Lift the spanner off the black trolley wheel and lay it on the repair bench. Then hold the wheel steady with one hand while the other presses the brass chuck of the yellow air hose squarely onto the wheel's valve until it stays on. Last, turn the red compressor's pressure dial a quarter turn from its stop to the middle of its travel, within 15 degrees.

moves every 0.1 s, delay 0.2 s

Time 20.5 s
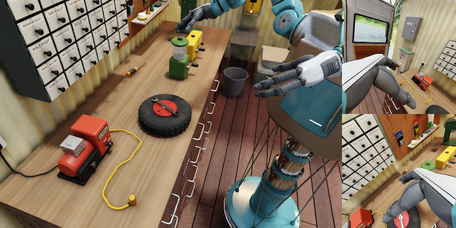C543 R512592475427552456471534589096t515488623i521606624m504606625e599537524 L559576364435558549562503579096t515512623i521394624m504394625e630578298

hold
Rm500498500
Ri498500500m500481499
Ri496500500m500456485
Ri495500500m501444462
Rm502457456
Ri498500500m502480467
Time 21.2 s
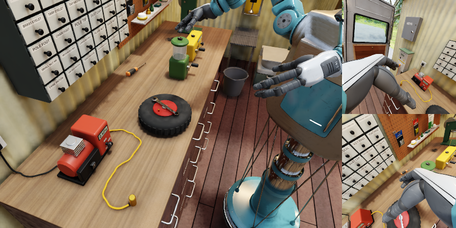C543 R512592475427552456471534589087t515488623i519605624m504574618e599537524 L558576364435558549562503579096t515512623i521394624m504394625e630578298

Rm501495486
Rm501498493
Ri499499500m500500495
Rt500506501i499494501 L498502498
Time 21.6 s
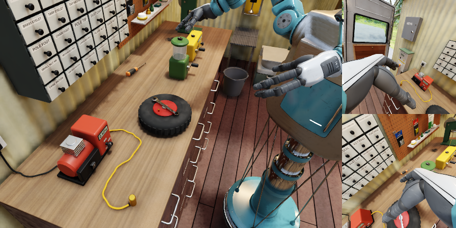C543 R512592475427552456471534589071t515488623i516605624m506544579e599537524 L558576364435558549562503579096t515512623i521394624m504394625e630578298

Rt500511501i500489501 L495504495
Rt500512501i500486499 L490509489
Rt500511499i500487493 L484514483
Rt500511494i500487486 L480517480
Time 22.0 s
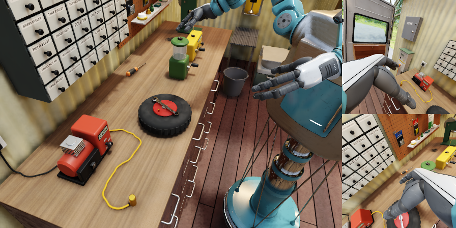C543 R512592475427552456471534589059t515496624i515596625m506544574e599537524 L557578363435558549562503579096t515512623i521394624m504394625e630579298

Rt500513486i501488484 L479518478
Rt500511484i501490489 L483515482
Rt500509487i501490495 L489510488
Rt501511493i501491499 L494505494
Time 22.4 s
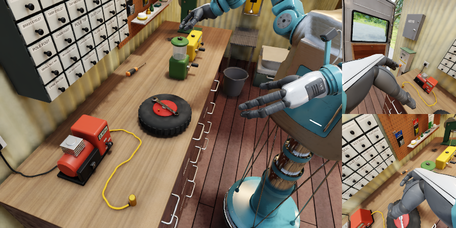C543 R512592475427552456471534589034t516511616i516578610m506544574e599537524 L549585354435558549562503579096t515512623i521394624m504394625e634585295

Rt501510498i500495500
Rt500502500i500500499
Rt501503499i501496498m500500498
Rt500498500i500498500m501500500
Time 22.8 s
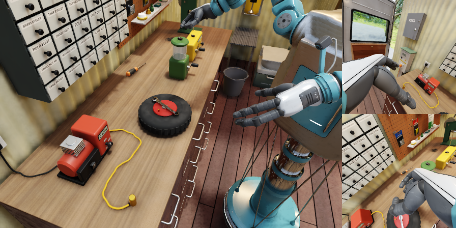C543 R512592475427552456471534589018t516523606i517569608m506544574e599537524 L547587352435558549562503579096t515512623i521394624m504394625e635588295

Rt501503500m500500501
R501502498498500499500t500504499i500497500m500500501
R501505495494500497500t501511497i502491497m500500497
R502507491489499495500t500501500i500500501m499500500
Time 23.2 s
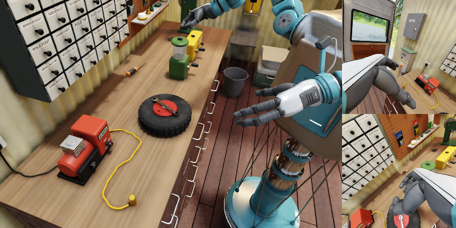C543 R512592475427552456471535589017t517523607i517567607m506543574e599537524 L547587352435558549562503579096t515512623i521394624m504394625e635588295

R504509486485498494500t500499501i499503501m500500501e500508506
R505510481481498493500e499509506
R506509476476499491500e498512508
R506506470471498490500i500501500e497516510
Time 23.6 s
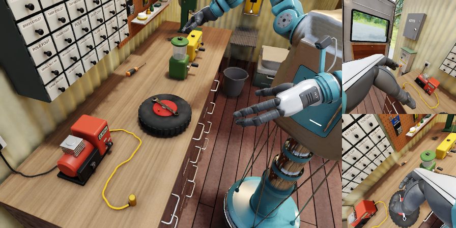C543 R514595470432549446473552581013t517527606i517566607m506543574e599540526 L547586352435558549562503579096t515512623i521394624m504394625e635588295

R507501465467498489500e497519511
R507494461463498489500e495521511 Le501497499
R505485459459498489500e494523511
R503474460455499488500e492524510
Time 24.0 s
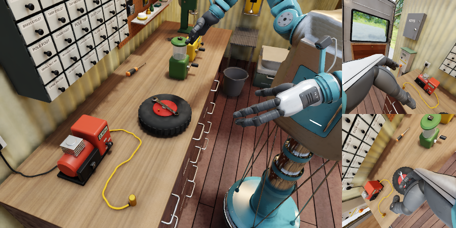C543 R517596456439530427482585550014t517526606i517568608m506543574e597546530 L547587352435558549562503579096t515512623i521394624m504394625e635588295

R499464463452501488500e490526509
R495455469450502488500e488527507
R489448478448504487500e487528506
R483444489447506486500e485528504
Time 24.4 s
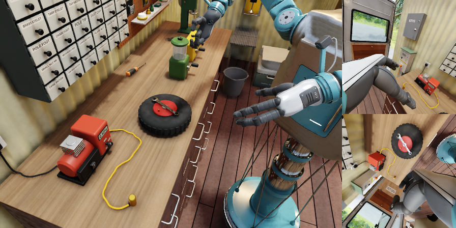C543 R518585441441494419496600495014t517526606i517568608m506543574e594556534 L547586352435558549562503579096t515512623i521394624m504394625e635587294

R476446500448509485500
R470452512449511483500
R465461521450513481500e480526497
R461472527452515478500e479523495
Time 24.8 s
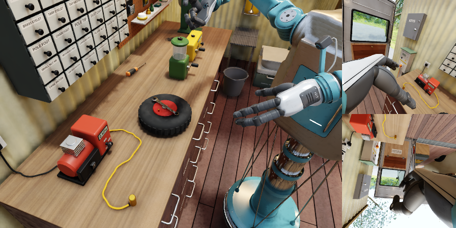C543 R509558438426452453511560421014t517526606i517568608m506543574e588567535 L547586352435558549562503579096t515512623i521394624m504394625e635587294

R459488531456516475500e478522493
R460503530461516473500e479518491
R464517527465516471500e479513489
R469530522470516469500
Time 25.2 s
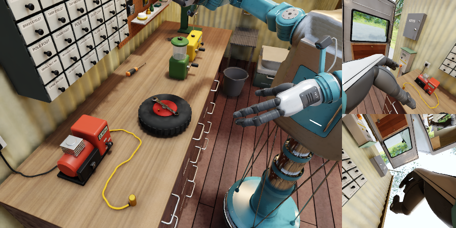C543 R494549449408461497503502400014t517526606i517568608m506543574e579577533 L547586352435558549562503579096t515512623i521394624m504394625e635587294

R476537515475515468500
R485542508480514468500e479509487
R494544502485512468500e482504487 Le500499500
R501544498489510469500e483502487
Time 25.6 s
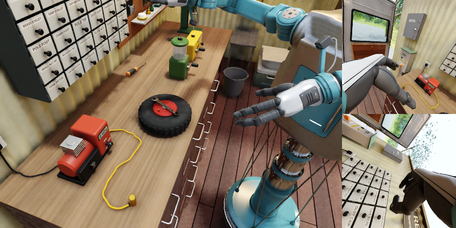C543 R479564460405516528468463413014t517526606i517568608m506543574e570582528 L547587352435558549562503579096t515512623i521394624m504394625e635587294

R507540494492507471500e485501488
R512536492495506473500e486500489
R515531493497505475500e487499489
R517525493499503478500e490498492
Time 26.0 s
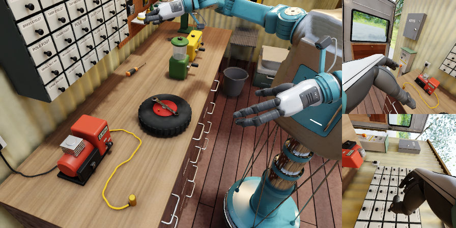C543 R481583459426558534442471424014t517526606i517568608m506543574e563583523 L547587352435558549562503579096t515512623i521394624m504394625e635587294

R516519494500502482500
R514514494500501486500
R512511496500501489500
R508507498501501492500
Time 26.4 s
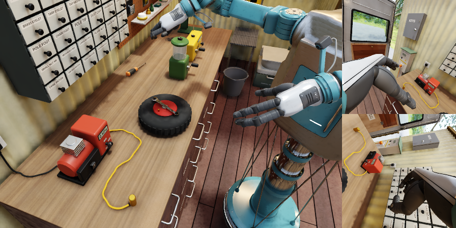C543 R489594456448577536433489427014t517526606i517568608m506543574e559582519 L547587352435558549562503579096t515512623i521394624m504394625e635587294

R504503499
R501501499500500499500
hold
hold
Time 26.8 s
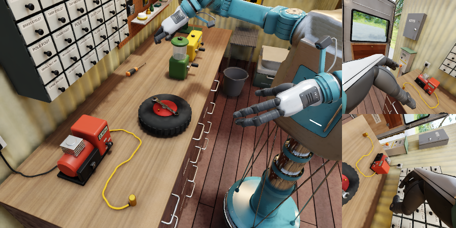C543 R492597456456582537431496427014t517526606i517568608m506543574e557582517 L547587352435558549562503579096t515512623i521394624m504394625e635587294

hold
R500502500 L500502500e499506500
R500506500 L500506500e496515502
R499511500e499513499 L499511500e494524503
R499515500e498518499 L499514500e493529503
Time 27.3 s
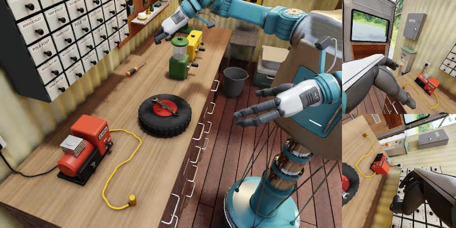C543 R492597455456582537431496427014t517526606i517568608m506543574e557583517 L547587352435558549562503579096t515512623i521394624m504394625e635588294

R499519500e497523499 L499519500e493533503
R500523500e498526499 L499523500e493536503
R500526500e499526500 L500527500e494538503
R500527500500500499500e499525500 L500528500e494538503
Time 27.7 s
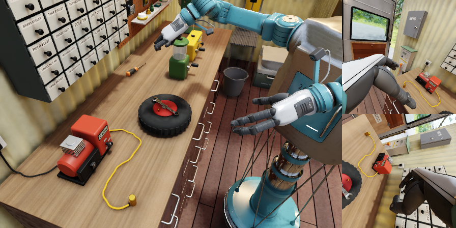C543 R492603456456582537431496427014t517526606i517568608m506543574e557590517 L547593352435558549562503579096t515512623i521394624m504394625e632599296

R500524500e498524500 L500524500e494533502
R500521500e498524499 L499521500e493529502
R500521500e498523500 L500521500e493528502
R500522500e498523500 L500522500e493529502
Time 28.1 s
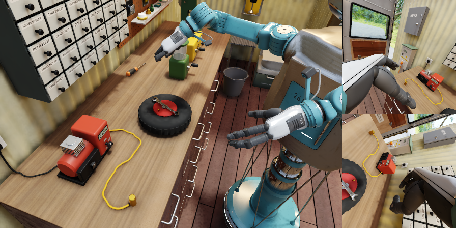C543 R492616455456582537431496427014t517526606i517568608m506543574e556601517 L546605351435558549561503579096t515512623i521394624m504394625e630615297

R499522499e498523500 L500523500e493530502
R499521499e498523500 L499521500e492528502
R500522500e498523500 L499521500500500499500e492528501
R500521501e498523500 L500520500e492527501
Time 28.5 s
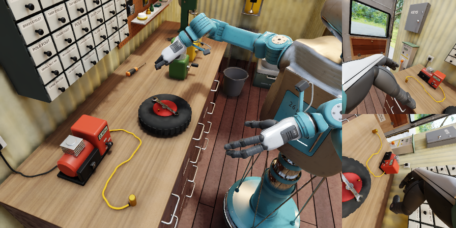C543 R491624455456582537431496427014t517526606i517568608m506543574e555611517 L546614352435558549562503579096t515512623i521394624m504394625e627628297

R500522500e498522501 L500522500e493528501
R500521500e498521500 L500521500e493528501
R500520500e498520500 L500520500e492527501
R500520500e498520500 L500521500e492527501
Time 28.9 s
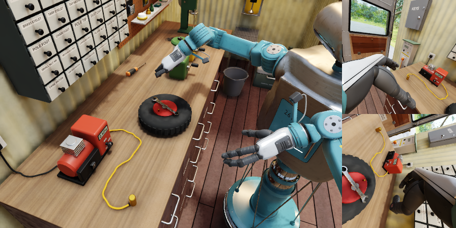C543 R491634455456582537431496427014t517526606i517568608m506543574e555620517 L546624351435558549562502579096t515512623i521394624m504394625e624639298

R500521500e498521500 L500522500e492529501
R500522500e498521501 L500522500e492529502
R500521500e499520501 L499521500e492528502
R500519500e498518501 L500518500e491525501
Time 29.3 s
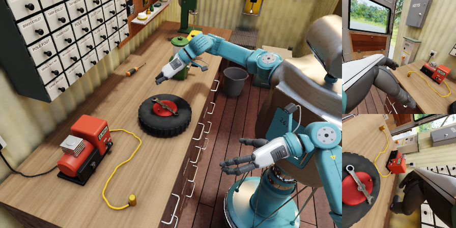C543 R491643455456582537431496427014t517526606i517568608m506543574e554629517 L546633351435558549562502579096t515512623i521394624m504394625e620651298

R500519500e498519501 L500519500e490526502
R500520500e499519501 L500520501e490527502
R500520500e499518501 L500520501e490527503
R500519500e499517501 L500519500e490527503
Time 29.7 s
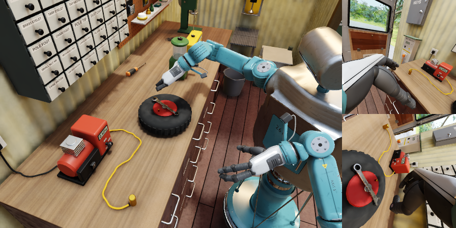C543 R491651455456582537431496427014t517526606i517568608m506543574e553637518 L546641351435558549562502579096t515512623i521394624m504394625e617662299

R500519500e500516502 L500520500e489528504
R500518500e500516502 L501518500e487527505
R501514501e499517501 L501514501500500501500e484524506
R501510501e499514500 L501509501e485519507
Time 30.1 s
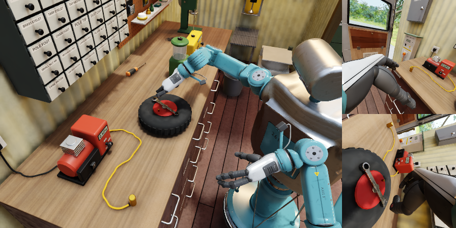C543 R491660455456582537431496427014t517526606i517568608m506543574e553645518 L546650351435558549562502579096t515512623i521394624m504394625e612674301

R501505500500500501500e500508500 Le490513508
hold
R501500501500500500500
hold
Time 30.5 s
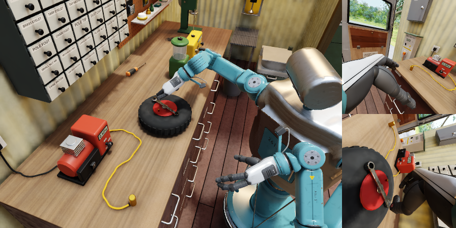C543 R492663455456582537431496427014t517526606i517568608m506543574e553650518 L546653352435558549561503579096t515512623i521394624m504394625e606682303

hold
hold
R499506500
R499512501
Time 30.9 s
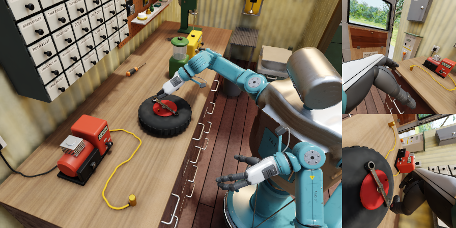C543 R492663456456582537431496427014t517526606i517568608m506543574e553650519 L547653352435558549561503579096t515512623i521394624m504394625e606682304

R498520503
R497526504
R497525503
R497520503
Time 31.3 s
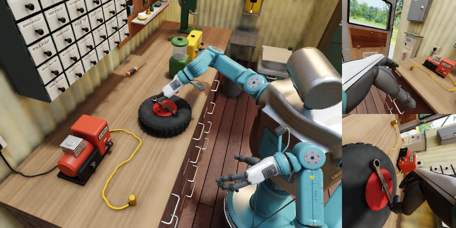C543 R491669456456582537431496427014t517526606i517568608m506543574e556648520 L547653352435558549561503579096t515512623i521394624m504394625e607682304

R497515502
R498512502
R499507501
hold
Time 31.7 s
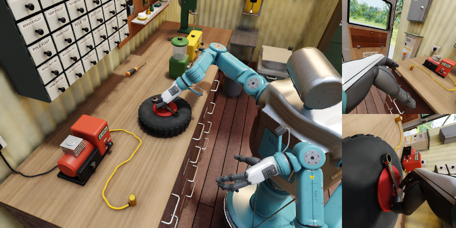C543 R490677458456582537431496427014t517526606i517568608m506543574e559644522 L547653352435558549561503579096t515512623i521394624m504394625e607682304

hold
Rt501502501i500497500
Rt501504501i500495500
hold
Ri501495500
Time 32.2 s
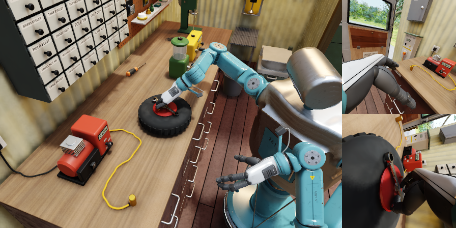C543 R490677458456582537431496427013t516527606i517567608m506543574e560644522 L547653352435558549561503579096t515512623i521394624m504394625e607682304

Ri501495500
Rt502502500i501495500
Rt501503500i500495500
Rt501503500i500495500
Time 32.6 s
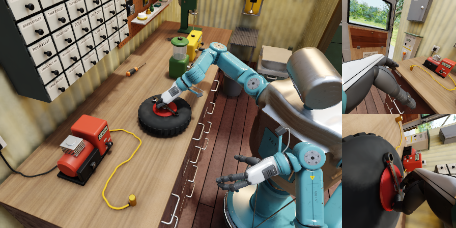C543 R490677458456582537431495427007t516530606i518562608m506543574e560644522 L547653352435558549561503579096t515512623i521394624m504394625e607682304

Rt501504500i500495500
Rt501502500i500499500
Rt501502499i501497498m500500499
Rt501506497i501493496m500500497
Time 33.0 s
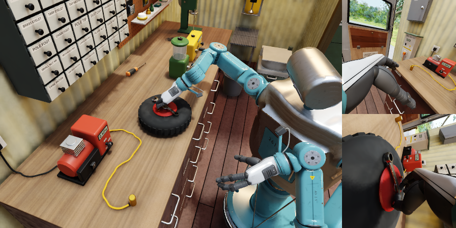C543 R490677458455582536432495427004t517533606i518559608m506543574e560644522 L547653352435558549561503579096t515512623i521394624m504394625e607682304

Rt502509495i502490494
R500499500i502491495m500500497 L500500500
R500494500t502509496i502490496m500500497
R499486500t501507497i501492497m500500497
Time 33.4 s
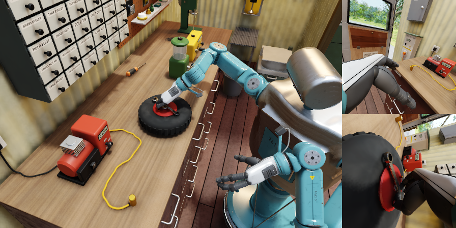C543 R490677458456582537431495427002t517534605i518558607m506544572e560644522 L547653352435558549561503579096t515512623i521394624m504394625e607682304

R500479500t500504499i500495499m500500497
R500475500t500503499i500496498m500500497
R500476500t500504498i501494497m500500497
R500482500t501505497m500500497
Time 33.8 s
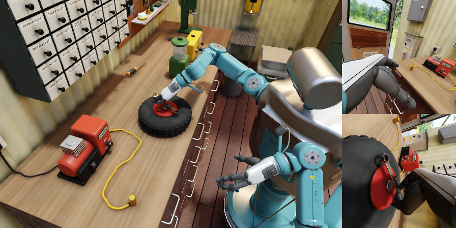C543 R490671458456582537432496427002t518534606i518558608m507544568e559645522 L547653352435558549561503579096t515512623i521394624m504394625e607682304

R500489500t501506497i502492496m500500497
Rt501507496i502491495
Rt501508496i502490495m500501498
R500500500t501509495i502490494
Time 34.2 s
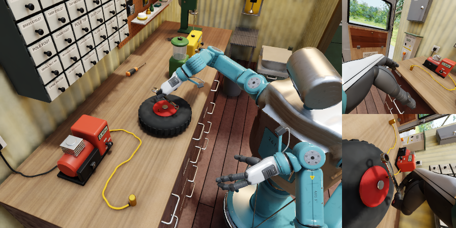C543 R490664458456582537432496427002t518534606i518558608m507544565e556648520 L547653352435558549562503579096t515512623i521394624m504394625e607682304

Rt501509496
R500500501
R502500505
R504500511
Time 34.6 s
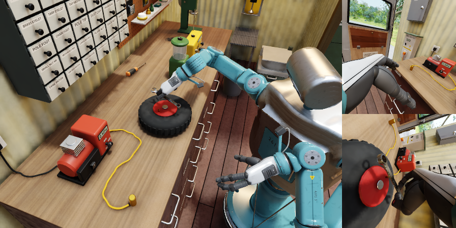C543 R490664458456582537432496427002t517534606i521557608m507545563e555648520 L547653352435558549561503579096t515512623i521394624m504394625e607682304

R508500522500499500500
R511500533e552462518
R515501544500499500500
R517504550t502507496i499492495
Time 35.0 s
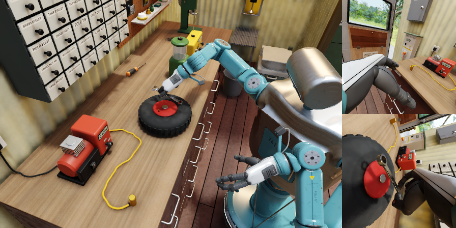C543 R492664465456582537432496427002t517534606i521557608m507545563e564640524 L547653352435558549562503579096t515512623i521394624m504394625e607682304

R518509553500499499500t502506497i499493496
R517513552500498499500t501503499i498496498m500501499
R516520550500498500500
R515526546
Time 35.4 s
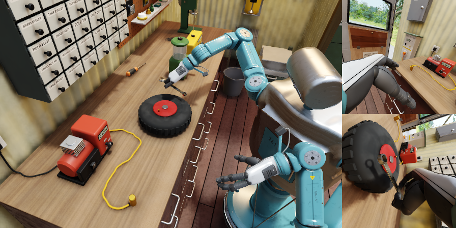C543 R499667485455582536433496426002t518534606i520558608m507545563e590628529 L547653352435558549562503579096t515512623i521394624m504394625e607682304

R514531541500499500500e528511500
R512534535500499499500e520513501
R508535524501499499500e510511501
R505532513
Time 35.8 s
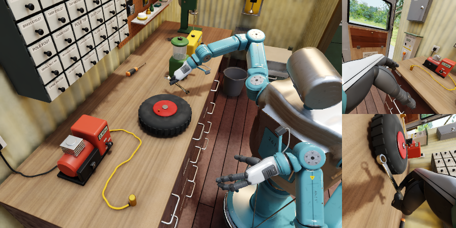C543 R504677502454582535435495425003t518534606i518558608m507546562e607630529 L547653352435558549562503579096t515512623i521394624m504394625e607682304

R502526505
R501520501
R500516500
R500512499t500503498i500496498
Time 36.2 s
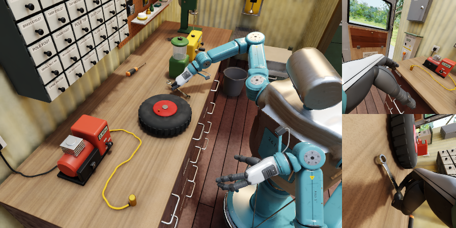C543 R506690509454582535435496424003t518534606i518558608m507546562e610633530 L547653352435558549562503579096t515512623i521394624m504394625e606682304

R500507499t500501499i500499499
Rt500499500i500501500
Rt500498500i500501500
Rt500497501i500501500
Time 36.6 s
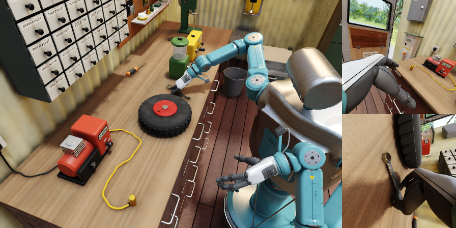C543 R506695509454582535435496424003t518534606i518558608m507546562e608634530 L547653352435558549562503579096t515512623i521394624m504394625e606682304

Rt500497500i500502500
Rt500494501i499507500m500499502
Rt500496500m500498506
Rm500498507
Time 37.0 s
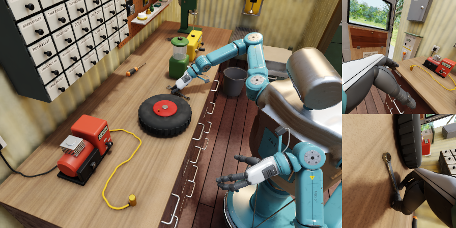C543 R507695509454582535435496424008t518530607i518561608m507546562e608634530 L547653352435558549561503579096t515512623i521394624m504394625e606682304

Rm500498507
Rm500500506
Rm500500505
hold
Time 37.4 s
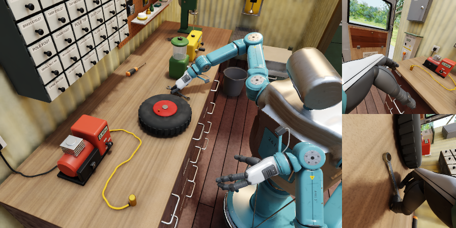C543 R507695509454582535435496424013t518527607i517567608m507543570e608634530 L547653352435558549561503579096t515512623i521394624m504394625e606682304

hold
R500495500
R500488500
R500478498499499500500
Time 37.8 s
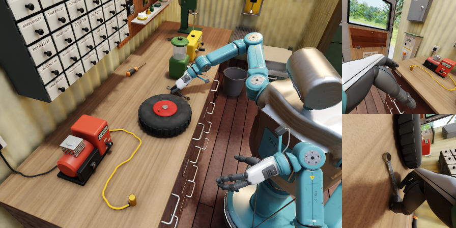C543 R507695509454582535435496424013t518527607i517567608m507543574e608634530 L547653352435558549561503579096t515512623i521394624m504394625e606682304

R499471495499498501500e506498499
R498468487498496503500
R496468477497493505500t499498499i500502499
R494470466495490507500t498492500i499508499
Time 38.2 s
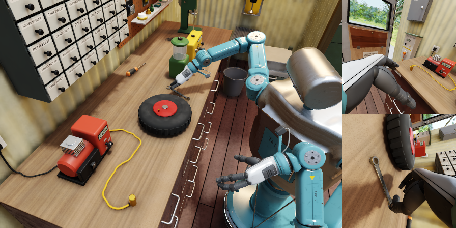C543 R506687508453582534436495423013t518527607i517567608m507543574e610632530 L547653352435558549561503579096t515512623i521394624m504394625e606682304

R493472458493488508500t498488502i498513502
R493473455493486508500t497485510i498516511
R493473455493486509500t499485515i499514517
R492475455493486509500t502482515i500516514
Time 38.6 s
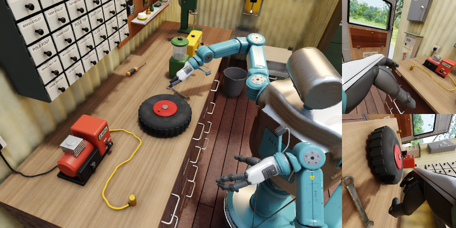C543 R504673492441578519450483415027t516518608i516576609m506543574e609635530 L547653352435558549561503579096t515512623i521394624m504394625e607682304

R492477454494487508500t502481508i500517506
R491480452495487507500t502483502i501516500
R491484450496487506500t499490499i500510498
R490488448498487504500t498494499
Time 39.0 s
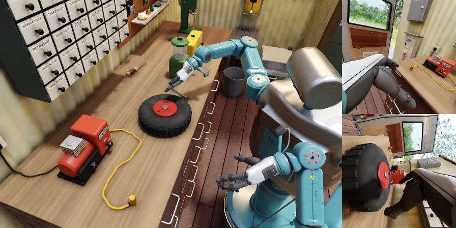C543 R500662472430571499470470409060t517496624i515599625m506543574e601640532 L547653352435558549561503579096t515512623i521394624m504394625e607682304

R490492447500487503500
R489495447501488503500
R489497447501489502500
R489500447502489501500
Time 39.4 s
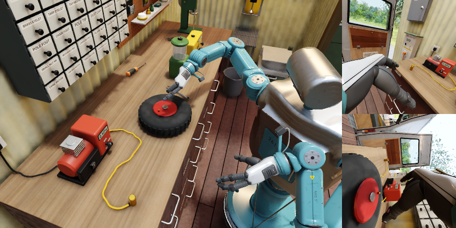C543 R496657449428567484490467406072t515488623i515606623m506543574e584641531 L547653352435558549561503579096t515512623i521394624m504394625e607682304

R489502447503489501500
R489504447504489501500
R489505447504490500500
R489507447505490499500e452516459
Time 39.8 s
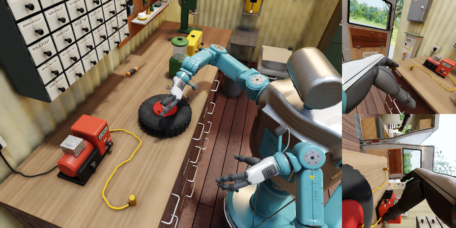C543 R492657429430567476504470405072t515488623i515606623m506543574e560647523 L547653352435558549561503579096t515512623i521394624m504394625e607682304

R489509447505490499500
R490509446506491499500
R490511447507491499500
R489512447507491499500
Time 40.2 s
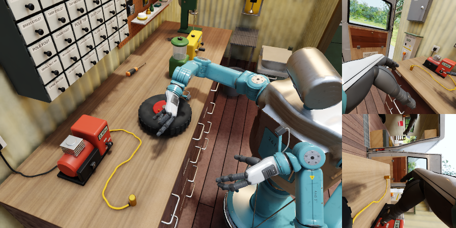C543 R487660403435570471519478404072t515488623i515606623m506543574e539654505 L547653352435558549561503579096t515512623i521394624m504394625e607682304

R489512447507491499500
R489512447507491499500
R489512447507491499500
R490512448507492498500
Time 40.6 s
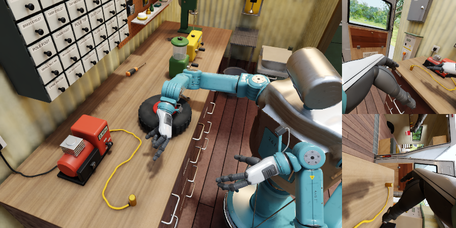C543 R483665381441575470532488406072t515488623i515606623m506543574e526657482 L547653352435558549561503579096t515512623i521394624m504394625e607682304

R490511449506492498500
R491510455505492499500
R492509463505494499500
R494506474503496500500
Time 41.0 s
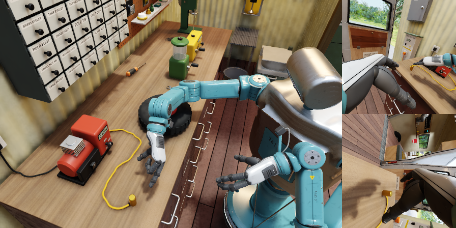C543 R479671359447579471543496410072t515488623i515606623m506543574e522655456 L547653352435558549561503579096t515512623i521394624m504394625e607682304

R496503484502498500500
R498501493501499500500
R499500498
hold
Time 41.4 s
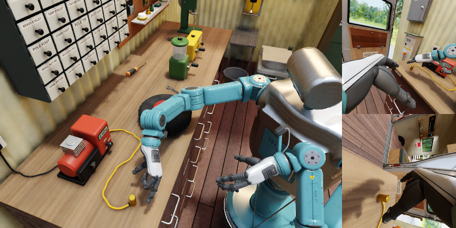C543 R477673349449581472548500412072t515488623i515606623m506543574e524653440 L547653352435558549561503579096t515512623i521394624m504394625e607682304

hold
Ri501500500m500500501
Ri502500501m499501512
Ri504500500m498512532
Ri505500501m498540547
Rm498559538
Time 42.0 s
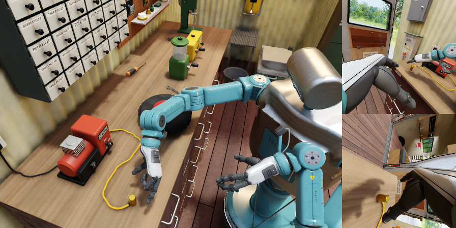C543 R477673349449581472548500412072t515488623i516606623m506543577e524652439 L547653352435558549561503579096t515512623i521394624m504394625e607682304

Rm500545520
Rm500526502
Rm500512499
hold
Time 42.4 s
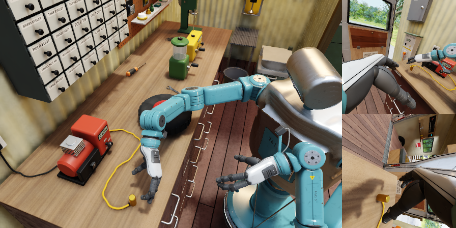C543 R477673349449581472548500412094t515487623i521606624m504587625e524652439 L547653352435558549561503579096t515512623i521394624m504394625e607682304

R499502499t500505501i500495501m500492500
R498505498t500511501i500489501m500487500
R495511497t500513501i500486501m500487500
R491517496t500514500i500488500m500489500
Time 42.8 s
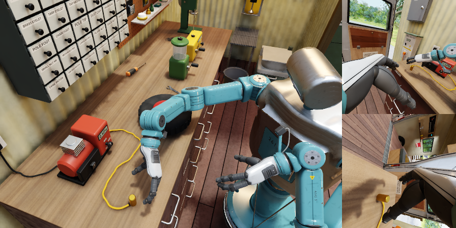C543 R476673349449581472548500412096t515488623i521605625m504603625e524653439 L547653352435558549561503579096t515512623i521394624m504394625e607682304

R489520495t500513500i500489500m500488500
R490520494t500513500i500489500m500488500
R491517495t500513500i500488500m500489500
R493515496t500505500i500494500m500495500
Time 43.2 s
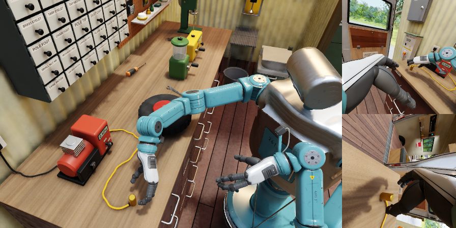C543 R473680347449581472548500413067t515505624i521588625m504586625e525655435 L547653352435558549561503579096t515512623i521394624m504394625e607682304

R494512497t500503500i500495500m500496500
R496510497t500503500i500497500
R497506498t500499500i500499500m500500501
R499503499t500505500i500496500m500498500
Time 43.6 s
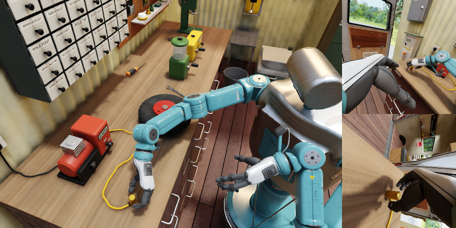C543 R470685345449581472548500413048t515515624i521578625m504577625e527656431 L547653352435558549561503579096t515512623i521394624m504394625e607682304

Rt500501500i500499500m500499500
Rt500504500i500497500
Rt500508499i500494499m500496499
Rt500504500i501497500m500497500
Rt500504500i500497500m500498500
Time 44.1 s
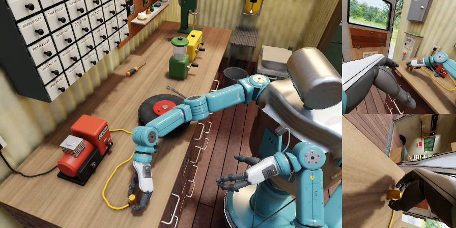C543 R469688345449581472548500412042t515518624i521574626m504575625e528657429 L547653352435558549561503579096t515512623i521394624m504394625e607682304

Rt500499500i500501500m500499500
Rt500503500i500495500m500495500
Rt500503500
hold
Rt500504500i500495500m500495500
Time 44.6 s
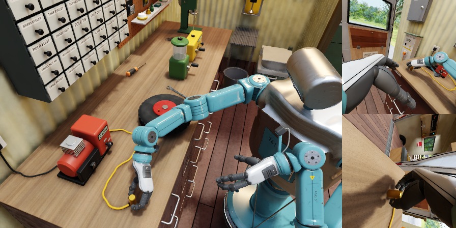C543 R469688345449581472548500412033t515523624i521570625m504571625e527657429 L547653352435558549561503579096t515512623i521394624m504394625e607682304

Ri500495500m500495500
Rt500503500i500495500
Rt500501500i500495500m500495500
Rt500499500i500500499m500495500
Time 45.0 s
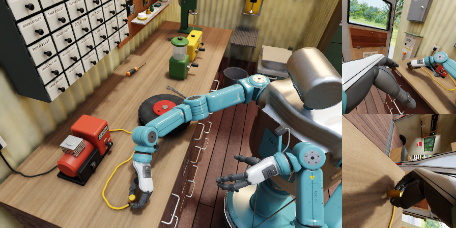C543 R469688345449581472548500412022t515527624i521564625m504565625e527657429 L547653352435558549561503579096t515512623i521394624m504394625e607682304

Ri500501500m500495500
Rt500506499i500496499m500500499
Rt501513497i500492498m500499498
Rt501514497i500491498
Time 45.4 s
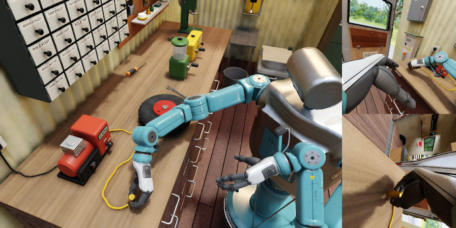C543 R469688345449581472548500412021t515525624i521562625m504560626e527657429 L547653352435558549561503579096t515512623i521394624m504394625e607682304

R500498500t501512497m500497499
R500495500
R501490500499500500500
R502483499
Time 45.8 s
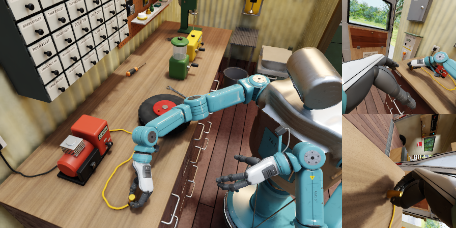C543 R469688345449581472548500412018t515528624i522561625m504561625e527657429 L547653352435558549561503579096t515512623i521394624m504394625e607682304

R504478499e498486502
R506477497t501512497i499491497m500496498
R506481498t501514496i499490496m500495498
R504488498t502515496i499489496
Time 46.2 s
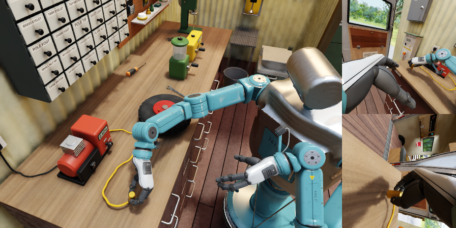C543 R470681344449581471548499412018t515528624i522561626m504561625e527653430 L547653352435558549562503579096t515512623i521394624m504394625e607682304

R502493499
Rt502516496
hold
hold
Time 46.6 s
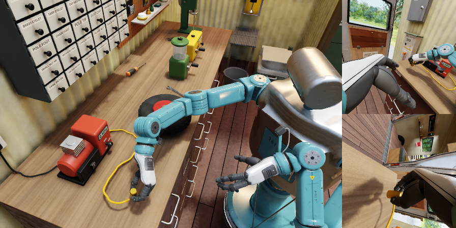C543 R472676344449581471548500412017t515528624i522560625m504561625e527650430 L547653352435558549562503579096t515512623i521394624m504394625e607682304

R503499502
R509496506500501500500
R517493511500502500500
R525490516500503500500 L500500501
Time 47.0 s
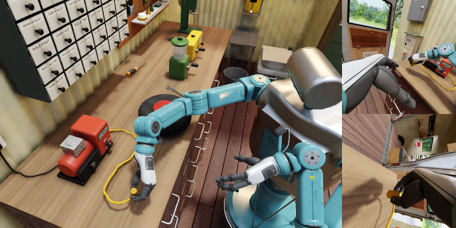C543 R472675344449581471548500412017t515528624i522560625m504561625e527650431 L547653352435558549561503579096t515512623i521394624m504394625e607682304

R533488521500504500500 L499501503499501501500
R539486525500504500500 L498502508497503501500e501496497
R541485529500504499500 L497504514494505502500e501492494
R540483531500505499500 L495506520492507504500e499494497
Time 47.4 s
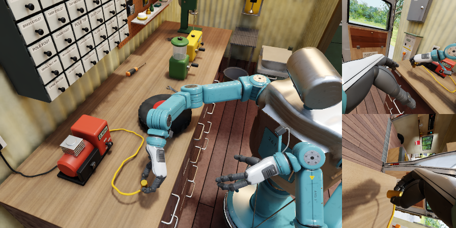C543 R482671350447581474544500410017t515528624i522560625m504561625e523652445 L546653352435558549562504578096t515512623i521394624m504394625e607683304

R537484534500506499500 L493507528490510506500e496499503
R534484538501506499500 L492508532488511506500
R529485542501506499500e505490538 L492509535487512506500
R524486545500507499500e508490540 L492510535487513507500
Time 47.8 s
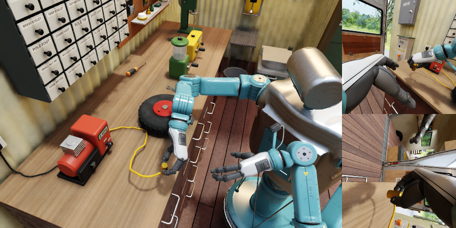C543 R499665364446581477537499407017t515528624i522560625m504561625e522651462 L544655360437560549569515571096t515512623i521394624m504394625e606681303

R517488548500507499500e511492542 L491510535487513507500
R510488550500507499500 L491509535487512506500
R501491552501508499500 L491509535487512506500
R494494552501508499500 L491509534487512507500e491495510
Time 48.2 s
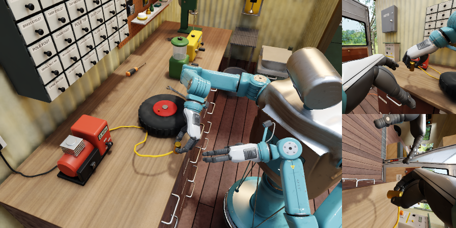C543 R509659383444581482528499404017t514528624i522560625m504561625e525647479 L541660375439564548578535552096t515512623i521394624m504394625e603681307

R488496550501507499500t505516495 L492509534487512507500e491493510
R483498549500507500500 L492509535487512507500e490493511
R479500549500507499500 L491510535487513506500
R477499549501508499500 L491510535487513506500
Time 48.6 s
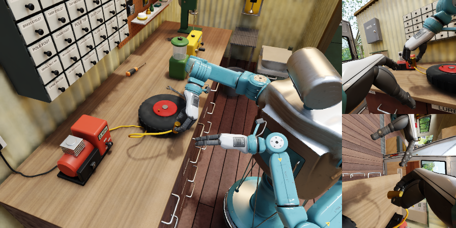C543 R507656404443582488518499402017t513528624i522559625m504560625e533647497 L537664390441567545581550530096t515512623i521394624m504394625e598679312

R477499548501508499500t507516496 L491509535487512506500
R478499547501508500500 L492509535487512507500e488489515
R479500545501507500500 L492510535487513507500e488488514
R481501541500506500500 L492510534487513506500e488488516
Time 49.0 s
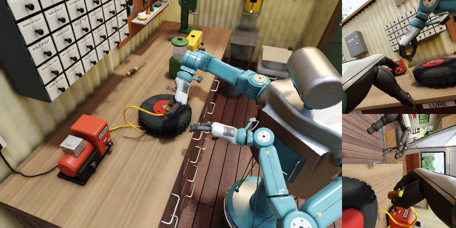C543 R499656423443582494509499400016t513528624i522559625m504560625e544648511 L534667403443570543580560507096t515512623i521394624m504394625e593676318

R485506532500504500500 L491510534488512506500e487483517
R489511523500503499500 L491509534488512506500e487474517
R494513512t504516495i498489496m501498500 L490512531489510505500e489478518
R498512504 L488515527491508504500e492489520
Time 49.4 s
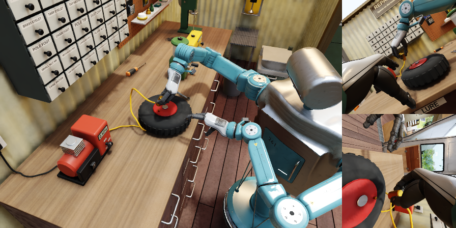C543 R490657442443582499500499400016t516528624i522560625m504560624e553648518 L529672419444573538571566478096t515512623i521394624m504394625e588670325

L486518520495505503500e495501518
L486519513
L491517507500501500500
L496513504e502515505
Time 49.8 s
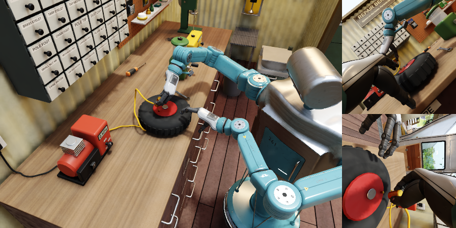C543 R489661446443582500499499400016t517529624i521560625m504560625e556648520 L524678431443575535564567461096t515512623i521394624m504394625e584664333

R501500500 L498510501
L499509500
Rt502516495
L500504499
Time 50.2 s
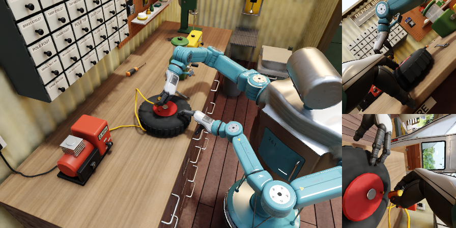C543 R489661445443582500499499400016t517529624i521561625m504560625e556648520 L521685433444575536563567460096t515512623i521394624m504394625e584670335

R499501500
Lm500502501
Li500502501m500503501
hold
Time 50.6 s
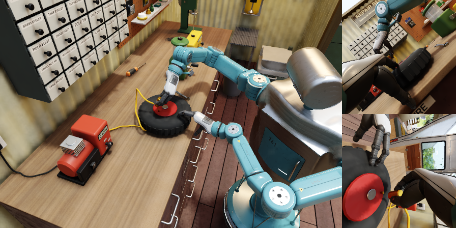C543 R489661445443582500499499400016t517529624i521561625m504560625e556648520 L522685433443574536563567460096t515512623i521393624m504392625e585671335

Rt501518494i499486495m500497499 L500503500i500503501m500504501
R500501500500501498500t501519494 L500505500
R499501500500501495500 L499506500m500505501
R499502500500500492500 Li500504502
R499503500500500490500 Lm500506501
R498504500500500489500t503519494 Li500505502
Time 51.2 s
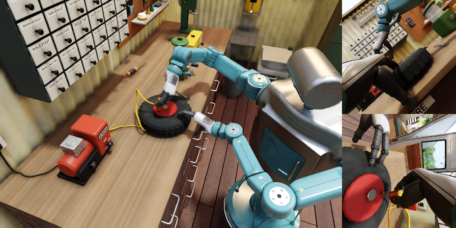C543 R489662445446584500498499400016t515529624i520561625m504560625e555648519 L522686433443574536562568461096t515512623i521392623m504391625e585672335

R498504500499500490500 Li500505502m500507501
R499505500499500493500
R500506501
R500508500 Li500505502m501507502
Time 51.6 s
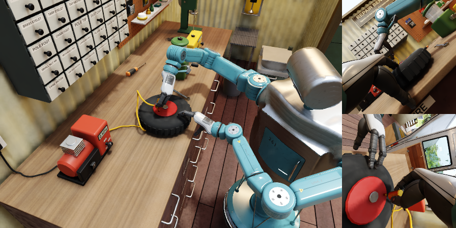C543 R489663445458591499498498400016t515529624i520561625m504560625e551648516 L521686433443573536562568461096t515512623i521393624m504392625e585672335

R500509500
R499509500 Li500506502
R499509500500500499500 Lm500508502
R499512500
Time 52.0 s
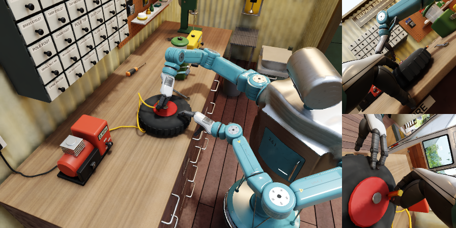C543 R489666445461592499498498400016t516529624i520561625m504560625e551649517 L521685433442573537562568461096t515512623i521393624m504392625e585672335

R499514501
R499516501t503518494i500487495m500495498 Lm500508501
R498517501 L499506500i500506502m500509501
hold
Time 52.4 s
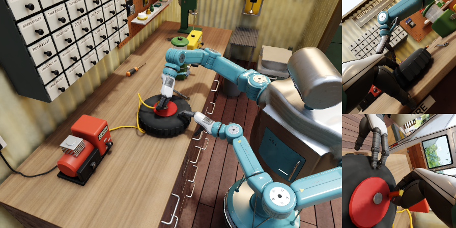C543 R489667445460592498498497400016t514530624i520560625m504561625e552649517 L522685433442573536562568461096t515512623i521393624m504392625e585672335

hold
Li500507502
Lm501510501
R498511501
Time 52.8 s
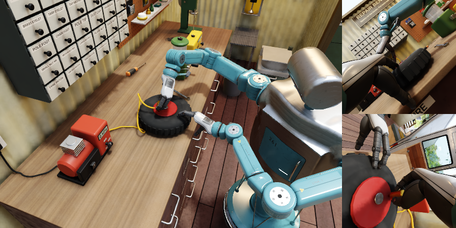C543 R489668445460591498498497400015t512530623i521559625m503561625e552649518 L522685433442573536562568461096t515512623i521393624m504392625e585672335

R498507501t505517495
R497504501 Li500507503
R497500501501500497500t504516496i500489497 Lm501510502
R497498500501500495500 Li500508503
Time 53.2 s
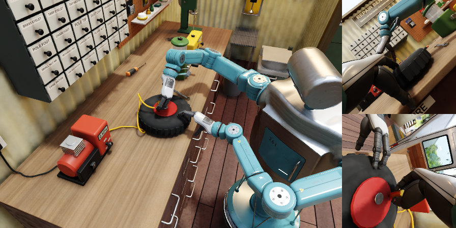C543 R490668445460592499498497400015t512530623i521559625m503561625e552649517 L522685433442573536562568461096t515512623i521393624m504393625e585672335

R497496500500500493500
R498496500500500491500t502513497i499491497m501496499 Lm500510502
R498496500500501489500t501511497i499492497m501497499
R498496500500501490500
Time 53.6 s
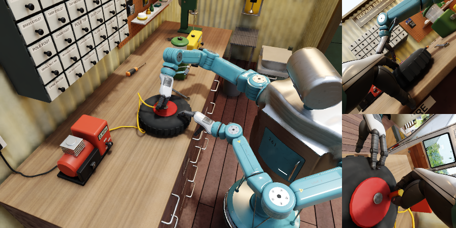C543 R489667445466594499498498400016t514529624i522559626m504561625e549649515 L521685433442573537562568461096t515512623i521395624m504394625e585672335

R498497500500500493500
hold
Li500506502
Lm501510501
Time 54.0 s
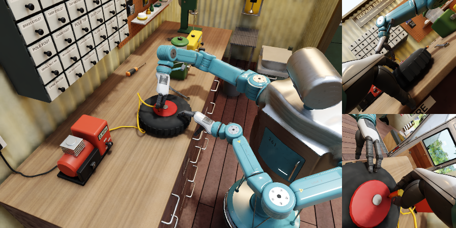C543 R489665445478598499497499400016t514529624i522559625m504561625e544649511 L521685433442573537562568461096t515512623i521395624m504394625e585672335

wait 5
Lm500509501
Li500505502
hold
hold
R501503501t501515496i499490496m500496499
R502505501
R502506500t502516496
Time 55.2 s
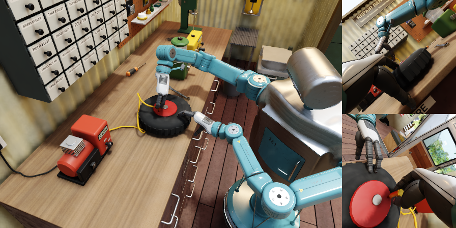C543 R489665445479598499497499400016t513529624i522559625m504561625e544649511 L521685433442573537562568461096t515512623i521395624m504394625e585672335

R500506500500500499500
R499506500500501498500
R499507500501501497500t503518494i499489496m500494498
R497507500502500494500t504520493i499487495 Li500504501
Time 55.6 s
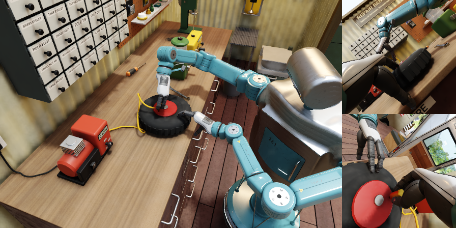C543 R490667445479598499497499400016t512529624i522559625m504562625e545649512 L521685433442573537562568461096t515512623i521395624m504394625e585672335

R495507500502499491500t504522492i498486494m501493497
R494508500502500489500m501493498e490498489
R495509500502500489500e489498488
R495511500502500491500
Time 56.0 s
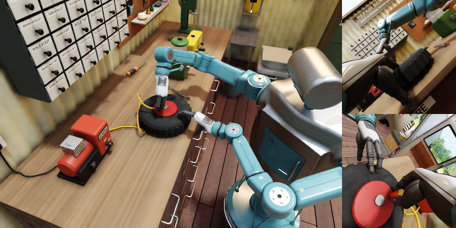C543 R489667445486599500497500400015t512530623i522558625m504561625e543650509 L521685433442573537562568461096t515512623i521395624m504394625e585672335

R496514500502500494500 Li500503501
R497516500
R497518501
Li500503501
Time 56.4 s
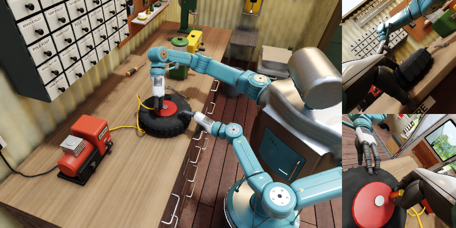C543 R488667445497600502497502400015t512529623i520558624m504561624e539649505 L522685433442573536562568461096t515512623i521395624m504394625e585672335

R497517501 Lm501509501
Li500503501
hold
Rt506522493i500489496
R497514500t505520495i500490497
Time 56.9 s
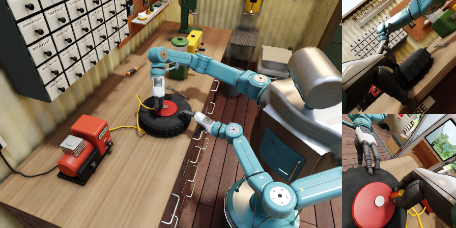C543 R489668445497600502497502400015t511528623i520557624m504560624e539649505 L522685433443573536562568461096t515512623i521394624m504393625e585672335

R497511500t505519495i500491497m500496499
R497507500i499492498
R498503500t504518496
R498501499 Lm500510502
R498500499500500499500t504517496
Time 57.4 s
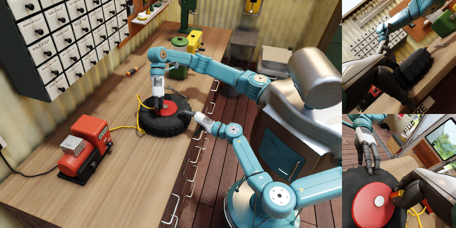C543 R489668445497600502497502400015t512527624i521556624m504560624e539649505 L522685433443573537562568461096t515512623i521394624m505393625e585672335

Ri500492497 Li499504501m499510502
hold
Lm499511501
hold
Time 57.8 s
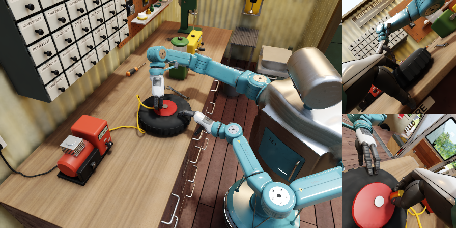C543 R488667445499600503497503400016t512527624i521557625m504560625e538649504 L522685433443573537562568460096t515512623i522394624m505393625e585672335

Rt503513497i499494498m500497499 Li500503500
Rt501505499i500498499m500499499 Li500502500
Rt500499500i500501500m500501500 Li500502500
Rt500499500 Li500501500
Rt501499500i500502500m500502500 Lm500512501
Rt501499500i500503500m500503500 Li500501500
Rt501496499i500507500m500507500
Rt502494500i500512501m500509501 Li499501499
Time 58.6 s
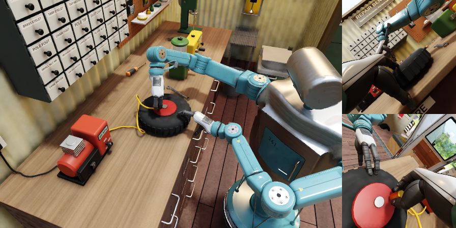C543 R488667445499600503497503400020t512524624i522558625m504561625e538649504 L521685433443573536562568460096t515512623i521394624m504392625e585671336

Rt503495500 Li499500499m500513501
Rt502499500
Rt501503500 Li500500499
Li500500499m500514501
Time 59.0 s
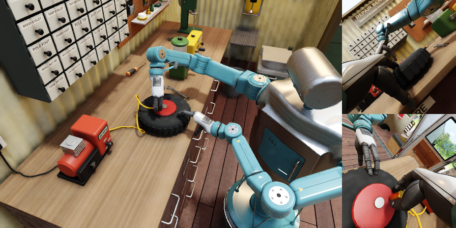C543 R488667445499600503497503400035t514519624i522568625m504570625e538649504 L521686433443574536562568460096t515512623i521393624m504392625e585671336

Li500500499m500514502
Ri499501500 Li500499499
Li500499499m500515502
Li500499499
Li500499499
hold
Li500498499m500516502
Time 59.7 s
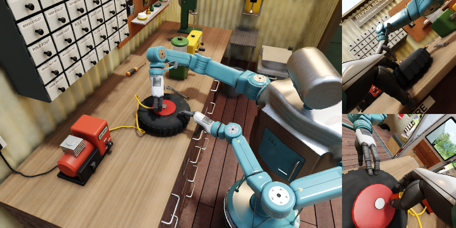C543 R488667445499600503497503400034t515522624i521571626m504571625e538649504 L521686433443574536562568460096t515512623i521393624m504392625e585671336

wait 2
Lm500517501
Li501498498
Li501497498
R499500501t500496500i500504500m501505500 L501503497
R496500504t500492500i500508500m501508500 L503500496
R494498505 L506493494
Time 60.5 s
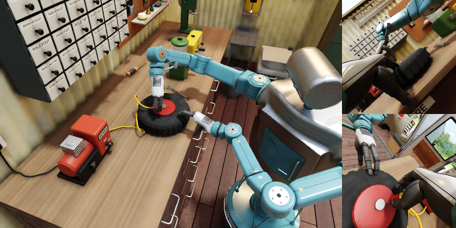C543 R488667445499600503497503400034t515522624i521571626m504571625e538649504 L521686433443574536562568460096t515512623i521393624m504393625e585671336

R496493503 L509484491i500499500
R498486500 L513477487i499500500m500507501
R500476500 L518475479m500491500e503482477
R500472497502499501500t500505500i500495500m500496500 L521477471i500501500m500486499e507482469
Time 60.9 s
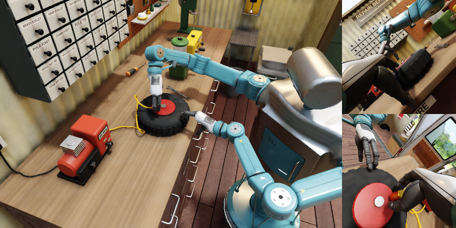C543 R487667447499600503497503400048t515516624i521578626m505578626e538648503 L523684432443574536563567460096t515512623i522394624m504405626e585669333

R500474491504496502500t501505500i500497500m500498500 L523479464m500487499e512485463
R501480484507493503500t500502500i500499500 L523482462m500493499e515488462
R502486478509490504500t500501500i500498500m500499500 L520485466e516489466
R503490473511488505500t500506499i500495499m500497499 L516489473e514491474
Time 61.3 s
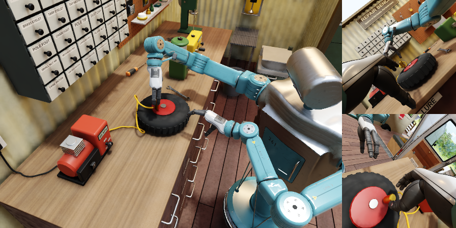C543 R486656445497600505499505400043t515518624i521576626m505576626e534644498 L532672420444574536563567460096t515512623i521394624m504396626e588663321

R504493471512487505500t500501500i500499500m500499500 L511493482e511493482
R504494470512487505500t500505500i500497500m500498500 L506496490
R504495471512487506500t500498500i500501500m499500500e492483471 L502498496
R502496473512487506500t500498500e496480474
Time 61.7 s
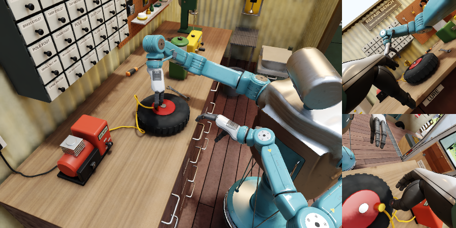C543 R487651435489597519515521403037t515521624i521573625m505575625e529639486 L539667408444574536563567460096t515512623i521394624m504394625e594659309

R500499475512487506500e498480476
R497502477511487505500e498483475
R494504480511486505500e498486475
R493506482512486506500e500487475 Le500499500
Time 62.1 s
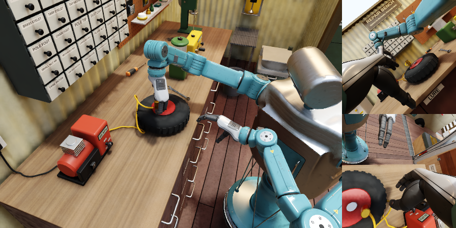C543 R488649424476591533530539413039t515520624i521574625m504574625e527631475 L540667407444575536563567460096t515512623i521394624m504394625e595658308

R493507483512487506500e501487476
R491509484512487506500e501491477
R489510485512487506500e501494477
R489511487512487506500e499500477
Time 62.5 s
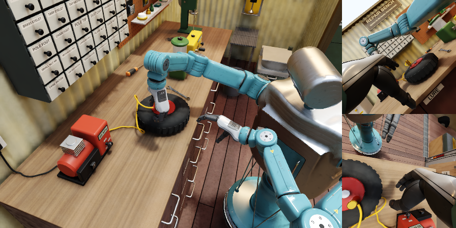C543 R485651417461582542542556429040t515519624i521574625m504574625e526626464 L540667407444575536563567460096t515512623i521394624m504394625e595658308

R488511487511487505500e500501478
R487513488512486505500
R487513489512486506500
R487514489512487506500
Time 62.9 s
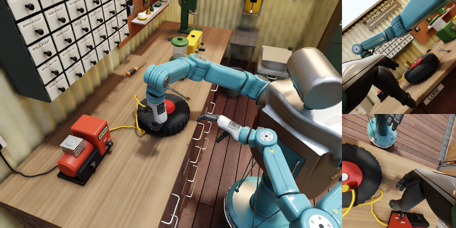C543 R479655411447571546549571448040t515519624i521574625m504574625e527625454 L540667407444575536563567460096t515512623i521394624m504394625e594658308

R486515490511487506500
R485515490512487506500
R485515491512487506500
R484516492512487506500
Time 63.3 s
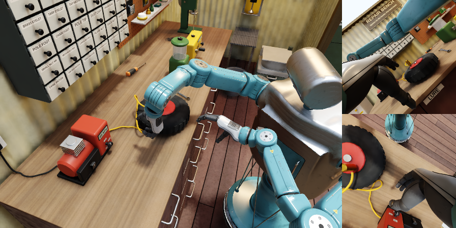C543 R473660406432557546550582472040t515519624i521574625m504575625e527627446 L540667407444575536563567460096t515512623i521394624m504394625e594658308

R484516492511486505500
R484516492512486505500
R483516493512487506500
R483517493512487506500
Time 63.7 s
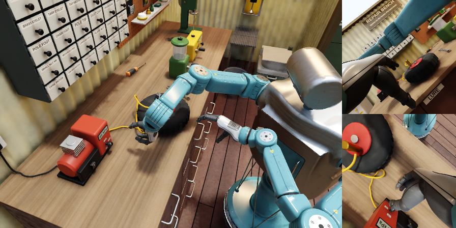C543 R466666402419544540546589496040t515519624i521574625m504575625e527630440 L540667407444575536563567460096t515512623i521394624m504394625e594658308

R483517494511487506500
R484516494511487505500
R486514495510489504500
R489511496508491504500
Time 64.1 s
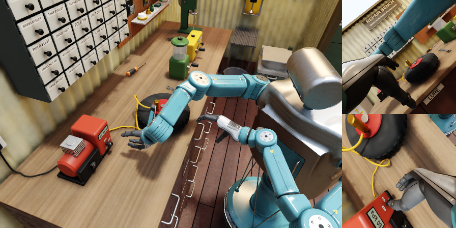C543 R458672399409530530537591520040t515519624i521574625m504575625e527635436 L540667407444575536563567460096t515512623i521394624m504394625e594658308

R493508498505494503500
R496504499502497501500
R498502499501499500500
hold
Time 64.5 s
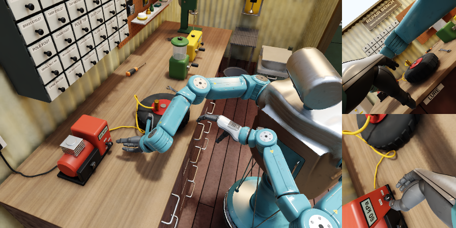C543 R453677397405522521528589535040t515519624i521574625m504575625e526638435 L540667407444575536563567460096t515512623i521394624m504394625e594658308

hold
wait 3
R500499500
hold
hold
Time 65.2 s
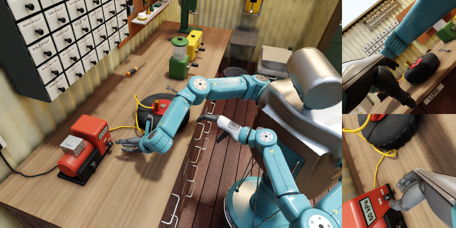C543 R452678397404521520528589536040t515519624i521574625m504575625e527639434 L540667407444575536563567460096t515512623i521394624m504394625e594658308

hold
R496501501 L502501497
R491503502 L504503492
R485505504 L508506485
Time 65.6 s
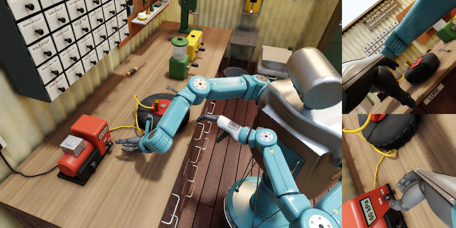C543 R452677397404522520528589536040t515519624i521574625m504575625e527638434 L540667407444575536563567460096t515512623i521394624m504394625e594658308

R481507505500499501500 L511508480
R481507505 L512508478
R484506504 L512508478
R487504503 L509507483
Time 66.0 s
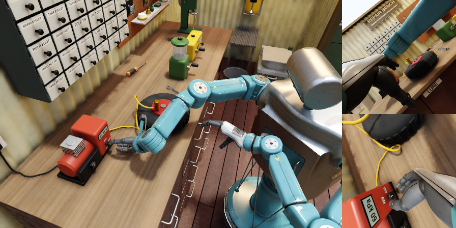C543 R446680399404521520527589536040t515519624i521574625m504575625e527641432 L544669400444575536563567460096t515512623i521394624m504394625e599661303

R491503503 L506504489
R495502502
L501501499
hold
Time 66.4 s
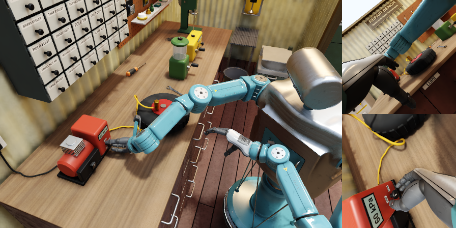C543 R441681400404521519527589536040t515519624i521574625m504575625e528645428 L547672394444574536563567460096t515512623i521394624m504394625e606663296

Rt500502500i500498500m500498500
Rt500504500i500496500m500495500
hold
Rt500503500i500496500m500495500
Rt500503500i500496500m500495500
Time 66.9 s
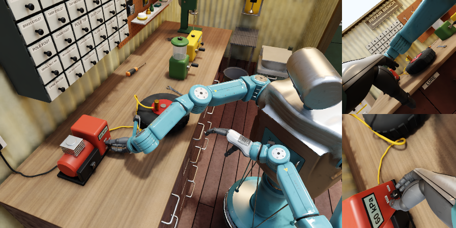C543 R440681400404521519527589536037t515521624i521572625m504573625e528645428 L547672394444575536563567460096t515512623i521394624m504394625e606663296

Rt500503500i500496500m500495500
Ri500496500m500495500
Rt500503500i500496500m500495500
Rt500503500i500496500m500495500
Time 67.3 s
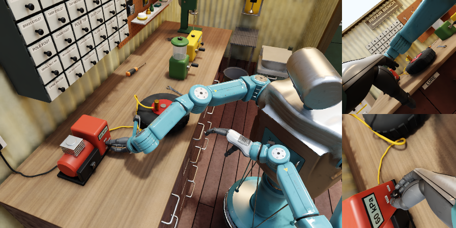C543 R440681400404521519527589536027t515525624i521567625m504566625e528645428 L547672394444575536563567460096t515512623i521394624m504394625e606663296

Rt500503500i500496500m500495500
Rt500504500i500501500m500498500
Ri500498499
Rt501512497i500492497m501496498
Rt502520493i500486495m501493496
R499500500499500500500t502521492i500485495m501492496
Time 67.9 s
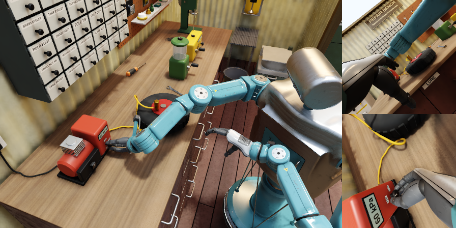C543 R441681400404521519527589536019t515528624i521563625m504561626e528645428 L547672394444575536563567460096t515512623i521394624m504394625e606663296

R500500500496502501500t502522493m500491497
R500501500493503503500t502521493i499485495m500491497
R500501500489505506500
R499501500485506507500
R499501499483507507500
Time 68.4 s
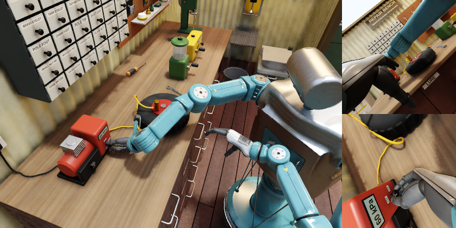C543 R440681400404520520525592531016t515530624i522562625m504560625e527645430 L547672394444575536563567460096t515512623i521394624m504394625e606663296

R499501499483507508500
R499501498483507507500t507522493i498488496m501491496
R499500498482507506500
R499500498482508506500
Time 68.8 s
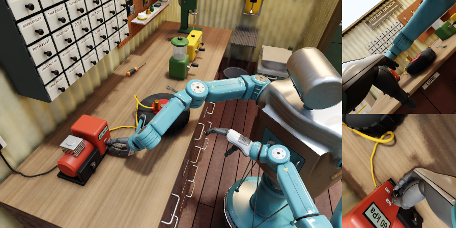C543 R441681400404515525519598511016t512530624i522560624m504561625e525644436 L547672394444575536563567460096t515512623i521394624m504394625e606663296

R499500499482508506500
R499500499482507505500
R499500500481507505500e497497513
R499500500481507504500
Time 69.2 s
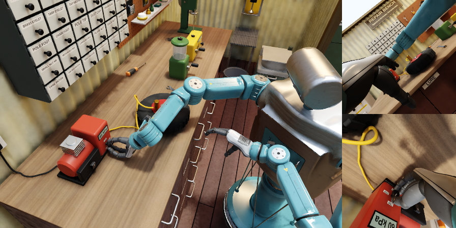C543 R441682400406514532509598484016t514530624i521562625m504560625e524644442 L547672394444575536563567460096t515512623i521394624m504394625e606663296

R499500500481507503500
R499500500482507503500t506522492i499486494m500492497
R499500500482507503500
R499500500481507502500
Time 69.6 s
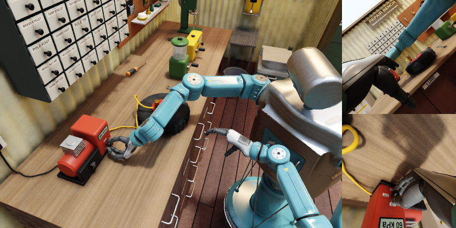C543 R441681399409518537499589455016t515530624i521562625m504560624e523643448 L547672394444575536563567460096t515512623i521394624m504394625e606663296

R499499501480506502500
R499499501481506501500i499486495m501494498
R499499501481506501500
R499500501481505501500
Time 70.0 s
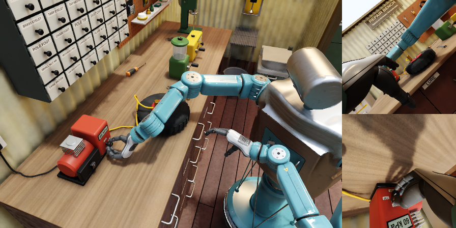C543 R440681399412525540491573432016t516530624i521562625m503559624e522645454 L547672394444575536563567460096t515512623i521394624m504394625e606663296

R499500502480505500500
R499500502480504500500
R498500502481504500500
R498500502485503499500
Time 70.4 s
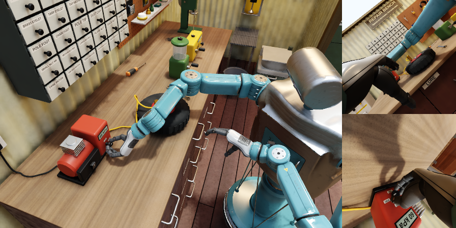C543 R441681399414534538485555418015t516530624i522562625m504559624e522647461 L547672394444575536563567460096t515512623i521394624m504394625e606663296

R499500502489502499500t502522492m501495499
hold
R498501501498501500500
hold
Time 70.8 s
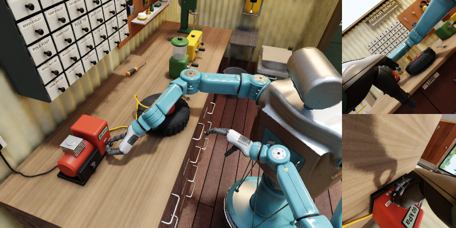C543 R441681399416544531482531407015t516530624i522561625m504559624e522650466 L547672394444575536563567460096t515512623i521394624m504394625e606663296

hold
Rt503517495i499490497m500495499 L499500500
Rt501506499i500497499m500498500
Rt500499500i500501500m500501500
Rt500499500i500501500
Rt500499500i500502500m500502500
Rt500498500i500502500m500503501
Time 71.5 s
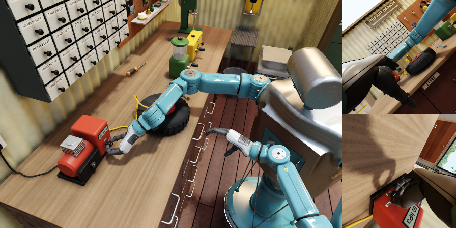C543 R441681399416544531481529406018t515528624i522562625m504560624e523650467 L547672394444575536563567460096t515512623i521394624m504394625e606663296

Rt500495500i500506500m500508501
Rt500490500i499512500m500514501
Rt500492500i499511500m500514501
Rt500496500i499506500m500507500
Rm500501500
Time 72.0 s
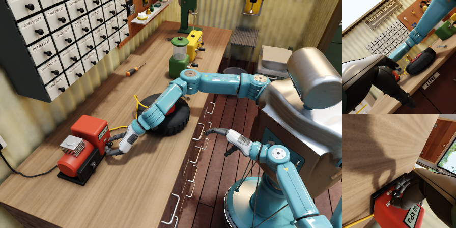C543 R440681400416544531481529406026t515525624i522566625m504566625e523650467 L547672394444575536563567460096t515512623i521394624m504394625e606663296

hold
R501500500
R505499499
R510497497
R519494493e501494504
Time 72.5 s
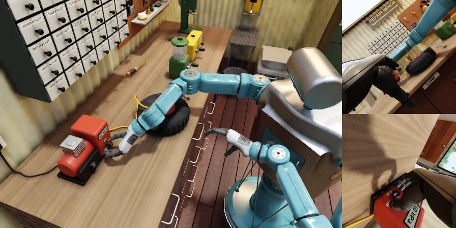C543 R440681399416544531481530406041t515519624i521574625m504575625e522650467 L547672394444575536563567460096t515512623i521394624m504394625e606663296

R525489491t500497500i500503500m500503500
R526480491t500492500i500509500m500509500
R524471491t500486500i500514500m500514500
R520466492i500512500m500512500
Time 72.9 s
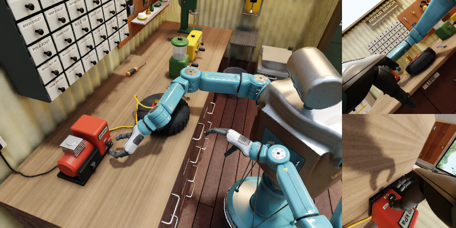C543 R448679397416544531481530406041t515519624i521575625m504575625e523648468 L547672394444575536563567460096t515512623i521394624m504394625e606663296

R516466494
R510474496
R506484498
hold
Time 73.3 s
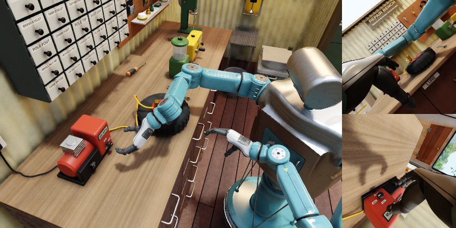C543 R456666394416544531481530406068t515506624i521589625m504589625e523643468 L547672394444575536563567460096t515512623i521394624m504394625e606663296

R501498500
R500500500
hold
hold
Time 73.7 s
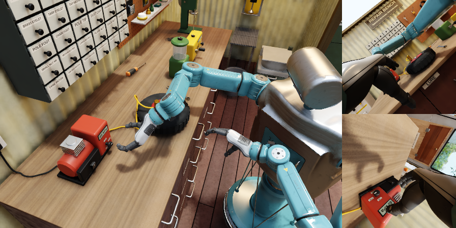C543 R458661393416544531481530406069t515505624i521589625m504589625e523641468 L547672394444575536563567460096t515512623i521394624m504394625e606663296

hold
hold
hold
hold
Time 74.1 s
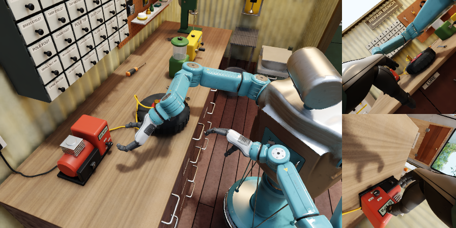C543 R458661393416544531481530407069t515505624i521589625m504589625e523641468 L547672394444575536563567460096t515512623i521394624m504394625e606663296

hold
hold
hold
hold
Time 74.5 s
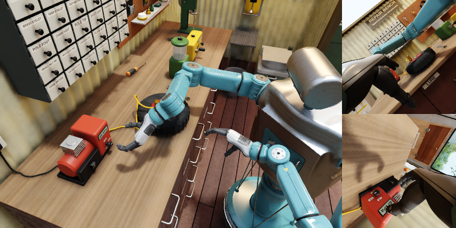C543 R458661393416544531481530407069t515505624i521589625m504589625e523641468 L547672394444575536563567460096t515512623i521394624m504394625e606663296

done
